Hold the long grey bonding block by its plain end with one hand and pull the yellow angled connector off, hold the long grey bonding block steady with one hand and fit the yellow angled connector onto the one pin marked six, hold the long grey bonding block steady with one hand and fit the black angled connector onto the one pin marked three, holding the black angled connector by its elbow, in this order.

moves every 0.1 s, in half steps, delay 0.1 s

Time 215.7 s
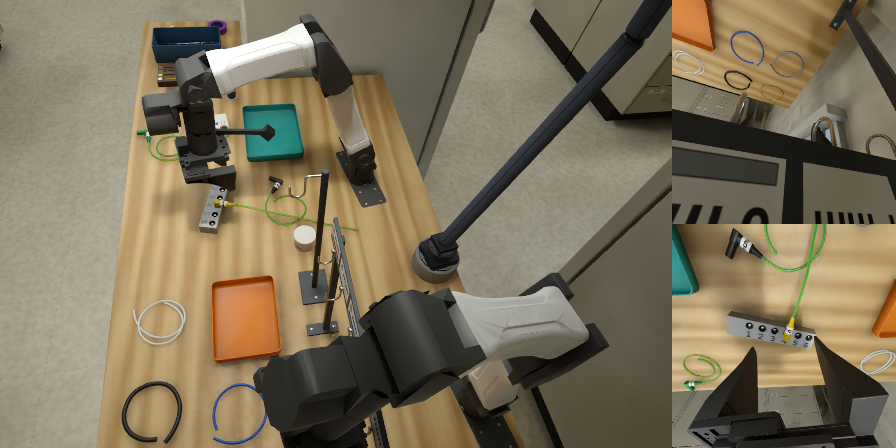C554 R454691417502600499534499406075 L502648278454587484535502406075

hold
L490480508499502509500
L475448518496506525500
L462414531494510543500
L451380546493514556500
L451356558492518567500
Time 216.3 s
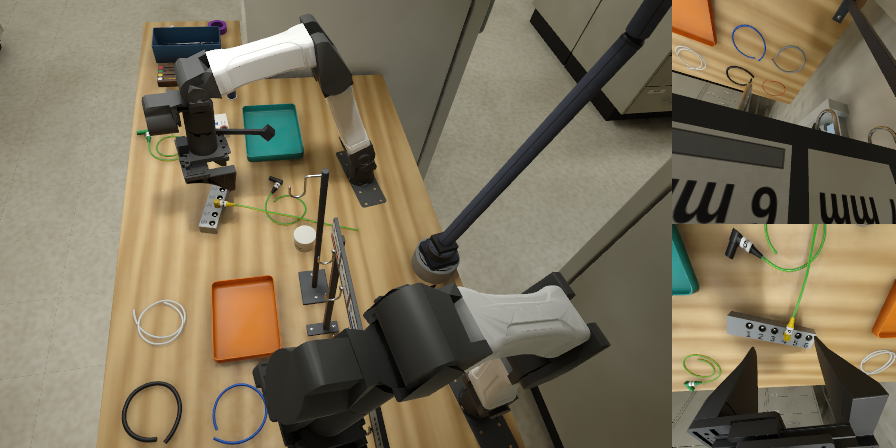C554 R454691417502600499534499406075 L500644279448584484533503406075

L458338566494520570500
L470332570494520572500
L479334571494520570500
L486342573495522568500
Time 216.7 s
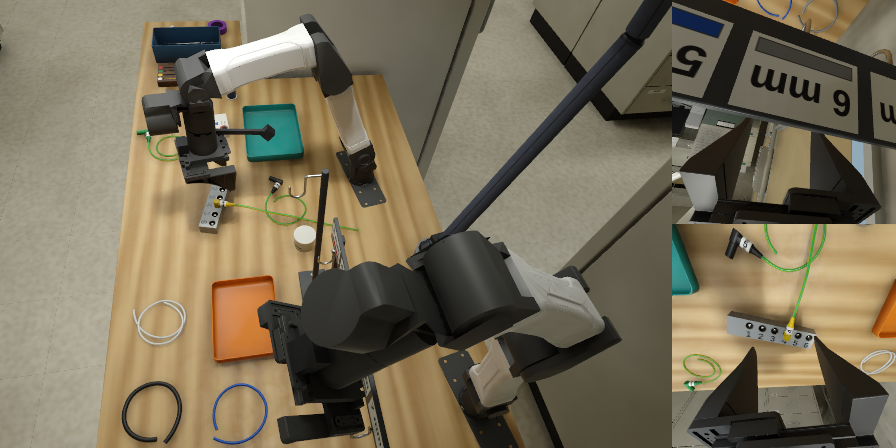C554 R454691417502600499534499406075 L494626287426566487523506403075

L491348574496524565497
L491358574495526562500
L490372572491528558495
L491380576491530557500
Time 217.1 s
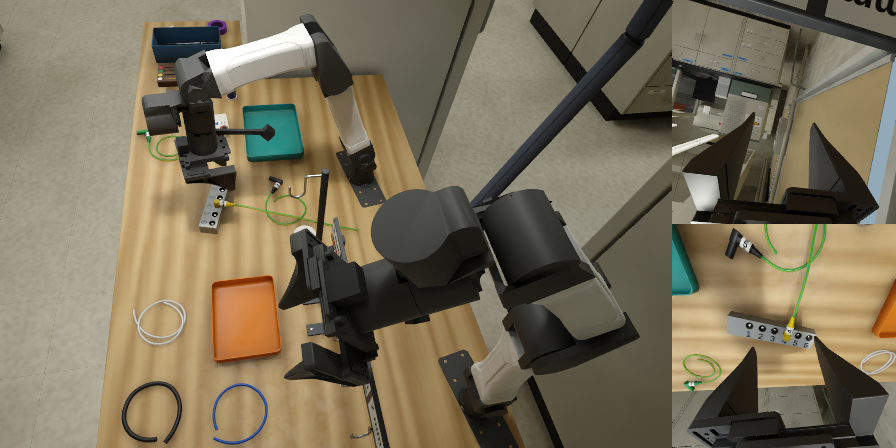C554 R454691417502600499534499406075 L493609296411545494511508401067

L492382577489532557496
R498498505497496503500 L489388576487532558500
R491494512492490507500 L484392578485532559496
R487494517486482509500 L479400582483534559500
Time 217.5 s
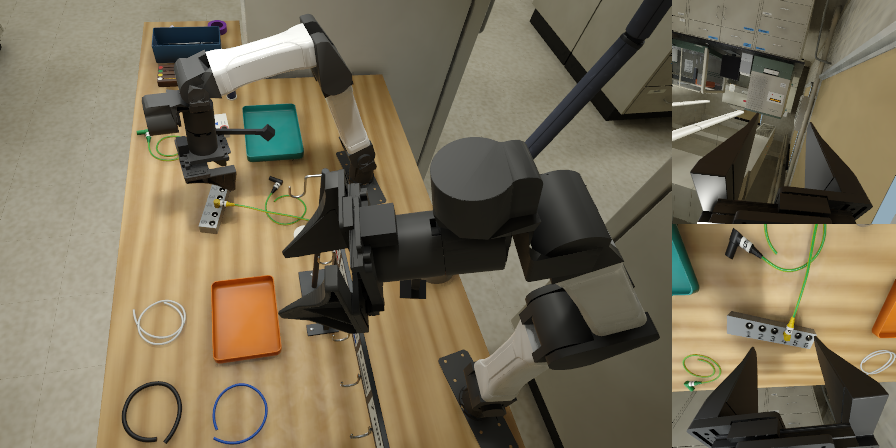C554 R454691417502600499534499406075 L492596306403525504497506400059

R484496525481474511500 L478406585483534559496
R481496528478470515500 L482410590483534557500
R478494527476464515500 L487414594481534558495
R477496523476460517500 L497420597480532556500
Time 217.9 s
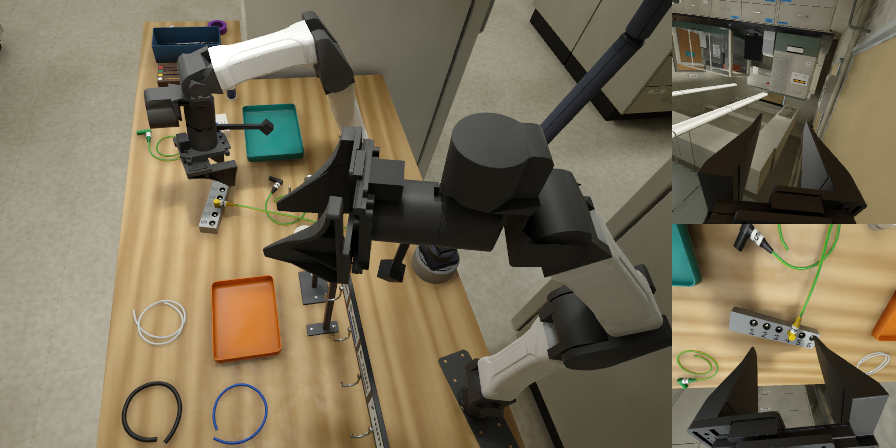C554 R453692421501600494541495409075 L489588317402506518482498402050

R475500520475458518497 L505426596479530552496
R475502520475456518500 L515434599479528548500
R475504520475456518497 L522440603478528546496
R475502520475456518500 L530450606476528540500
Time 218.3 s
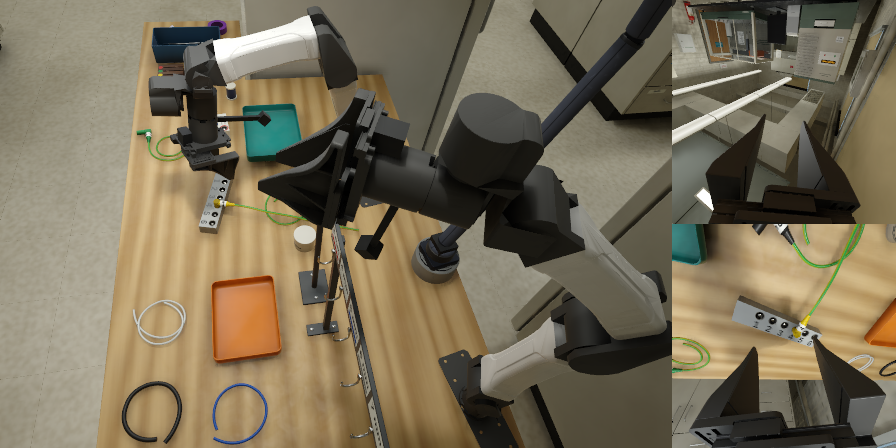C554 R450693424498599486555489417070 L488583332406490533468486406042

R476502517475456520500 L538464610475528537495
R478504515475456520500 L534490611471526525500
R479504514476456522496 L525528614466524512496
R481504513476456522500 L522554620461524504500
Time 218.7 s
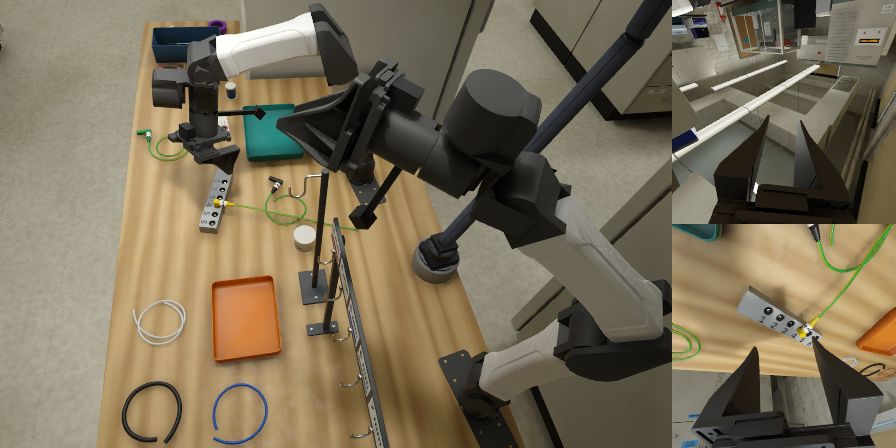C554 R448695428496597476568485428066 L493581350415483550456472415033

R482504515477456523500 L526568629458526501497
R482504515477456523500 L530582634455528499500
R483506517475456526495 L533596633452530498500
R485508516475458526500 L541604625451532499500
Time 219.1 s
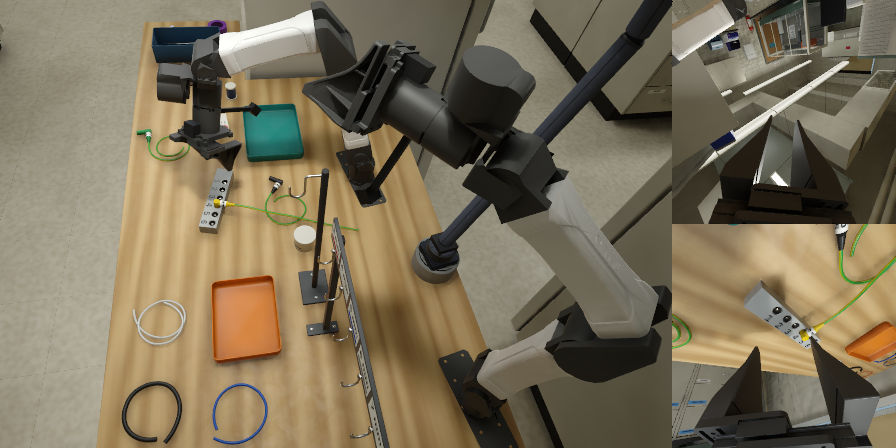C554 R447697431495594468580484442061 L499585368424488564445459427030

R486510516475458526500 L550606620451536501500
R489510517476458528500 L555606616451538501500
R490510514474456529500 L556610614451540501500
R493510515475456530500 L556604607452540503500
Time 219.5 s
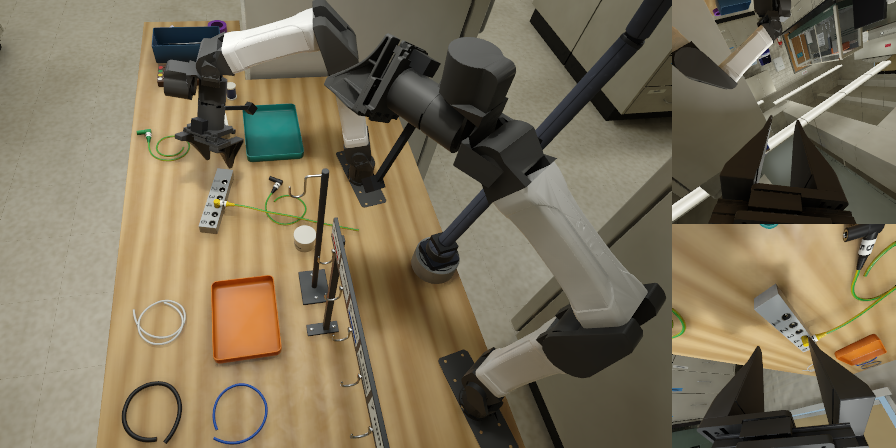C554 R446700434495591459589485457061 L507595385436500577434447446030

R495510515475458530500 L558590600457542505500
R494510513476460532500 L556582590459542504500
R495510510476462532500 L552580583461540504500
R496512506478466527500 L545576571463536505500
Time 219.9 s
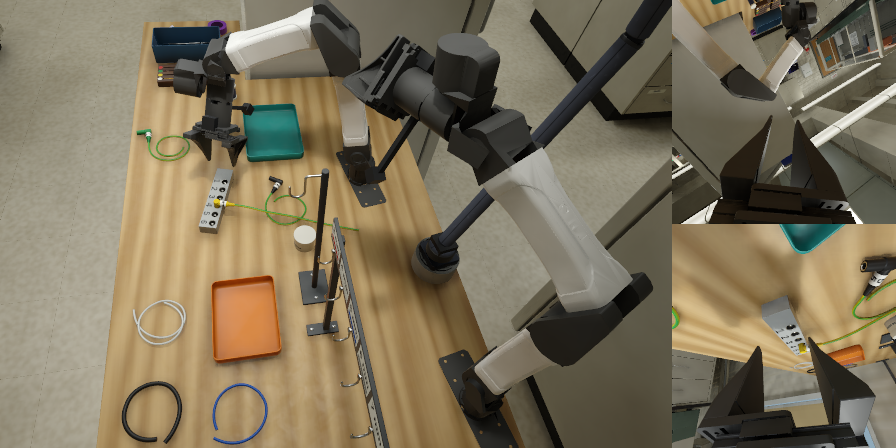C554 R447704437495586450595490472061 L515606398451513586428439468030

R496518501480470522500 L536564557469532503500
R497516497483476517500 L527546539476526504500
L518526525
hold
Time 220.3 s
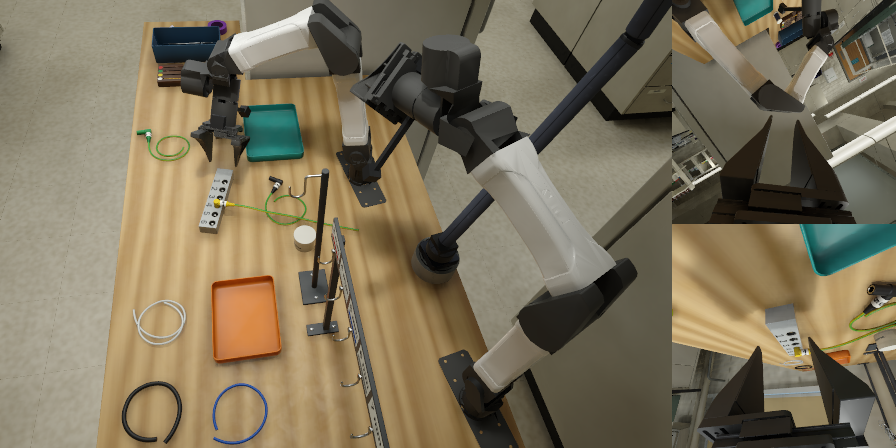C554 R447706438494582443599496484061 L519615406461525589425435485030

hold
R498512494494496502500 L510502509496508501500
R503528480495498493500
R505546462495498485500
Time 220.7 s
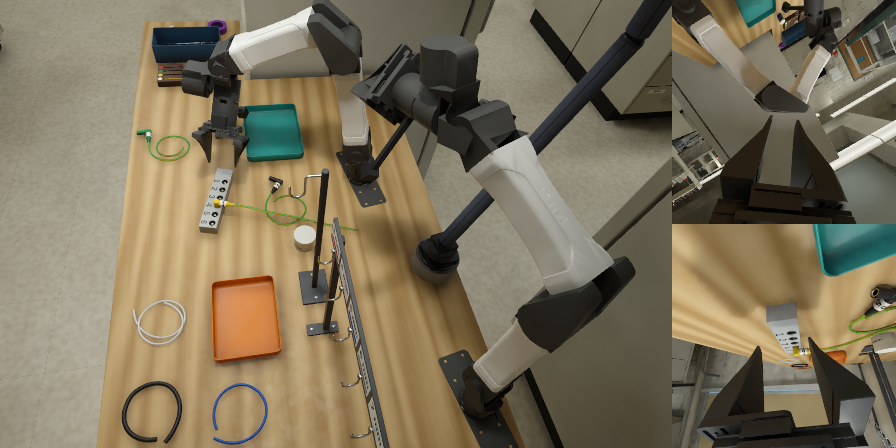C554 R446706438494581442599498487061 L519615406463525589426434488030

R496558453492498484500
R487566452492498484500 L507504508
R494566460493500486500
R503560473494502489500
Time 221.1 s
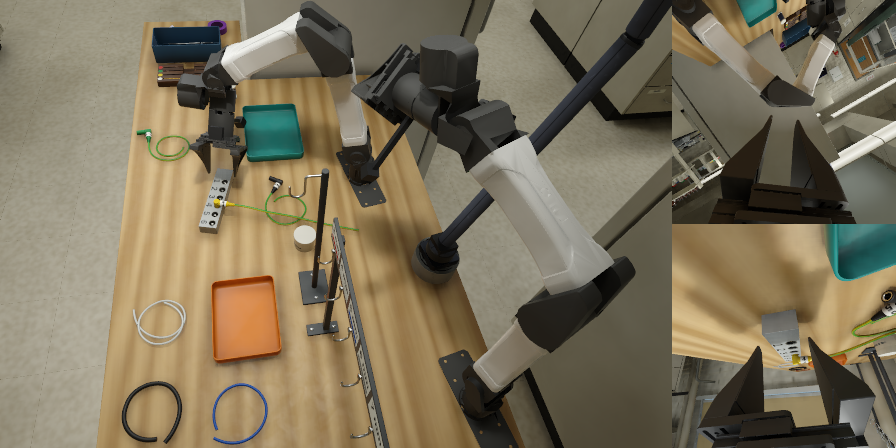C554 R446713433501580441599491490061 L519615406464526590425434488030

R506544483495502493500
hold
hold
hold
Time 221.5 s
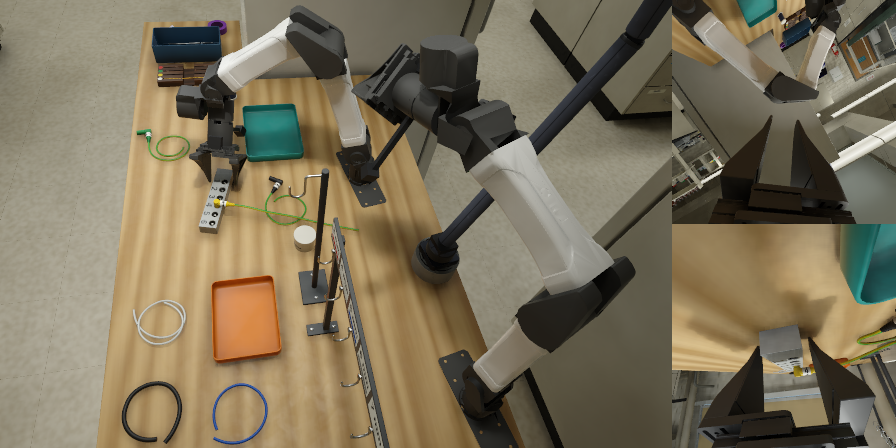C554 R446717432502580440599489489061 L520615406464526590425434489030

R506514487496500495460
R509514488496500495460
R509514488495500493460
R507514489496500495461
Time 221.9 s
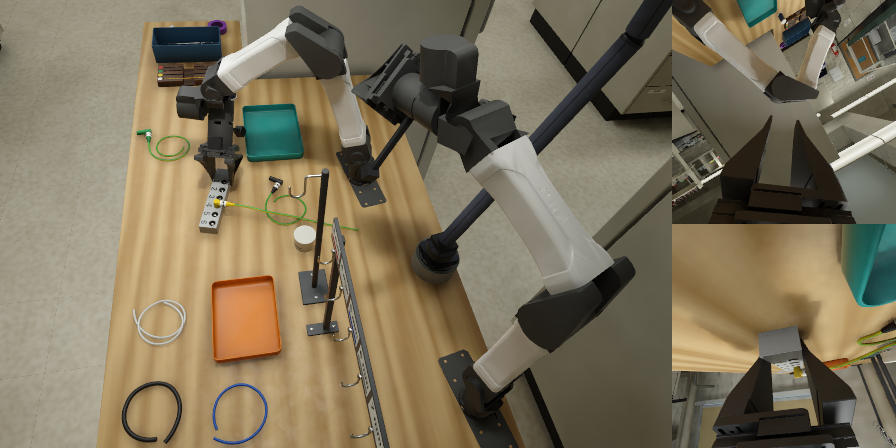C554 R446718432502580440599489489040 L520615406464526590425434489030

L505506509
L500518511492506496500
R506506487 L496536512488510491500
R498468484492498503500 L496554518482514485500
R495424481491494510500 L502574523476520481500
R508394476490490512500 L506588523471522479500
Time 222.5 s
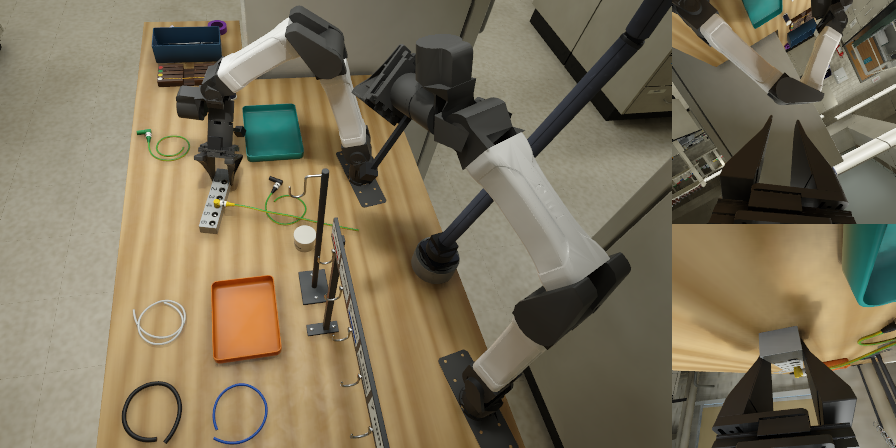C554 R446718432502580440599489489040 L519618408467529590423436492030

R525374470490484512500 L513596523468526477500
R555374463490476512500 L525602527467530478500
R588394455489470506500 L532604529465532481500
R612422451489466500500 L533606526465532485500
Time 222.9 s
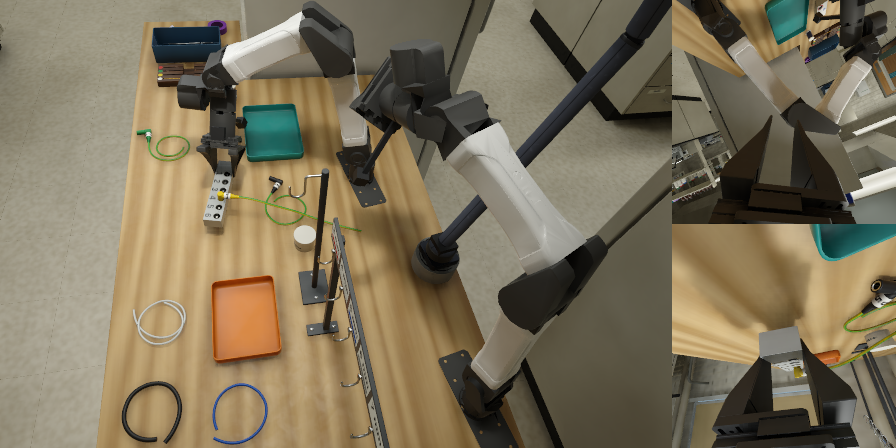C554 R450707431503580440599491494040 L520630412479542588418443507030

R628446449490462495500 L529608521464530488500
R635466451491462493500 L524608515463528492500
R632472452492460495500 L523608511462528495500
R624472455491462499500 L520608508461526497500
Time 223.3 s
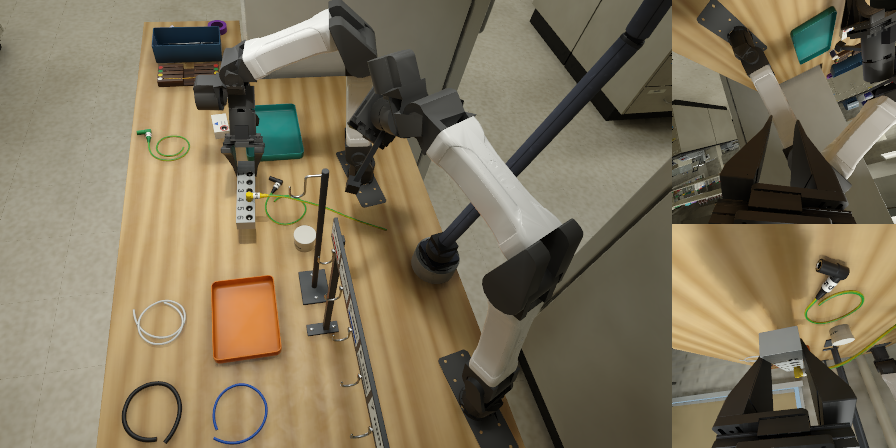C554 R465702425515579441599489510040 L522644414490557582416451524030

R618476457492462501500 L516610503458526501500
R617480460492462501500 L513608500458526502500
R615486460491464499500 L513608495458526502500
R610492458492466501500 L512606491458526502500
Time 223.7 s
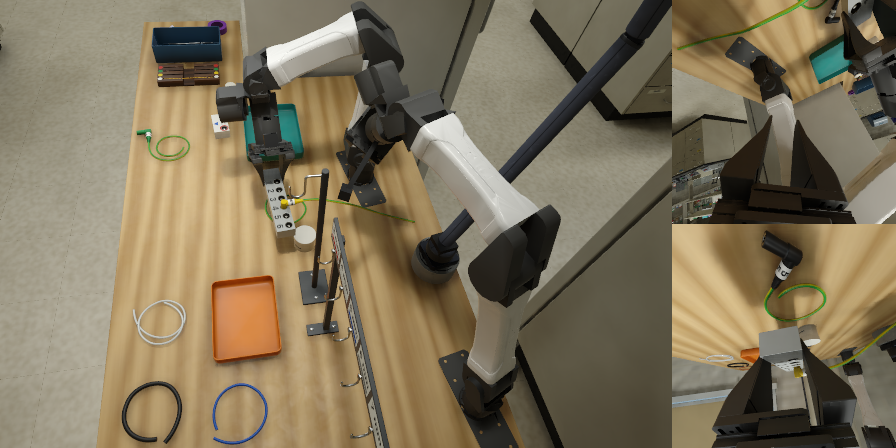C554 R481700420525578443596489527040 L524658415499570572419457540030

R603496456492470503500 L511606490461526504500
R600500453492470503500 L509602488461526504500
R600506453494472500500 L507602485461526504500
R596516454494474500500 L503602480458528502500
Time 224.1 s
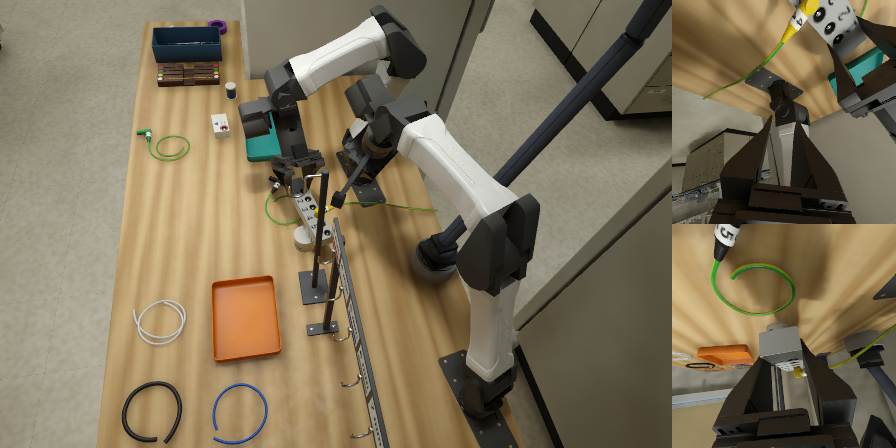C554 R496701415534578448589490544040 L525672414505580559424465554030

R593528458495476498500 L502602471456528501500
R583544459493482498500 L506606457453528500500
R568556465493486498500 L510610441449526499500
R557552469495494491500 L498604437450526503500
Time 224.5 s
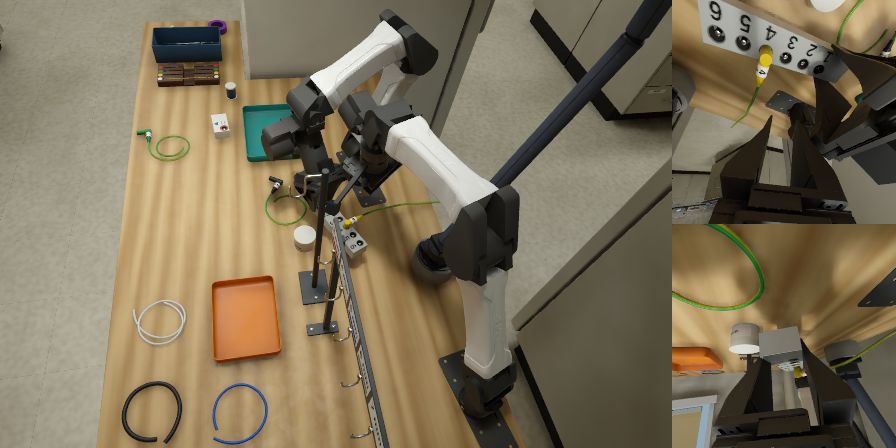C554 R508707411540580455582491557040 L528685410514590542430479568030

R543542478497498486500 L489596434450524510500
R527528480 L485566424453520517500
R514520480494504489500 L490534421457516522500
R508518482494504494500 L499516422461510521500
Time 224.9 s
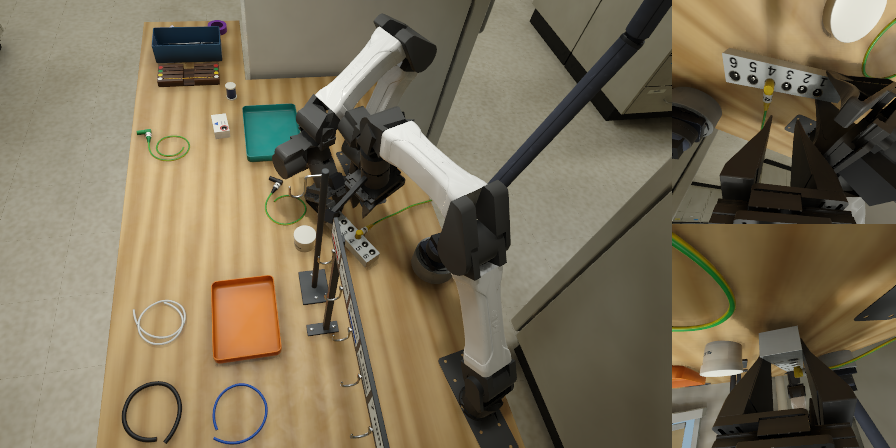C554 R514714411544580459579487559040 L529694403515596523437492577030

R506518487494502496500 L502506429466504517500
R506514487495502498500 L503492450476502515500
L504484469
hold
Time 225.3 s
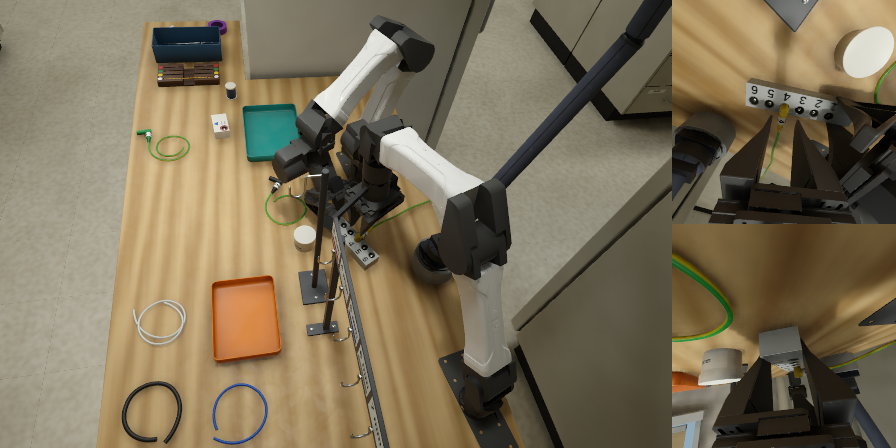C554 R514717410544580458580487559040 L528699394510599507438501579030

R506506494
R507504495 L505484492499500504500
R502500495494502500500 L513500506507498502500
R499498492489500504500 L518518521513498500500
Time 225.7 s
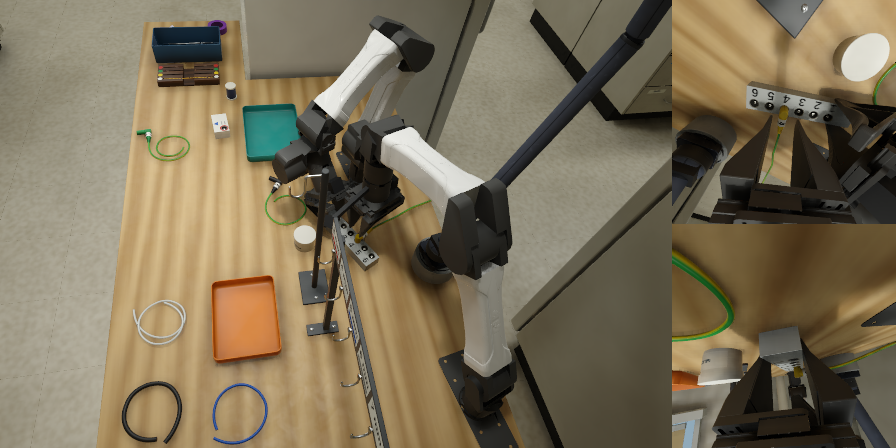C554 R513717410544579458580488559040 L528699394508600505439501579030

R499498492488500507500 L520534527517496500500
R499498492488500507500 L517546534
L512558532513496500500
L507562525508496499500
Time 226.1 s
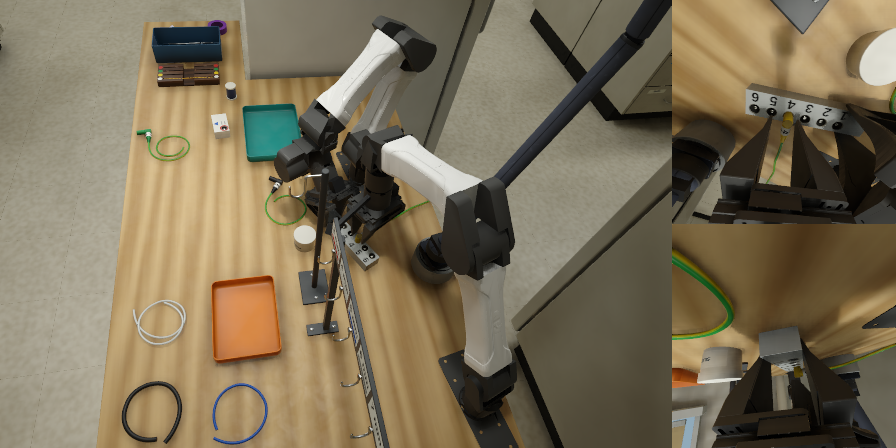C554 R513717410542580456580491559040 L530706394510599506438502578030

L504550522506498498500
L504542516501498497500
hold
hold
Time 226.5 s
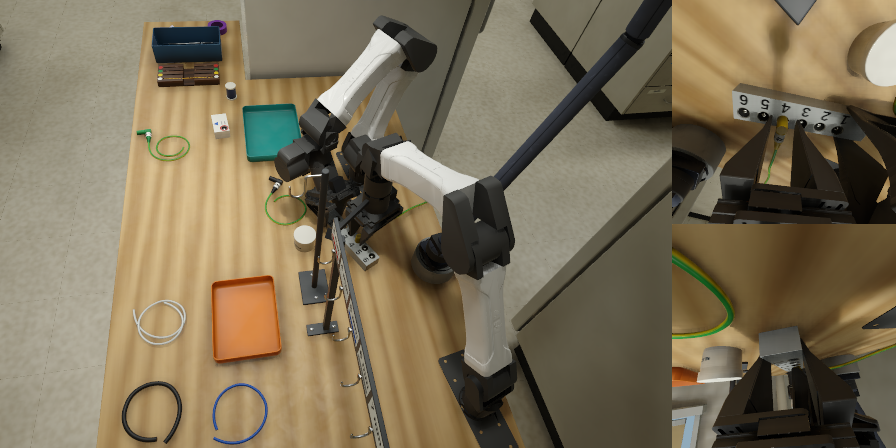C554 R513717410542580456580491559040 L530710396509599509438498578030

R502496493494500502500 L510524505499498496470
R502496495498500501500
hold
hold
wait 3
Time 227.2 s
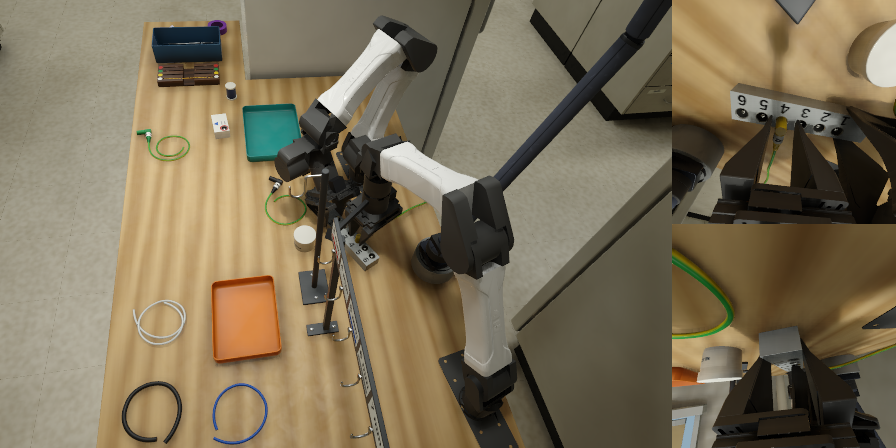C554 R514717410542580456580491559040 L530710396508599509437498578021

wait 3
R490514519512498509500 L499494509506500504500
R481534541525496516500 L491464510510498511500
R471552566539494526500 L483438512514498514500
R464568588552490532500 L478414516517498517500
R460576602560490536500 L473400518520492520500
R459580611564488536500 L466388519523486522500
R458580613565488538500 L464382517525480521500
L462376518525474523500
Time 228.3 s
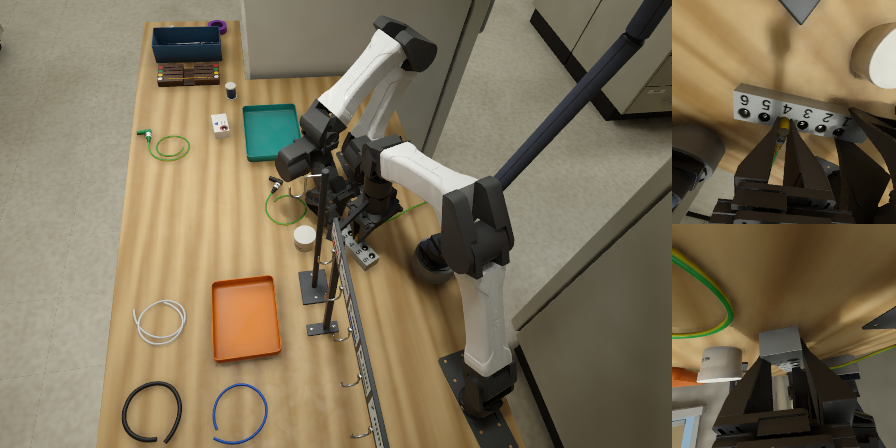C554 R513718411541581458580491559040 L529709395508599508436499576013

L464376517525472523500
L466382517525472521500
L469406513
hold
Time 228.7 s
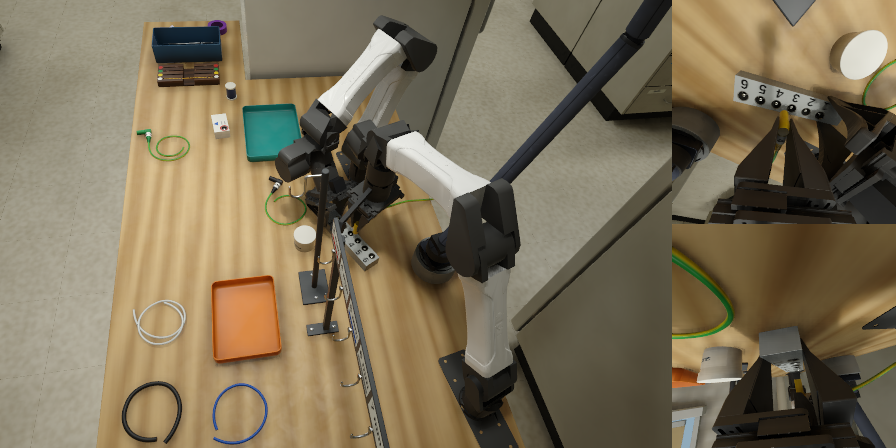C554 R513718411540582458580490559040 L527698397501599517429489570013

hold
L489482493501490504500
hold
hold
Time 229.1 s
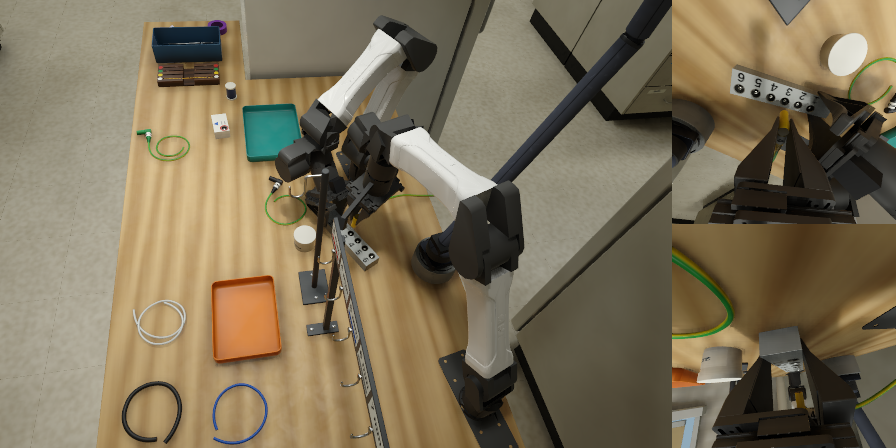C554 R513718411540582458580490559040 L526695398499598519427487567013

R463568592552490532500 L515484488504496501500
R468560576544492529500 L536486481505498496500
R473548561536494523500 L552494466502498493500
R478536544526496518500 L558500455501496491500
R482524528517498513500 L555506459501496491500
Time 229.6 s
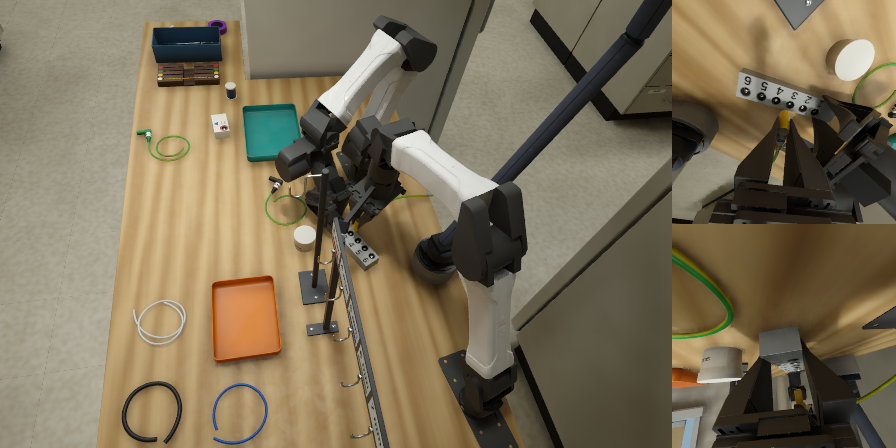C554 R513718411541581458580490559040 L528696395501599517426489567013

R491514516510498509500 L553516464501496491500
R495510508506500504500 L545518471500494494500
R497508503505500502500 L535516479500494494500
R497506503503500503500
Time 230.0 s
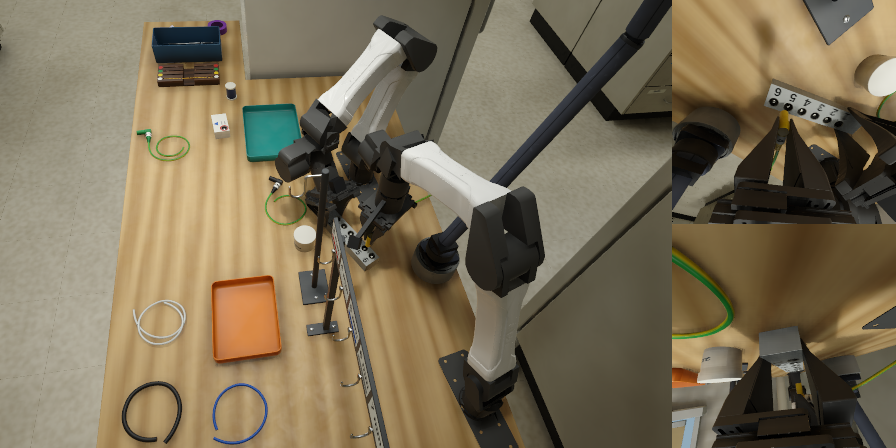C554 R513717410540581457580491559040 L535699387505599512425495566013

L516496503
hold
R495508504
L509490507
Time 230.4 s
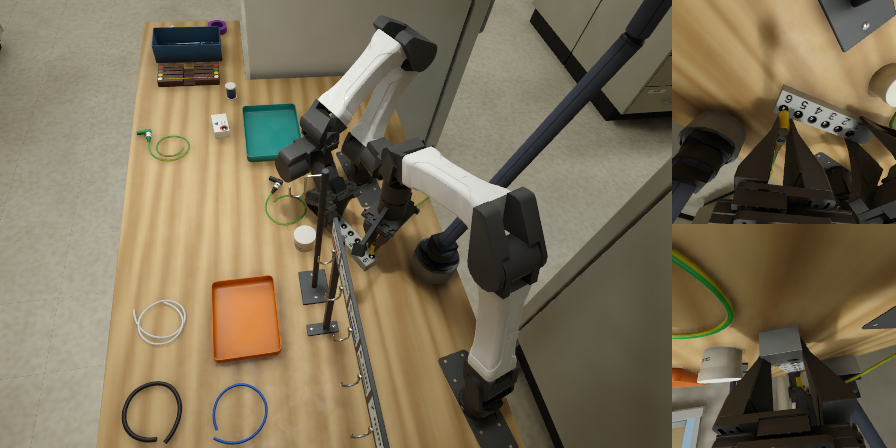C554 R513717410541581457580491559040 L537702385506599510424498565013

L509510507502500495500
L509532507497500492500
L508542505492500490500
L508548504490500491500
L507550502488500491500
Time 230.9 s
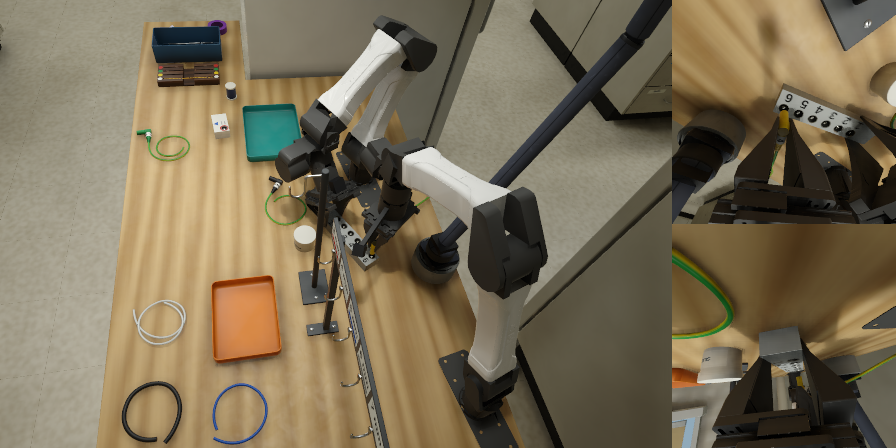C554 R513717410541580457580491559040 L537703386507599510424499565013

L505540502491500493500
L504528501
hold
hold
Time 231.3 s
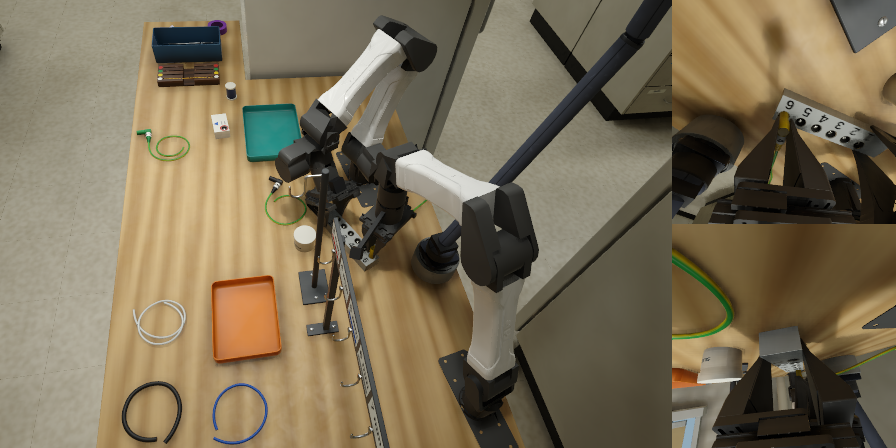C554 R513717410541580457580491559040 L538708386510599506424503565013

L501514497506500498500
L502514493511500500500
L512538487505498496500
L527562482495496491500
L533578480484494486500
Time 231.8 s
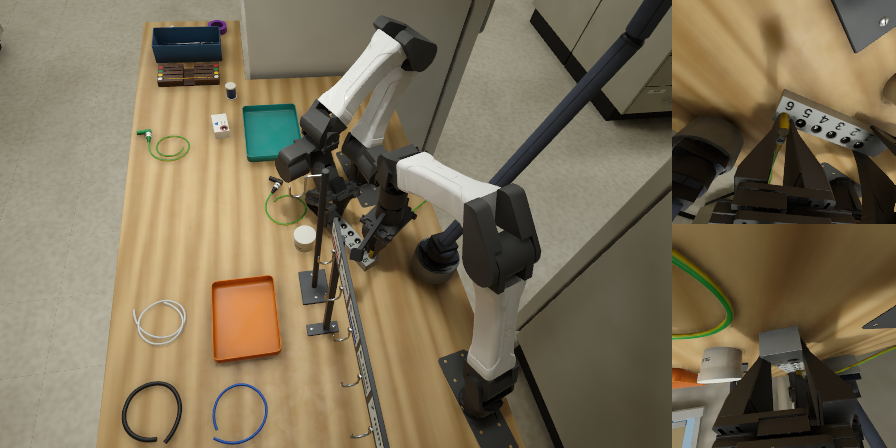C554 R513717410541580457580491559040 L537708385508599509424500565013

L534584477479492484500
L527584469481496482500
L522584462484502480500
L521584458485508478500
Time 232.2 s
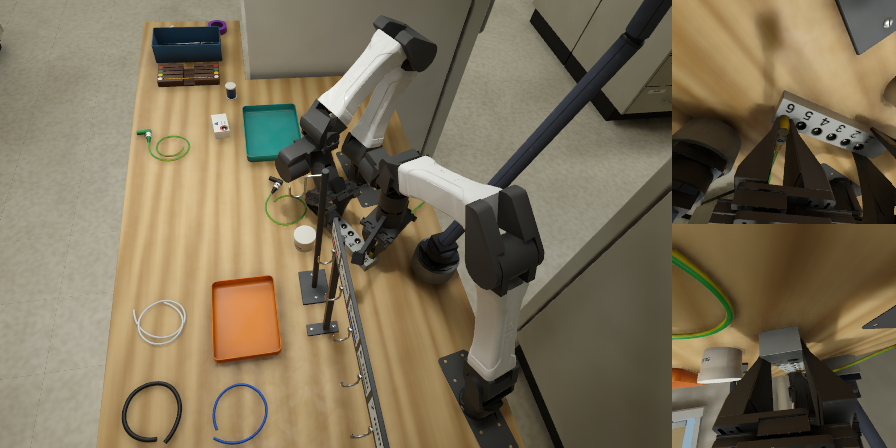C554 R513717410541581457580491559040 L538710386508599510423499564013

L525582457485512476500
R500500500500500500500 L500500500500500500500
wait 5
L502500499
L498484505504500501500
R497500499501500502500 L495466508508500504500
L495462510510500505500
hold
hold
R499498496498500501518 L497470510508500504517
R500492494 L498476507507500502500
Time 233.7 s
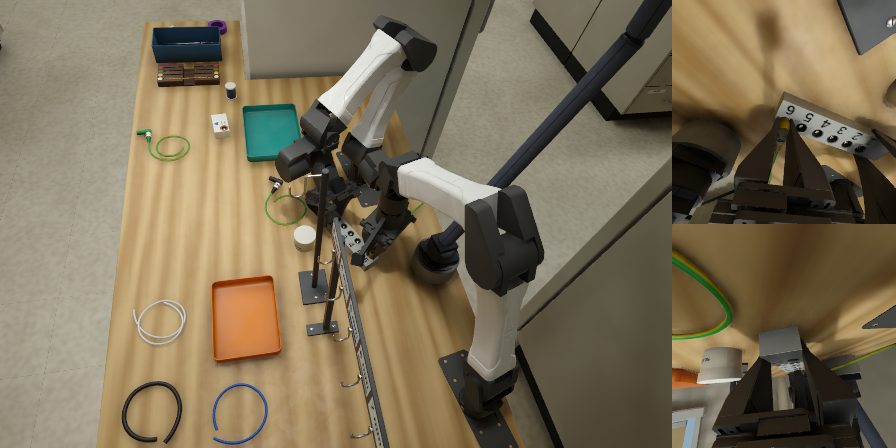C554 R514717410541580457580490559040 L537710385507599511423499564013

R497478492496500501500 L498472507
R493462492497500503500 L498464507
R485450499504508505500 L498442507
R474444510515518505500 L495420510510500503500
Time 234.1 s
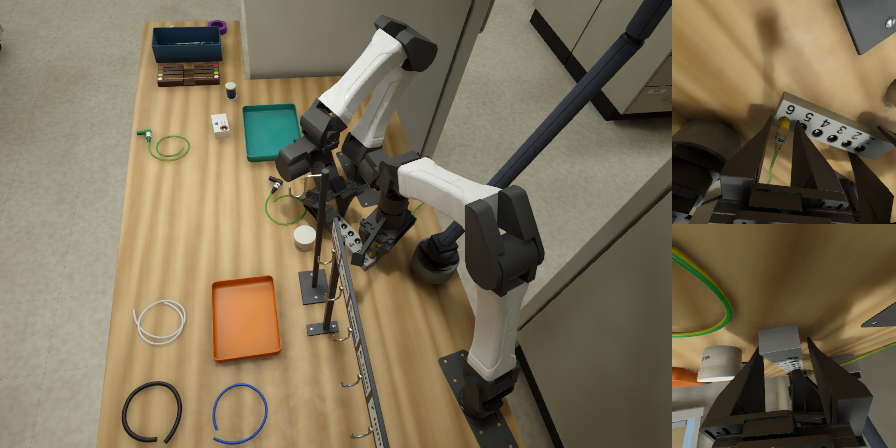C554 R514716410541580457580491559058 L537710385507599511423499564030

R468458522528528501500 L481408530521500505500
R465474538540536494500 L465410551533502509500
R459486545547540494500 L458438571537504508500
R452492549549544495494 L452470584535506509500
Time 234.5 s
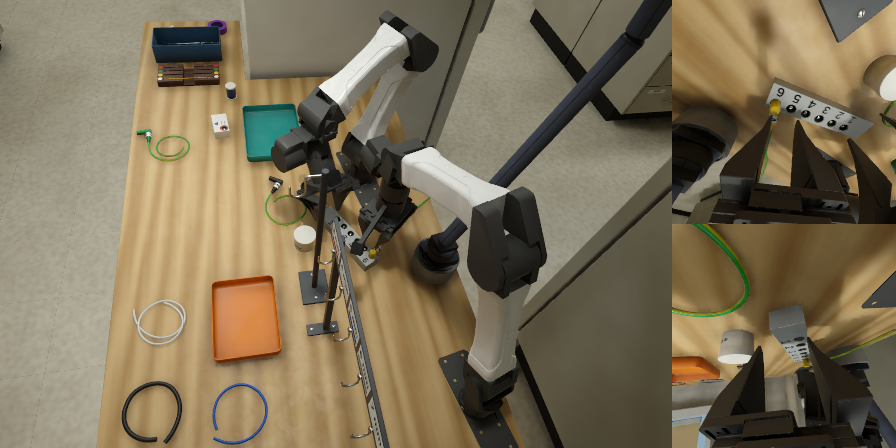C554 R509710410536584459586488550058 L535701389505598517423492563030

R446492550547546500500 L452482603539510514500
R441490549546546504495 L454482614541514519500
R439492550547548506500 L448472604541516530500
R438494552547548506496 L439454584538514539500
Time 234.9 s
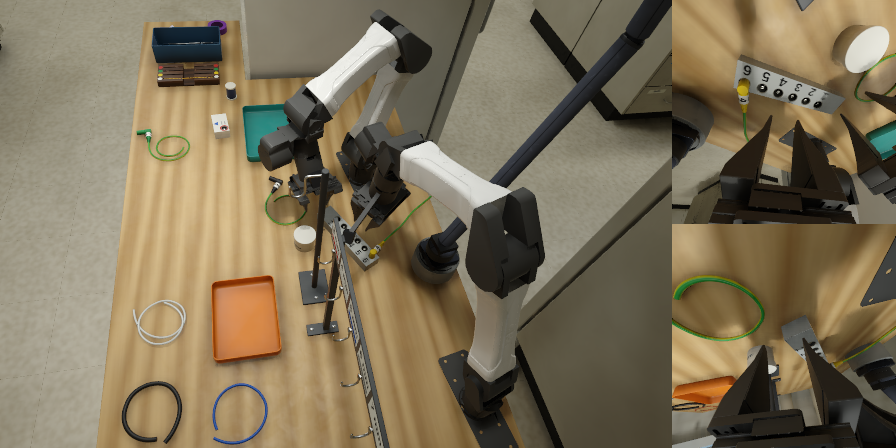C554 R502709416530590469593479531047 L530697399500595532425479563030

R439494554548550508500 L423440569537512548500
R438494557546550509495 L411434554534510553500
R440492556546550511500 L406428540532510559500
R439492554546550511495 L404418535529510562500
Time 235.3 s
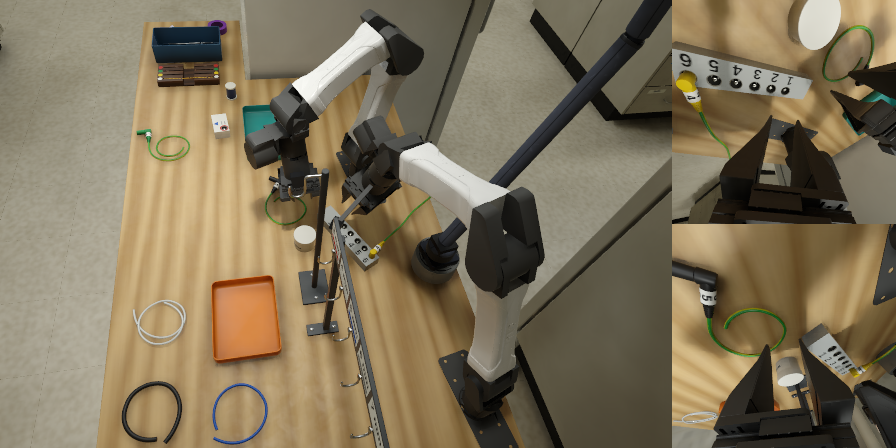C554 R495709421523596482597478508038 L521694408487589544433459562030

R441492553546550511500 L401410532528510566500
R440492552546550511500 L400406528526508567500
R442490551546548511500 L402406523525508568500
R446490550545548511500 L407406519524506566500
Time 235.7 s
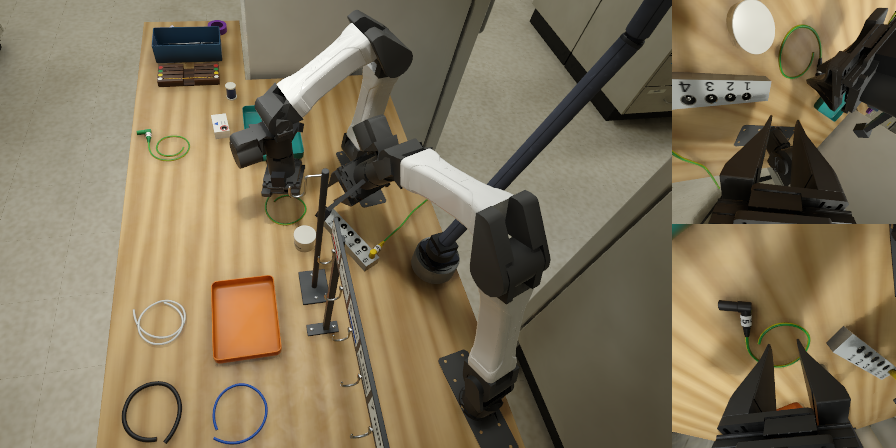C554 R487708427517598496597483484033 L511687412470578554448439560030

R449490546544544510500 L414408514521506565500
R456490542542542510500 L421414512520506561500
R467490531537534508500 L432444512514504550500
R478490521531526508500 L445476513508504540500
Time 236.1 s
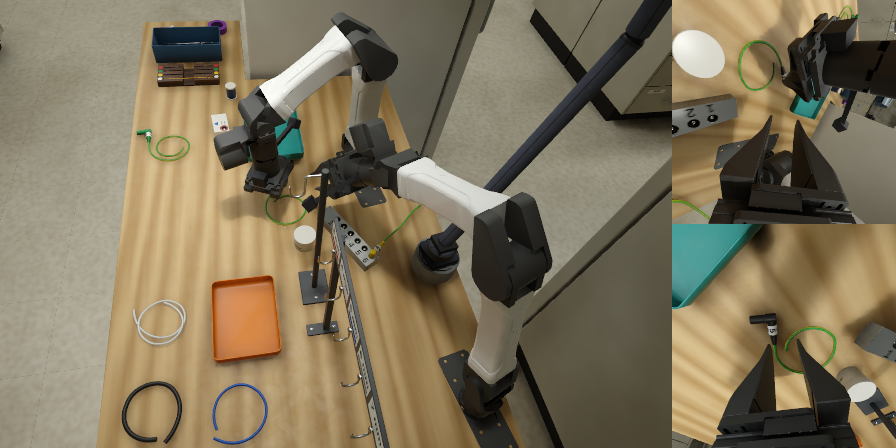C554 R480708432514599510593490465033 L501681415455566560466425556030

R490490512524518506500 L459490511504502528500
hold
hold
hold
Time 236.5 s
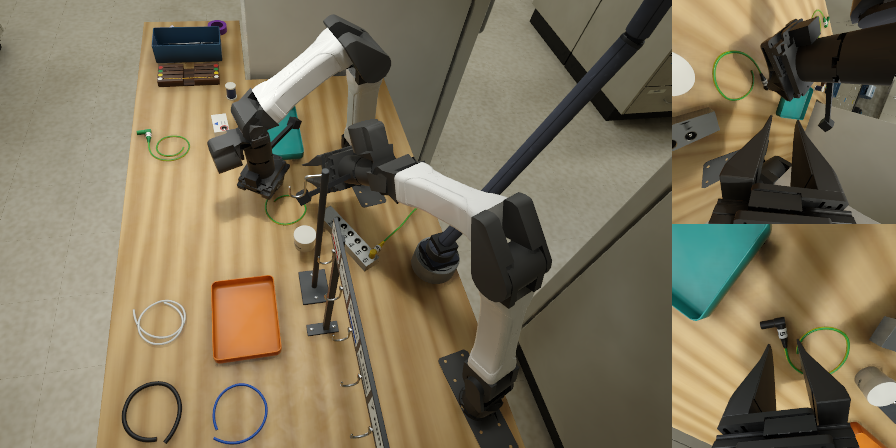C554 R479707434512598518590496457033 L497677417448557564477419554030

R496518506504506501495
R495538510504506501500
R494554513
R496562512504506501500
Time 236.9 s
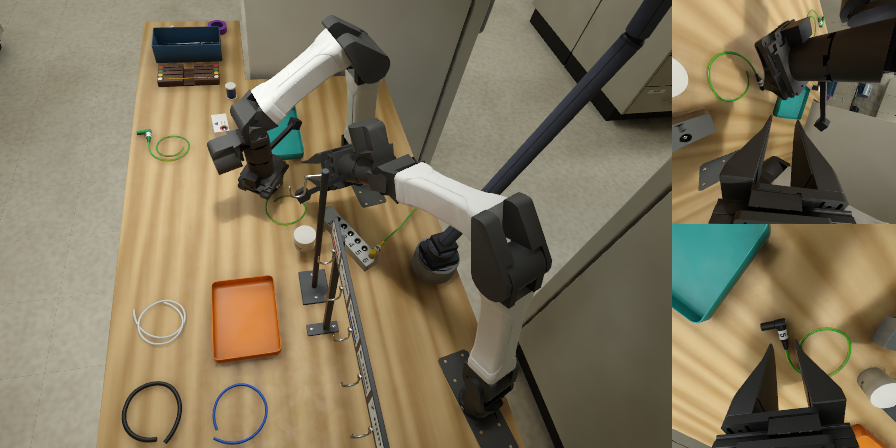C554 R478708434513597519590497456028 L497676417448556565478418553030

R494556513504504501500
R490542508503500501500
R488530507501500504500
hold
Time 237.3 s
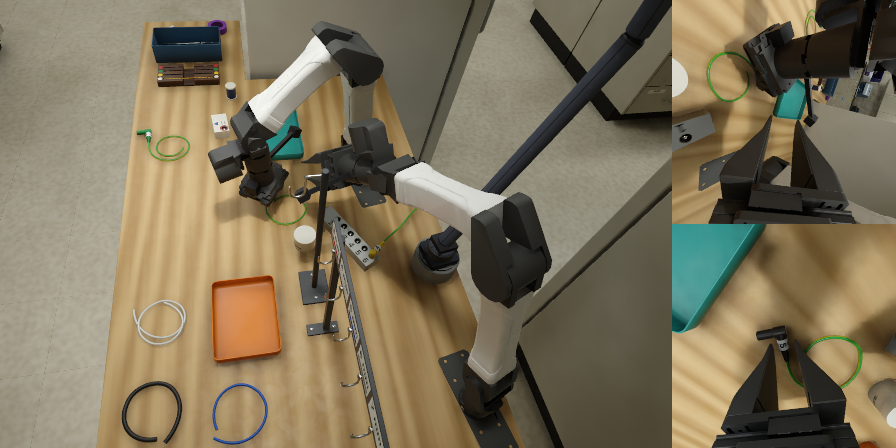C554 R478715435514597519589496455028 L497676417448556565478418553030

hold
hold
R504514505501500496492
R511516500499500492500
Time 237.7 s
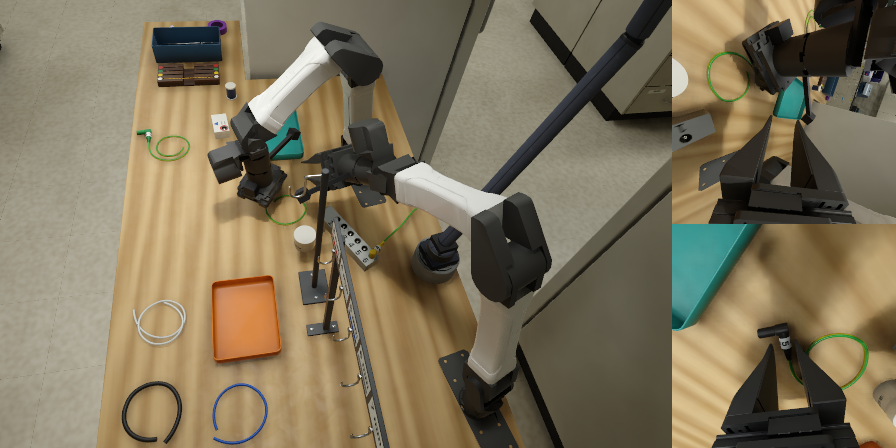C554 R477716434512598519589498455027 L497676417448556565478418553030

R513518502500500489500
R515520501502500487500
hold
hold
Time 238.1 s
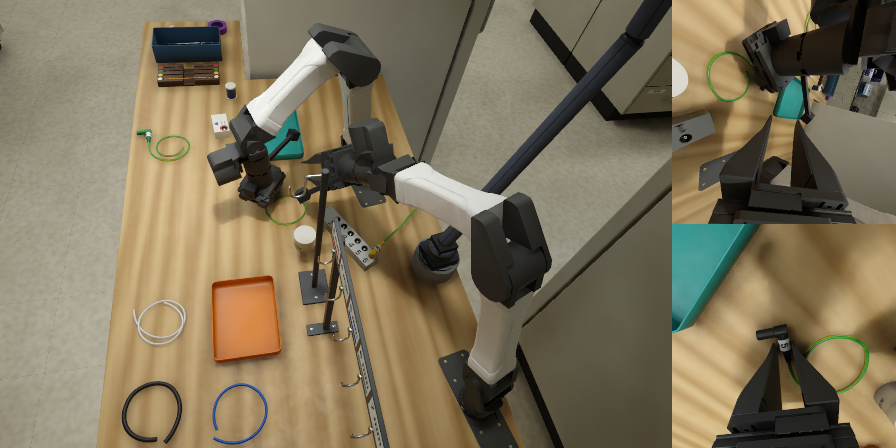C554 R478717434514597519589496455020 L497676417448556564478418553030

R511516502501500491480
hold
hold
hold
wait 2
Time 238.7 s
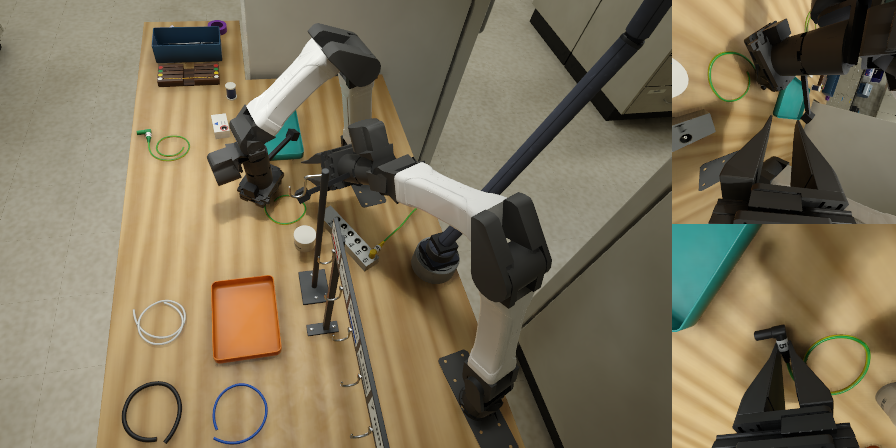C554 R477717435513597519589497455013 L497676417448556564478418553030

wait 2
R511494500499500492500
R505458496497500497500
R504432492491506499500 L495510498498500507500
R505420483485516499500 L510486503507502514500
R506420475475526503500 L519478506513504519500
R516434469470536498500 L523484504516506522500
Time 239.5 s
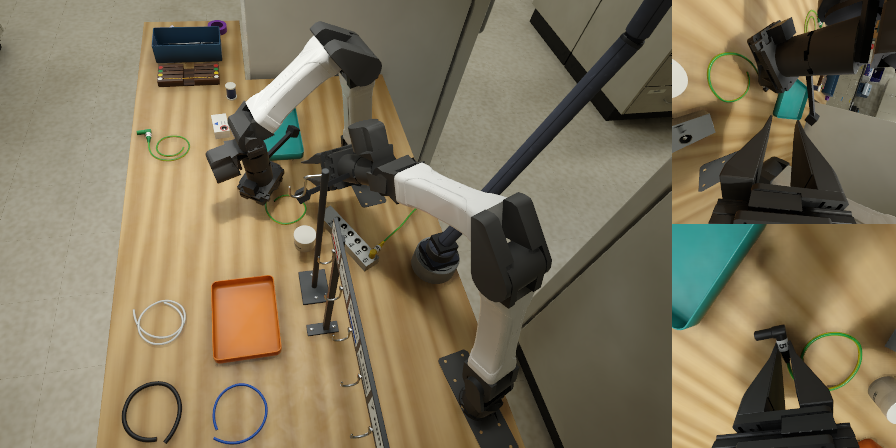C554 R478713434515597518589495454013 L497676417447555565479418553030

R527450463466542493500 L523498504515506524500
R532460454462546490500 L519522510513508525500
R537462448459548487500 L514538510513508525500
R543464444458550485500 L513542506514506527500
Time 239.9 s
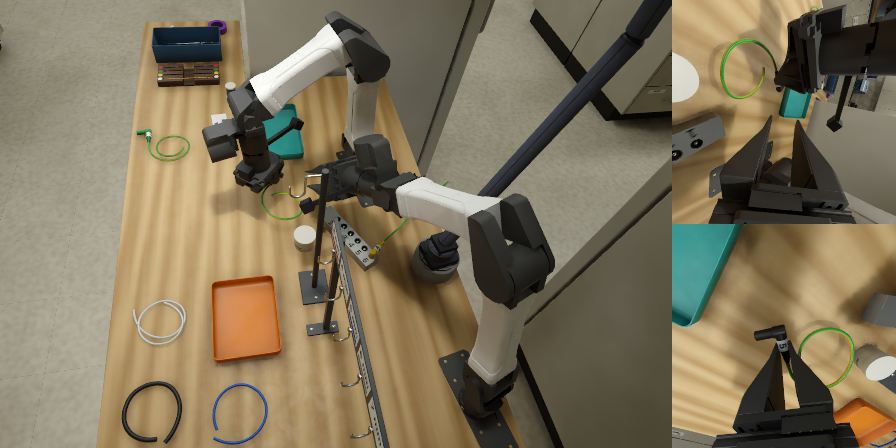C554 R479706430516599504582488443013 L500682417447552567484416552030

R550458444458548483500 L510544503514506527500
R554448444458546483500 L507548502514504527500
R557446447462540482500 L505544502511504526500
R561448450466532483500 L501528502511502526500
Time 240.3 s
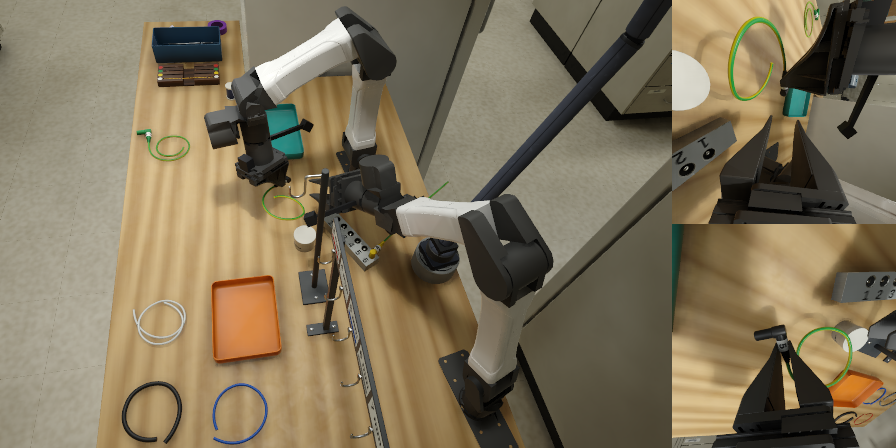C554 R484702424520597484569474432013 L502689416445544571492413548030

R555460459475522484500 L499510504510500522500
R547474470
hold
hold
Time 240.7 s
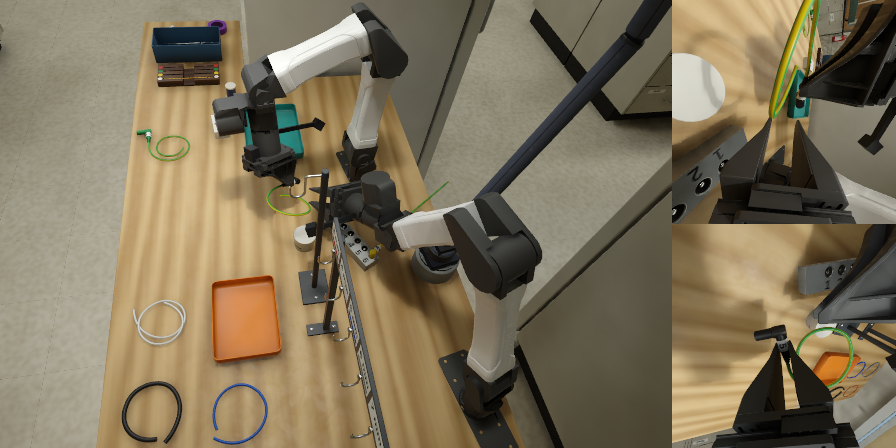C554 R489696419521593469560463429013 L502694415442537572499411545030

L503506503500500506500
hold
hold
L499516520499492496500
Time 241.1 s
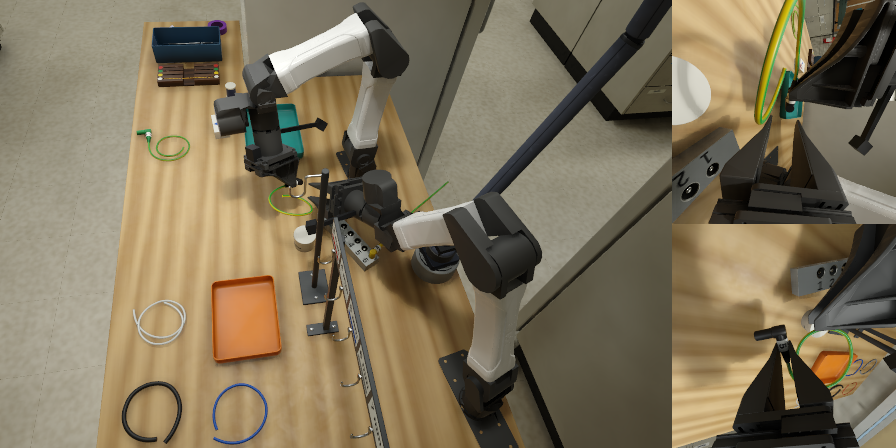C554 R490696418522592468558461429013 L501691416441533574502409542030

L488518536499486492500
R515494495 L465522545500480489500
L445520543500478489500
L446524532497484492500
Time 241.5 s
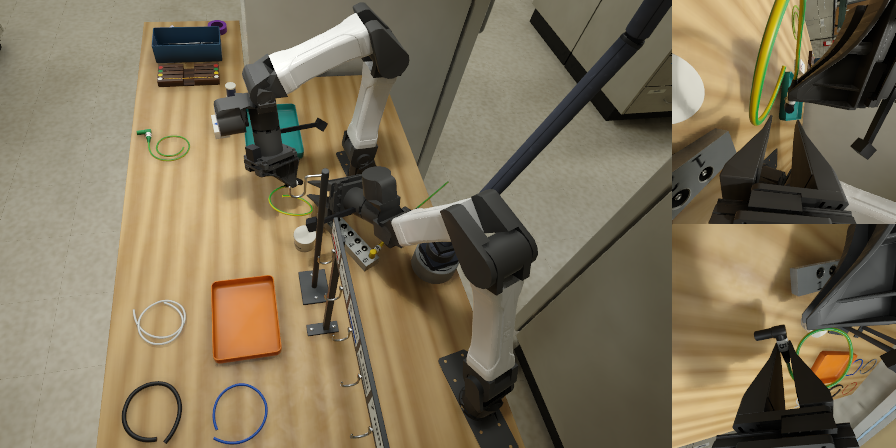C554 R490696418522592468558461429013 L500691420439533572500409542030

L457534522492492495500
L473536514
L481528507492500496500
L485522501
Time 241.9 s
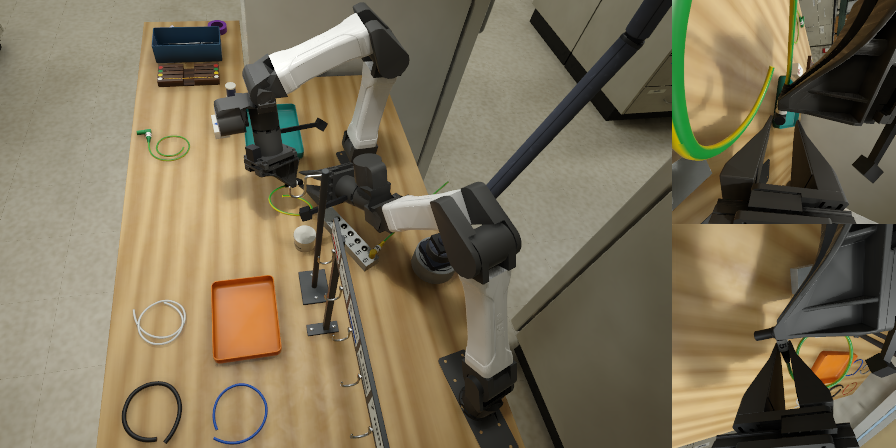C554 R490696418522592468558461429013 L495692425437534570497409541030

hold
L489516500
L488514496494496500500
L486514490494494500500
L484512486494492500500
L484512485494490500500
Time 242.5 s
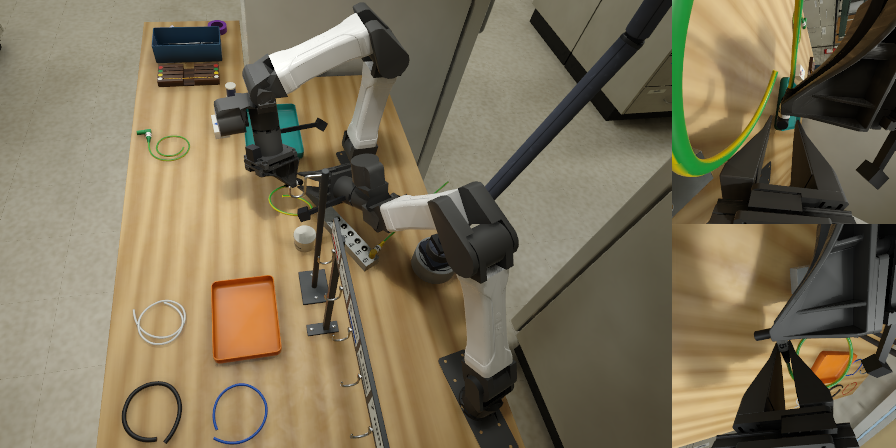C554 R490696418522592468558461429013 L494693425436534569496409542030

L484512485
hold
hold
hold
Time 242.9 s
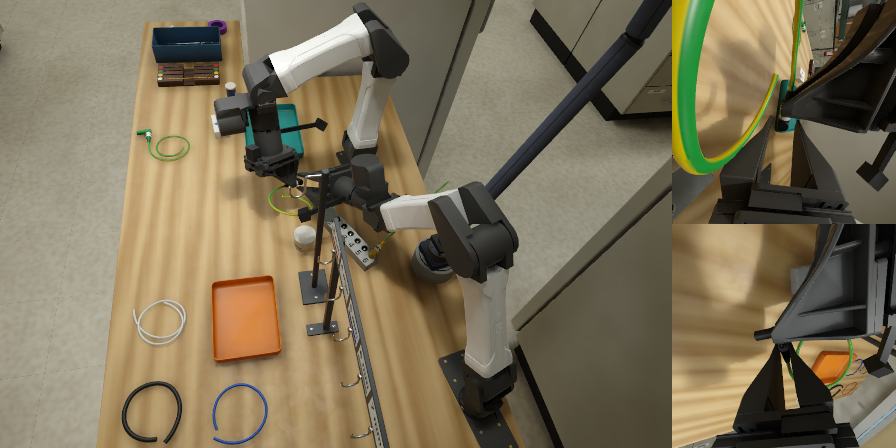C554 R490696418522592468558461429013 L493693424435534568496409542030

L488512490493496498470
hold
hold
L487510492496496499500
hold
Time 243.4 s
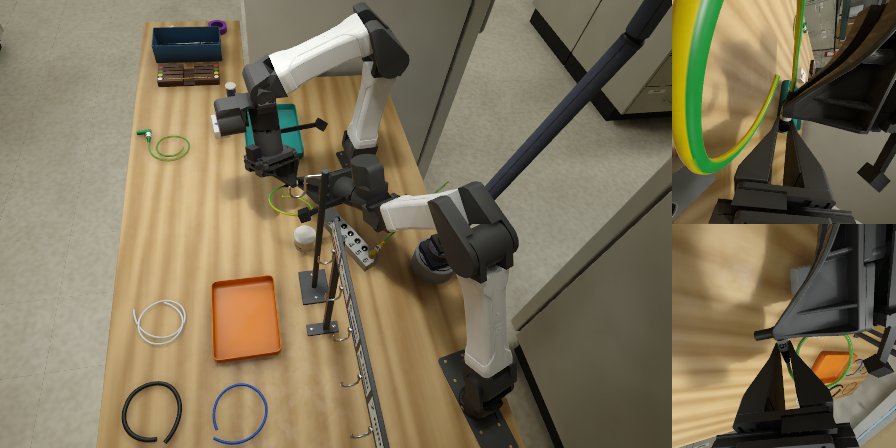C554 R490696418522592468558461429013 L493693424435535567496410542013

hold
hold
hold
R515494495496502495515
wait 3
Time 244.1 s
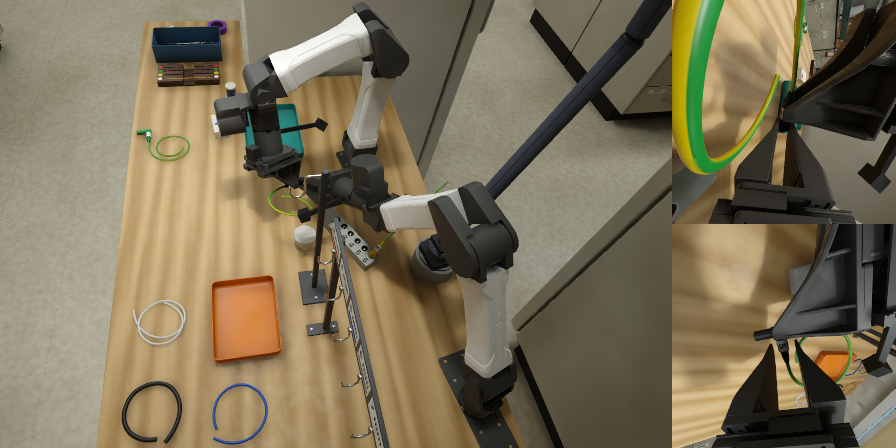C554 R490696418522592467558460429028 L493693424435535567495410543013

R506486500497502499500
R495470508498500505500
R485448516497504514500
R477420519492516524500
R474414522485516535500 L498492501497498497500
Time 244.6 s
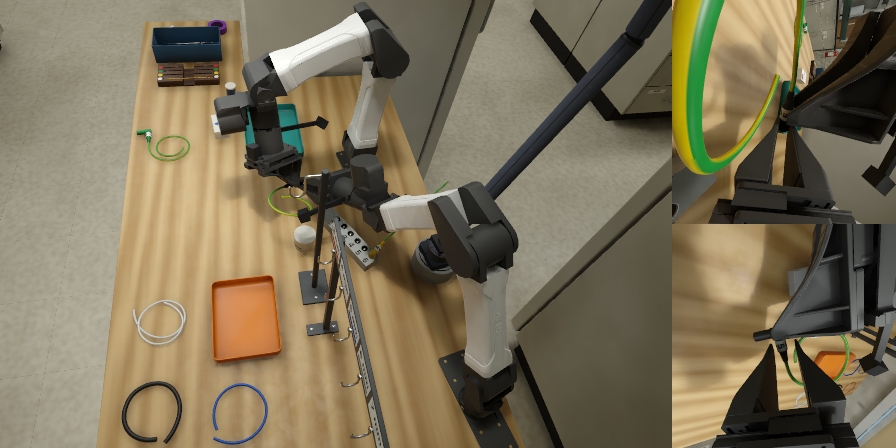C554 R490694419522592467557460428028 L493693424435535567495410543013

R480428522480504539500 L514464514500504494500
R493454515479486535500 L525450521497506486500
R502480506478468527500 L530448519493506481500
R507498495478456521500 L534448511489506476500
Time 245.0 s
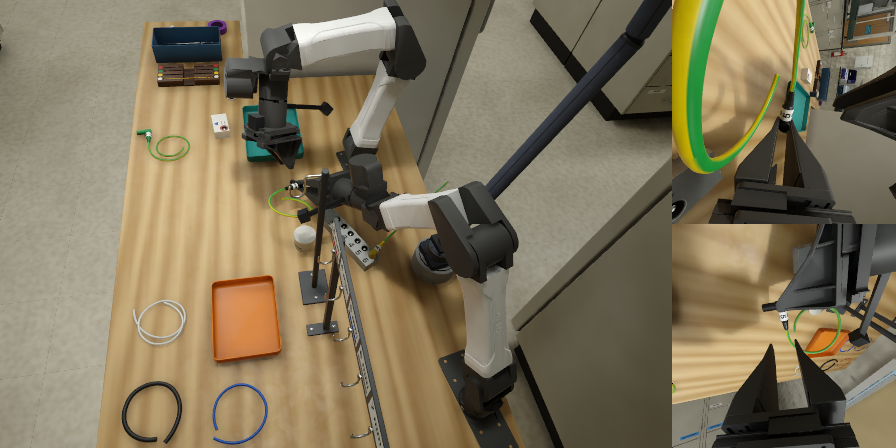C554 R486684422502592460561467428028 L494695424437540566492412546013

R514510486476446517500 L540456505482506473500
R518520481476440515505 L544474492476506468500
R520528478475436513500 L547492483468506465500
R520534474474434511505 L552506473465506462500
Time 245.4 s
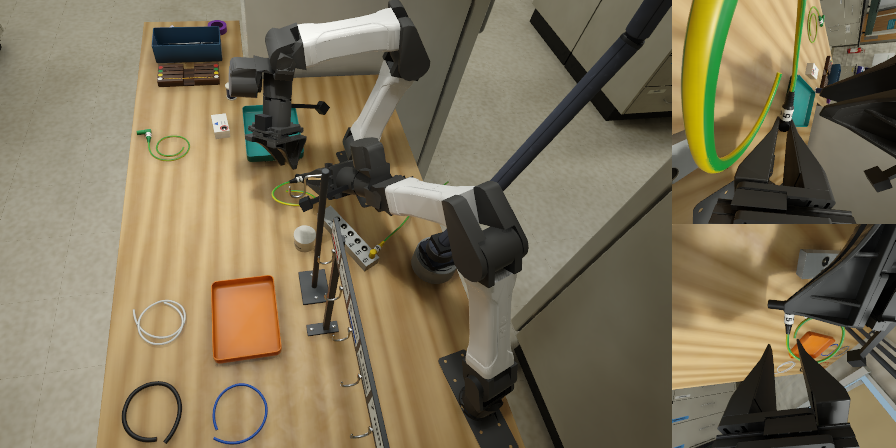C554 R487685421506588454576466445033 L497690425442551564485416553013

R520536474474434511500 L555510465463506462500
R521534471473434514505 L558506460465506462500
R523528470473436518500 L560498455465506462500
R526526471471436521505 L559504453465504462500
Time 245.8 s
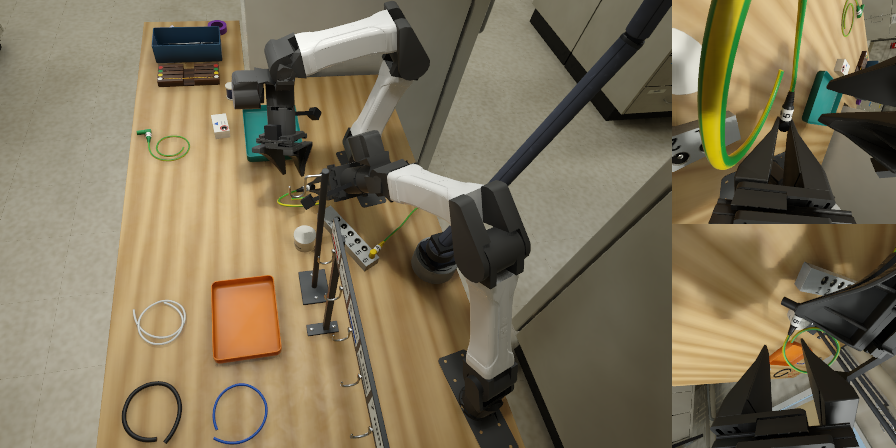C554 R491690419515585449589466470043 L502695421453570554474430567013

R532526471470436522500 L557522447462504461500
R540526475468436518505 L559532445460502459500
R552526479469436513500 L566536442457504458500
R560530483470436511505 L570534441455504457500
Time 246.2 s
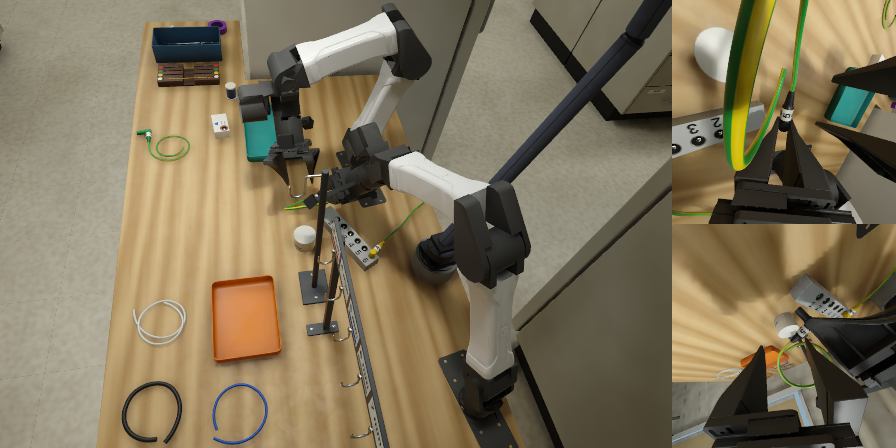C554 R495694417524581446595470497053 L508697415465583543466446577013

R563532486469436509500 L574530439455504457500
R562532490469436509500 L578532440453504458500
R559532491467438510500 L584528440453504458500
R557534492467440508500 L586524445453502459500
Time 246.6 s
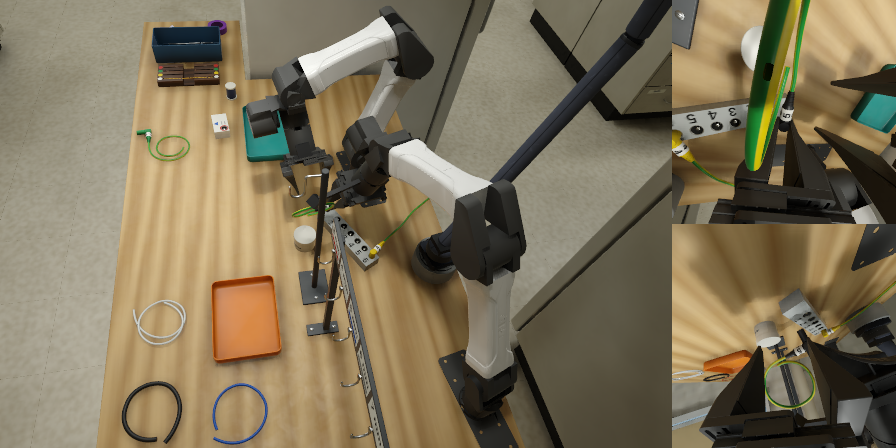C554 R502699416536576446593474525058 L514697409479593529461465585013

R556536495468442505500 L584518450457502463500
R549534493469446503500 L573516456460500466500
R537530491472452504500 L560516461466502472500
R526524489476462504500 L544514469473500478500
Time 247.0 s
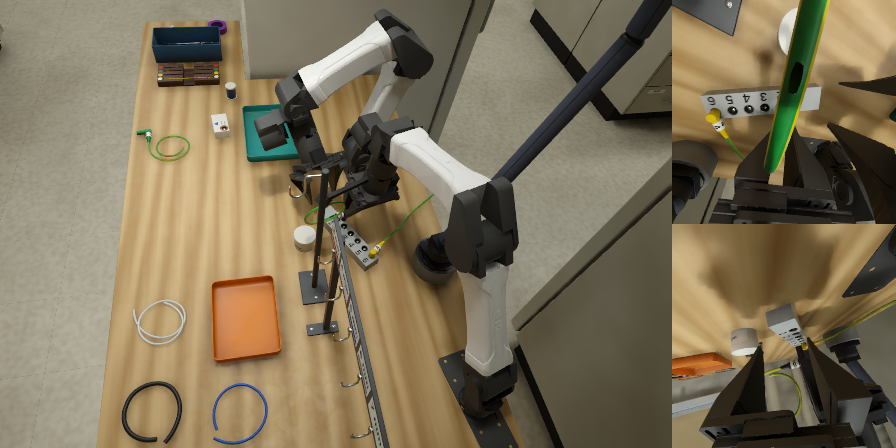C554 R509704416547571448585480549058 L523698405493599514459485590013

L532514476479500484500
hold
hold
hold
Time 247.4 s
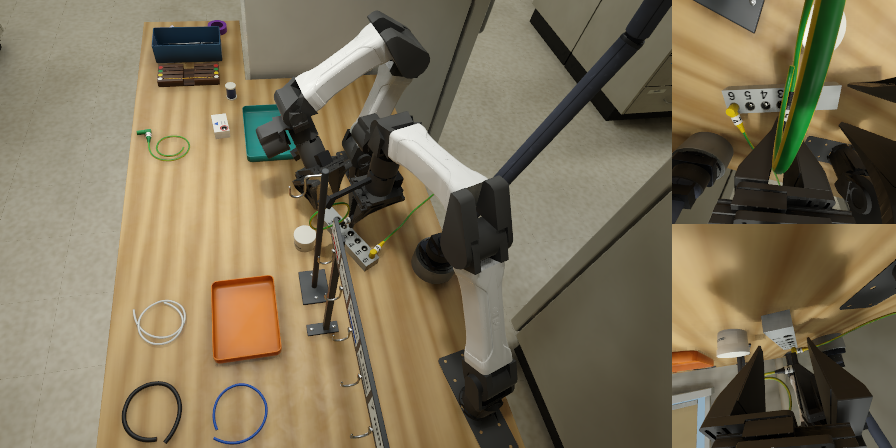C554 R510706416552569449579485560058 L526699401499600505459495591013

hold
hold
R510512486496500499500 L499498504504500499500
R511522479496504501500 L492490503511502500500
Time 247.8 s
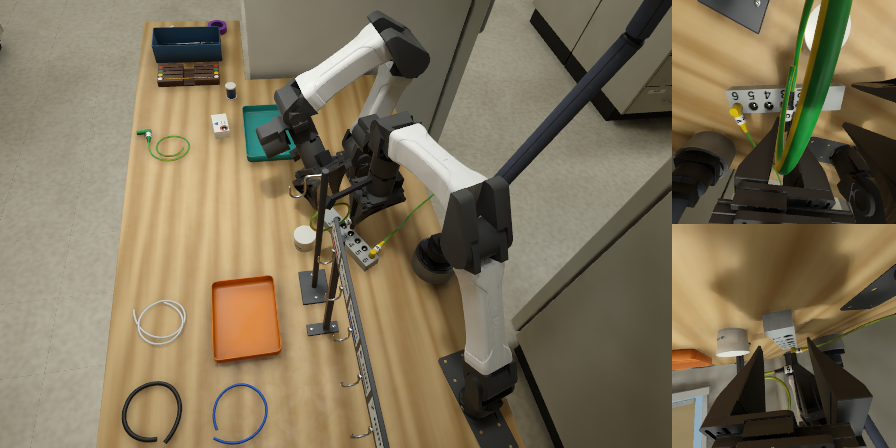C554 R510706416552569449578486561058 L527699400499600504459496591013

R516538475498506501500 L491492503
R516548475501508497500 L490496502
R511544477 L492492503
R503538480 L491488505511502502500
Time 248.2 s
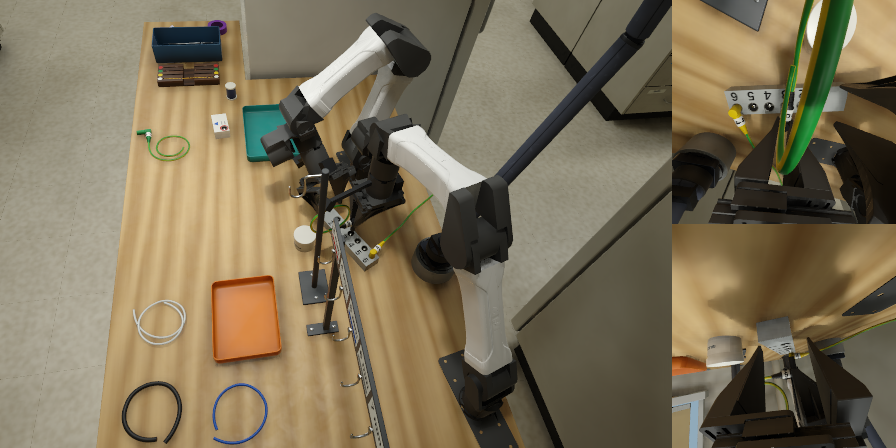C554 R513711414553569450578485561058 L526701400500600504459496591013

R500528483
hold
hold
R503506490497504497460
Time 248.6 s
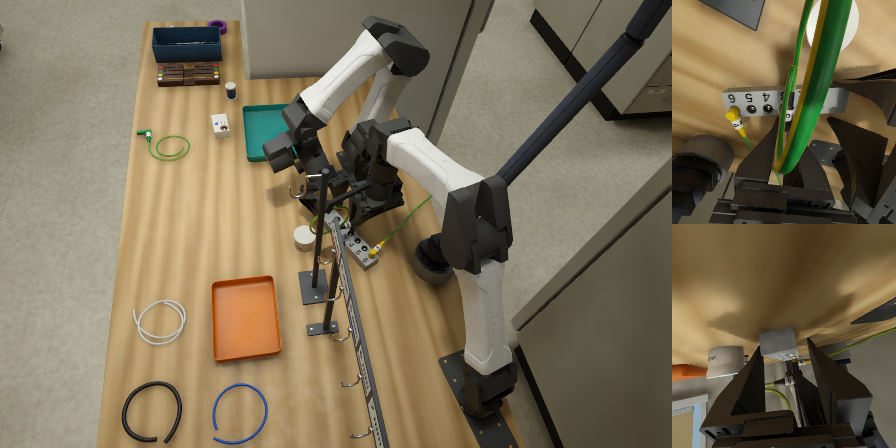C554 R513714413551570449579486560058 L526702400500600505459496591013

R506504494497502497460
R509504495498502494460
R509502495498502494490
R509502495498502494490
R509502495498502494490
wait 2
L490506495499502503500
L486532490490502502500
L488542490487500500500
L488548490
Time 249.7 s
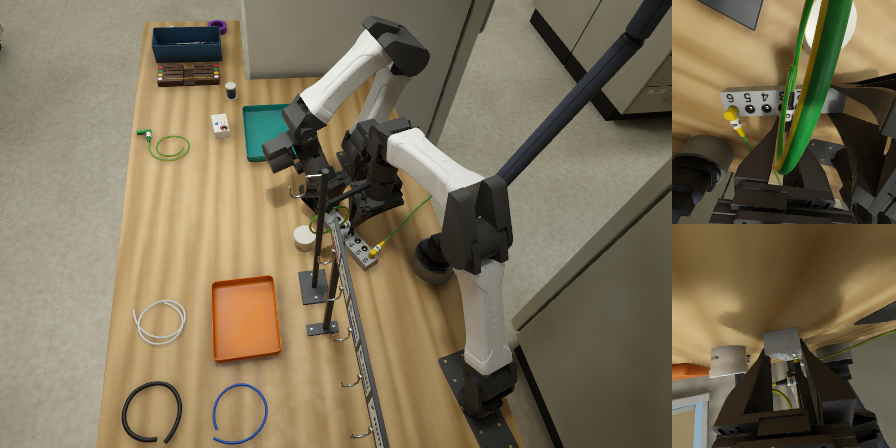C554 R512715412550570449579487559040 L526702401500600505459495591013

L490552491487500498500
L493546492487500498500
hold
hold
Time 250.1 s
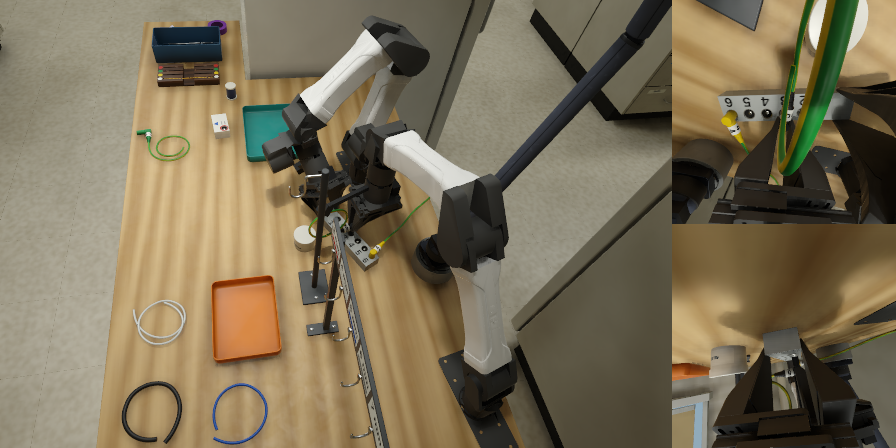C554 R512715412550570449579487559040 L526706400501600502459499591013

hold
L499516496504500499500
L505516496509500495500
L518544481501496485500
L529574464489490476500
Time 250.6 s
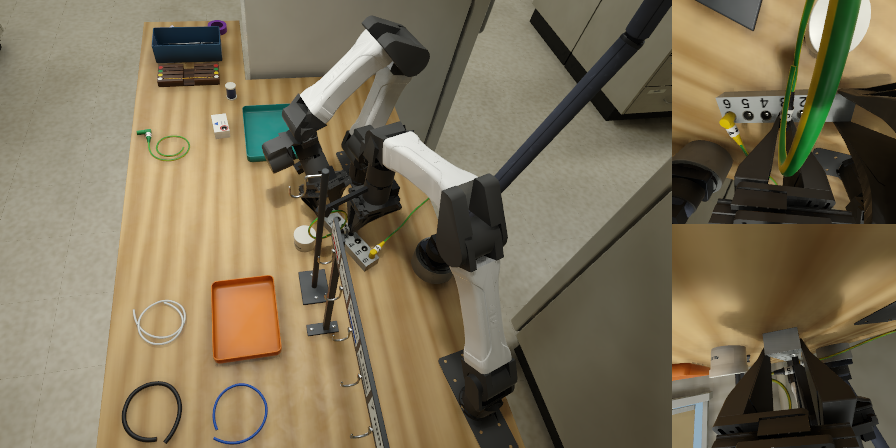C554 R512715412550570449579487559040 L526707400501600502459499591013

L537594455480486469500
L541602449475488467500
L551604452474496469500
L559606457472508470500
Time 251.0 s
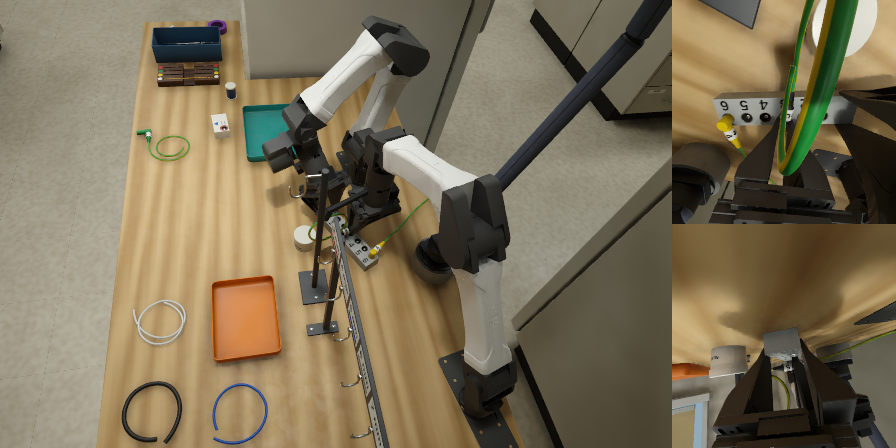C554 R512715412550570449579487559040 L526708400502600504458497591013

L563608458471514472500
L565602455469516473500
L555602446468506471500
L545598441469494469500
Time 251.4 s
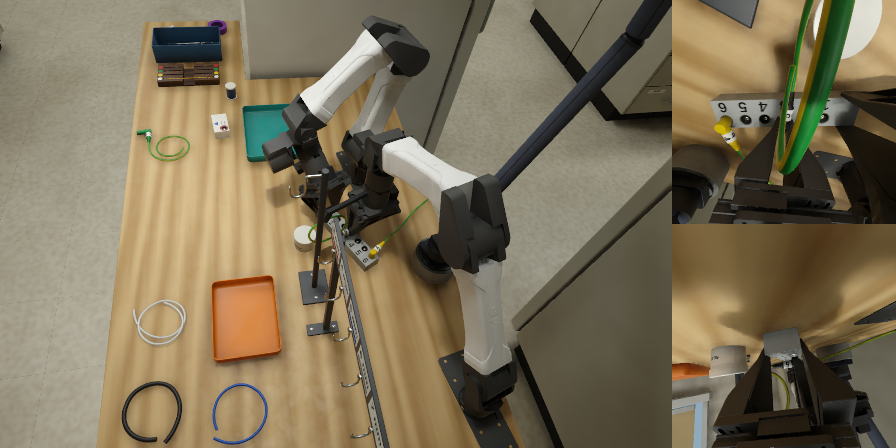C554 R512715412550570449579487559040 L527710400502600504460497592013

L529576451478490474500
L516548467486490484500
L504512488495494493500
L491480503504494501500
L490472508507494502500
hold
L492474507507496502500
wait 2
L494482506504496501517
L496482506
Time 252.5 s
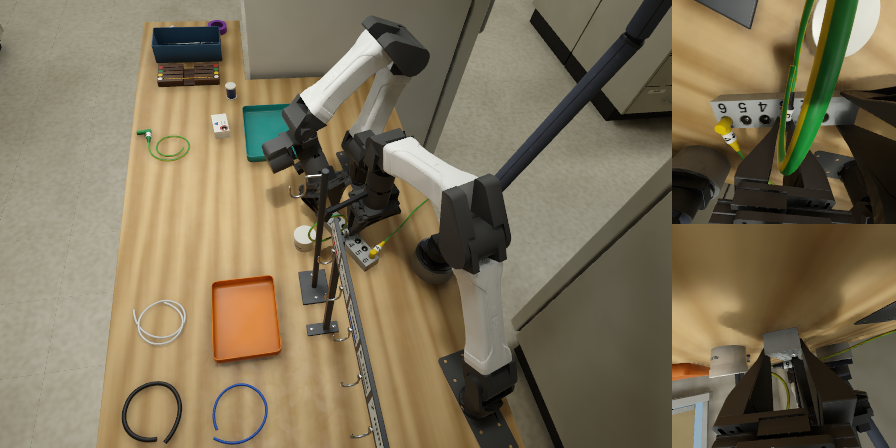C554 R512715412550570449579487559040 L526709400501600504459497591013

L498470505507496502500
L499454503507498502500
L500432500
L499408498510498503500
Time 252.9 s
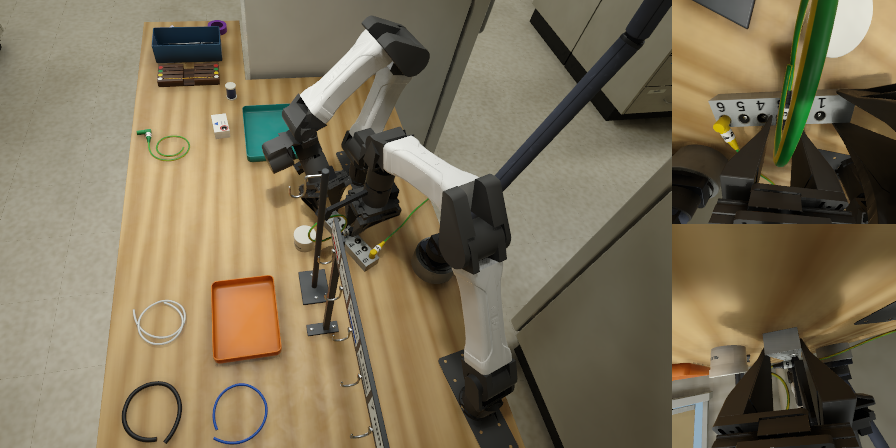C554 R512715412550570449579487559040 L526708400500600505459496591030

L497396499511502502500
L501398491515506499500
L507416478511510496500
R509498495 L512436470510512492500
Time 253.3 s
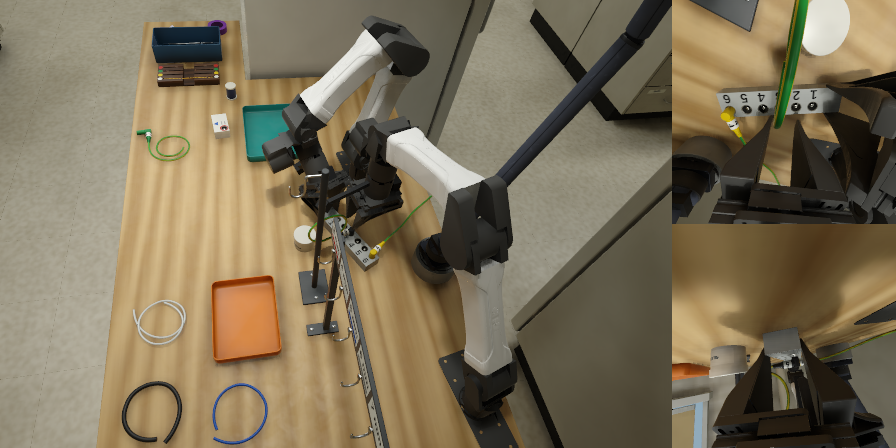C554 R512715412550570449579487559040 L525700401499600508460493591030

R502470489492504496500 L509444478512512493500
R492440484487506498500 L507448489518514496500
R478418487488510496500 L514450484515514495500
R459400487488514491500 L522446477
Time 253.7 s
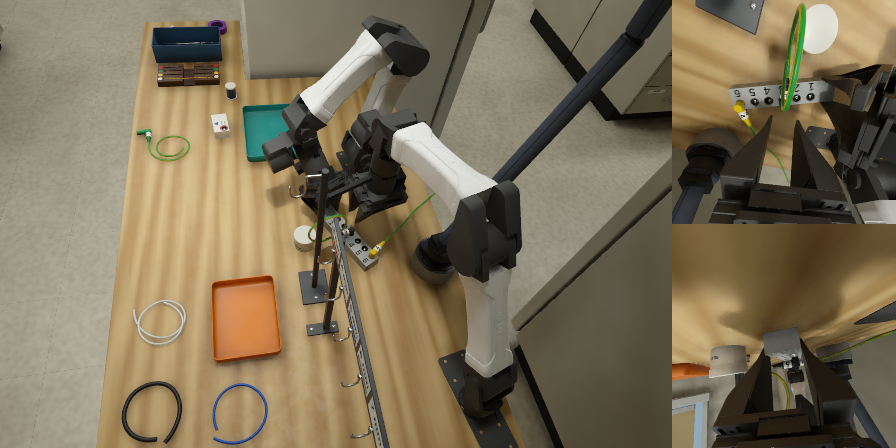C554 R513714412550570449580486559040 L525692399501599513463489592030

R438404493488518491500 L527436469509506501500
R428418501490522489500 L532424461507500508500
R424438508491524486500 L536406440507490514500
R418452515491526488500 L536396423508480521500
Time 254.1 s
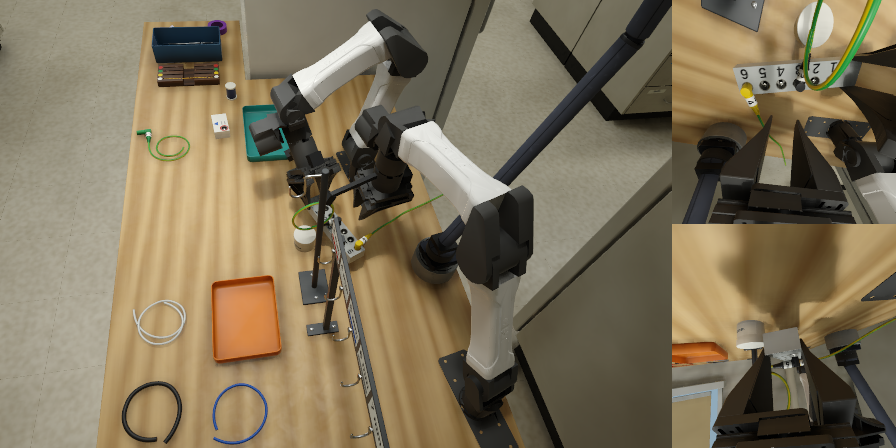C554 R503703412545569444584488553040 L528686397502598518466484593030

R413460517490526491500 L532412429505480519500
R407468519491528493500 L523438445
R405474520493530492500
R404478522495532491500
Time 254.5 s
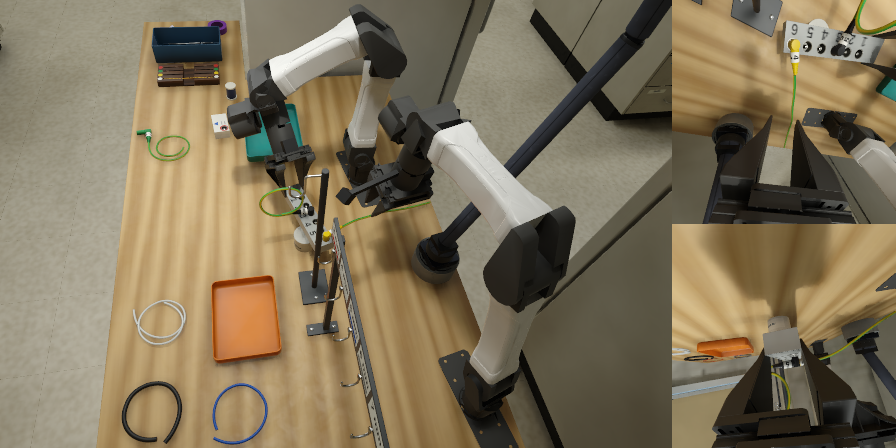C554 R490700416539568438590486542040 L532672390493597523463475590030

R402482523493532492500 L505508483494494500500
R401484525494534494500
R400486528494534494500
R400488530494536494500
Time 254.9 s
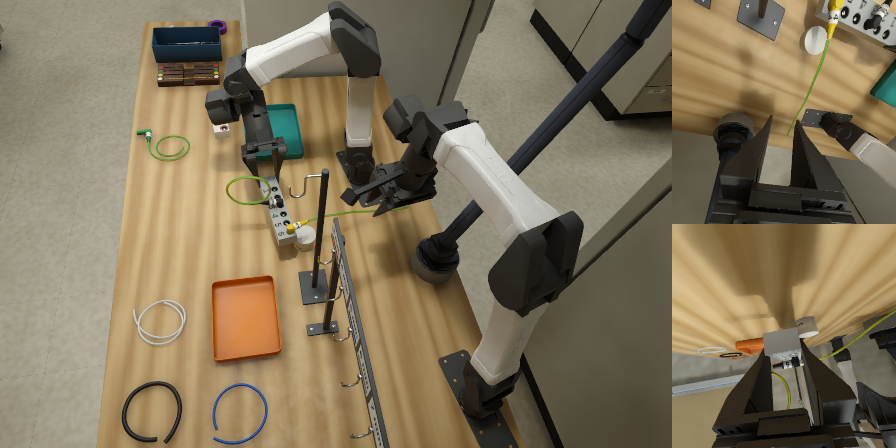C554 R475699420531568434594486530040 L532671388491597523461475589030

R398492531492536495500
R396498531492536495500
R398510531490534497500
R401522527490534497500
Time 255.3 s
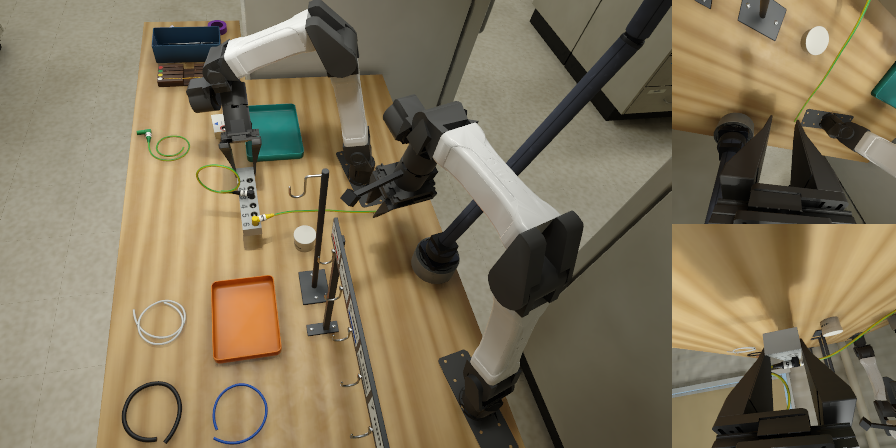C554 R461701427522569431597485516040 L532672388491597523461476589030

R419544523490532495500
R440560516487528494500
R460554506487522494500
R471538498
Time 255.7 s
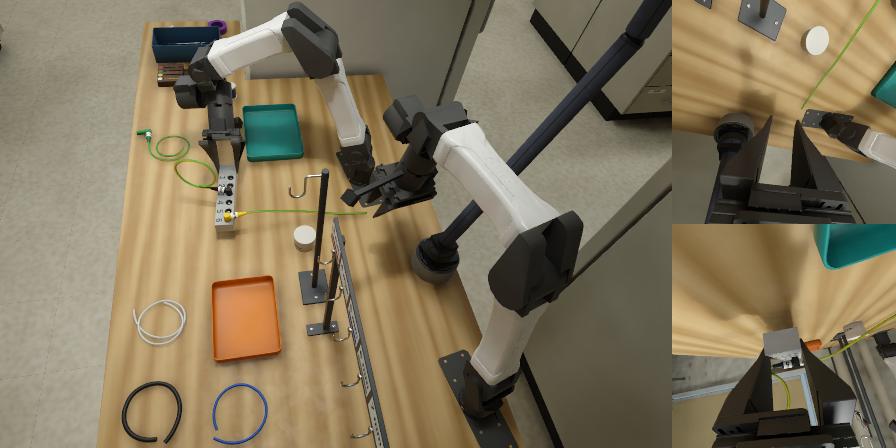C554 R450708433516569430598482505040 L532672388491597523461476589030

R481518488
R488510485487510500500
R490516489490508502500
R487526494494506502500
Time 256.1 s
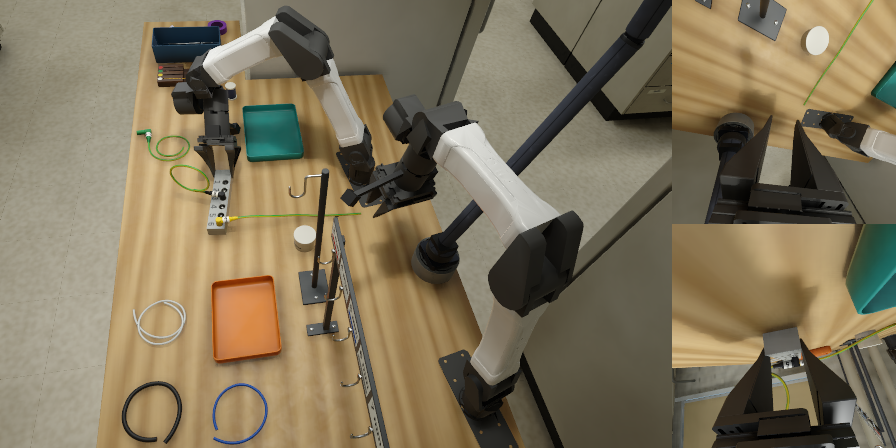C554 R447714435513570430598483501040 L532672388491597523461476589030

R488526496494506502500
R490524495494504502518
R490524495494504502500
hold
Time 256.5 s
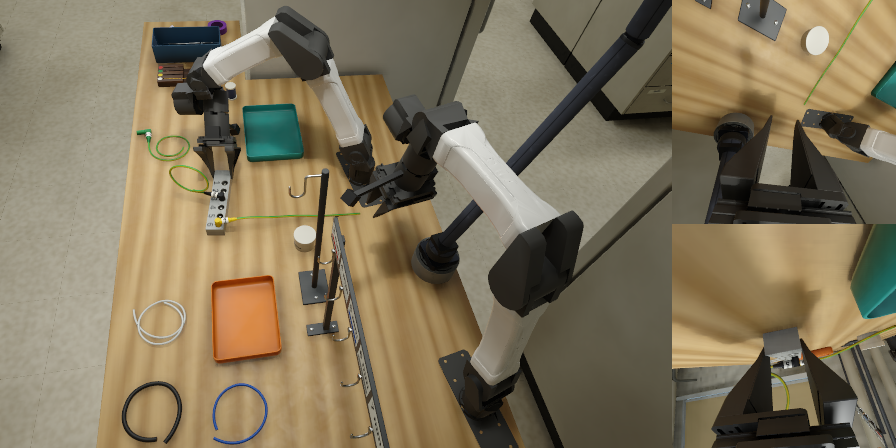C554 R446715435512570430599484501051 L532672388491597523461476589030

hold
R501510496
R497486497496504501500
R492456501496504508500
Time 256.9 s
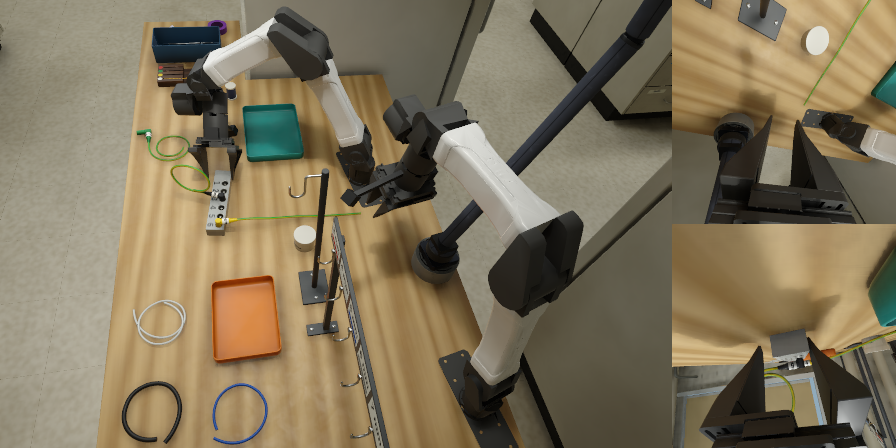C554 R445716435510570430599486501058 L532672388491597523461476589030

R490428519501504515500
R489400540504508522500
R485372559506512528500
R482360568506514530500
R481374558504518528500
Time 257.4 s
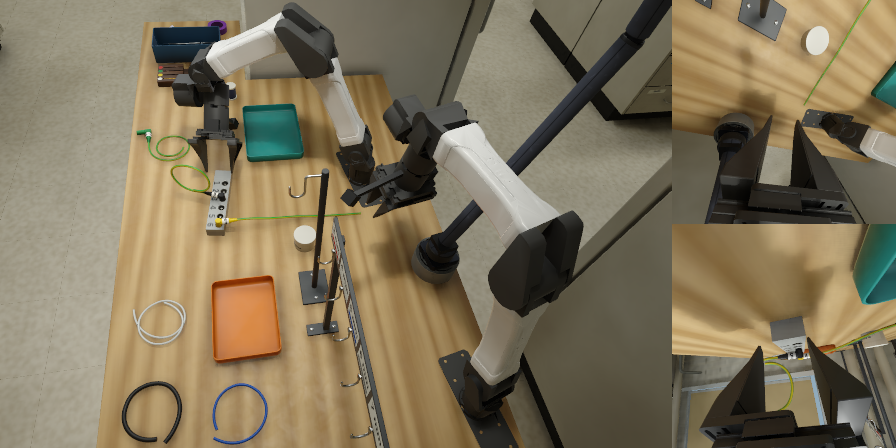C554 R444709437505571430600491498058 L532672388491597523461476589030

R483400540500518523500
R490432521497514516500
hold
hold
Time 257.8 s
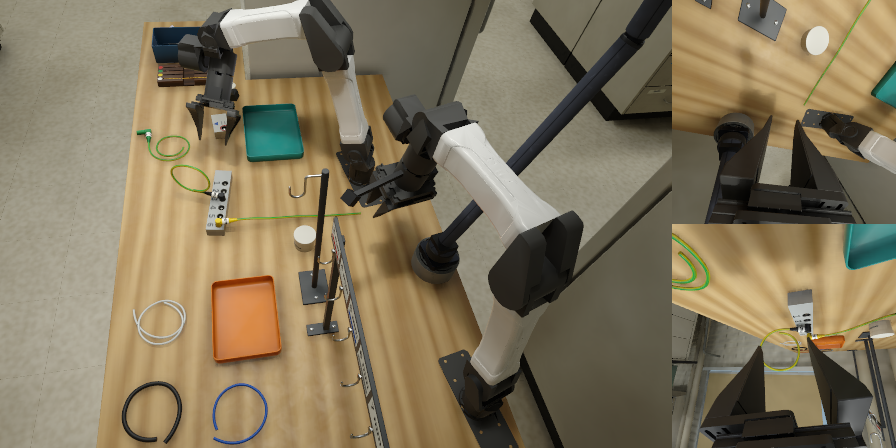C554 R441695445491573432599504490058 L532672388491597523461476589030

hold
hold
R496474499
hold
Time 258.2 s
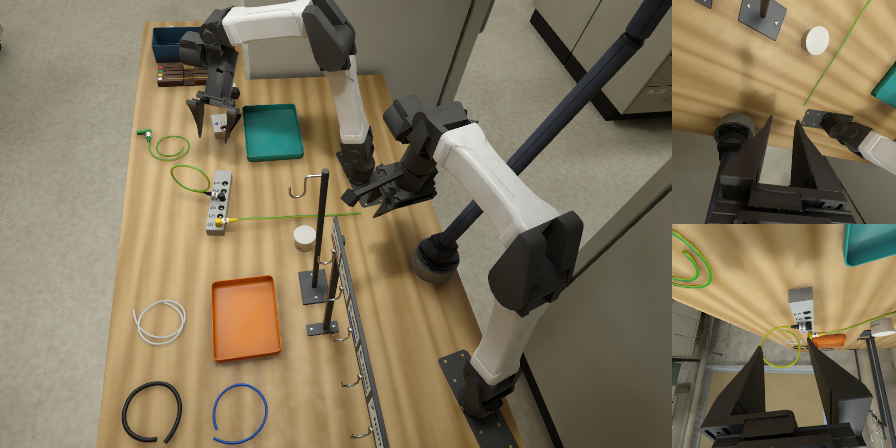C554 R441694445489572432599504489058 L532672388491597523461476589030

hold
hold
hold
hold
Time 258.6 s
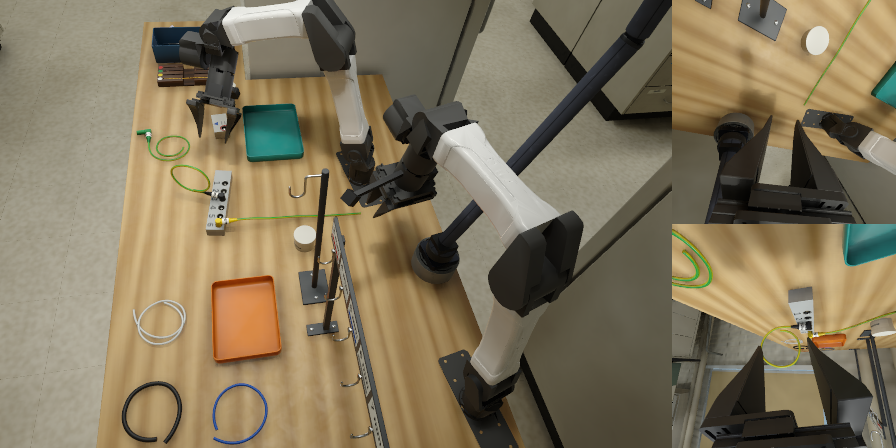C554 R441694445489572432599504489058 L532672388491597523461476589030

done
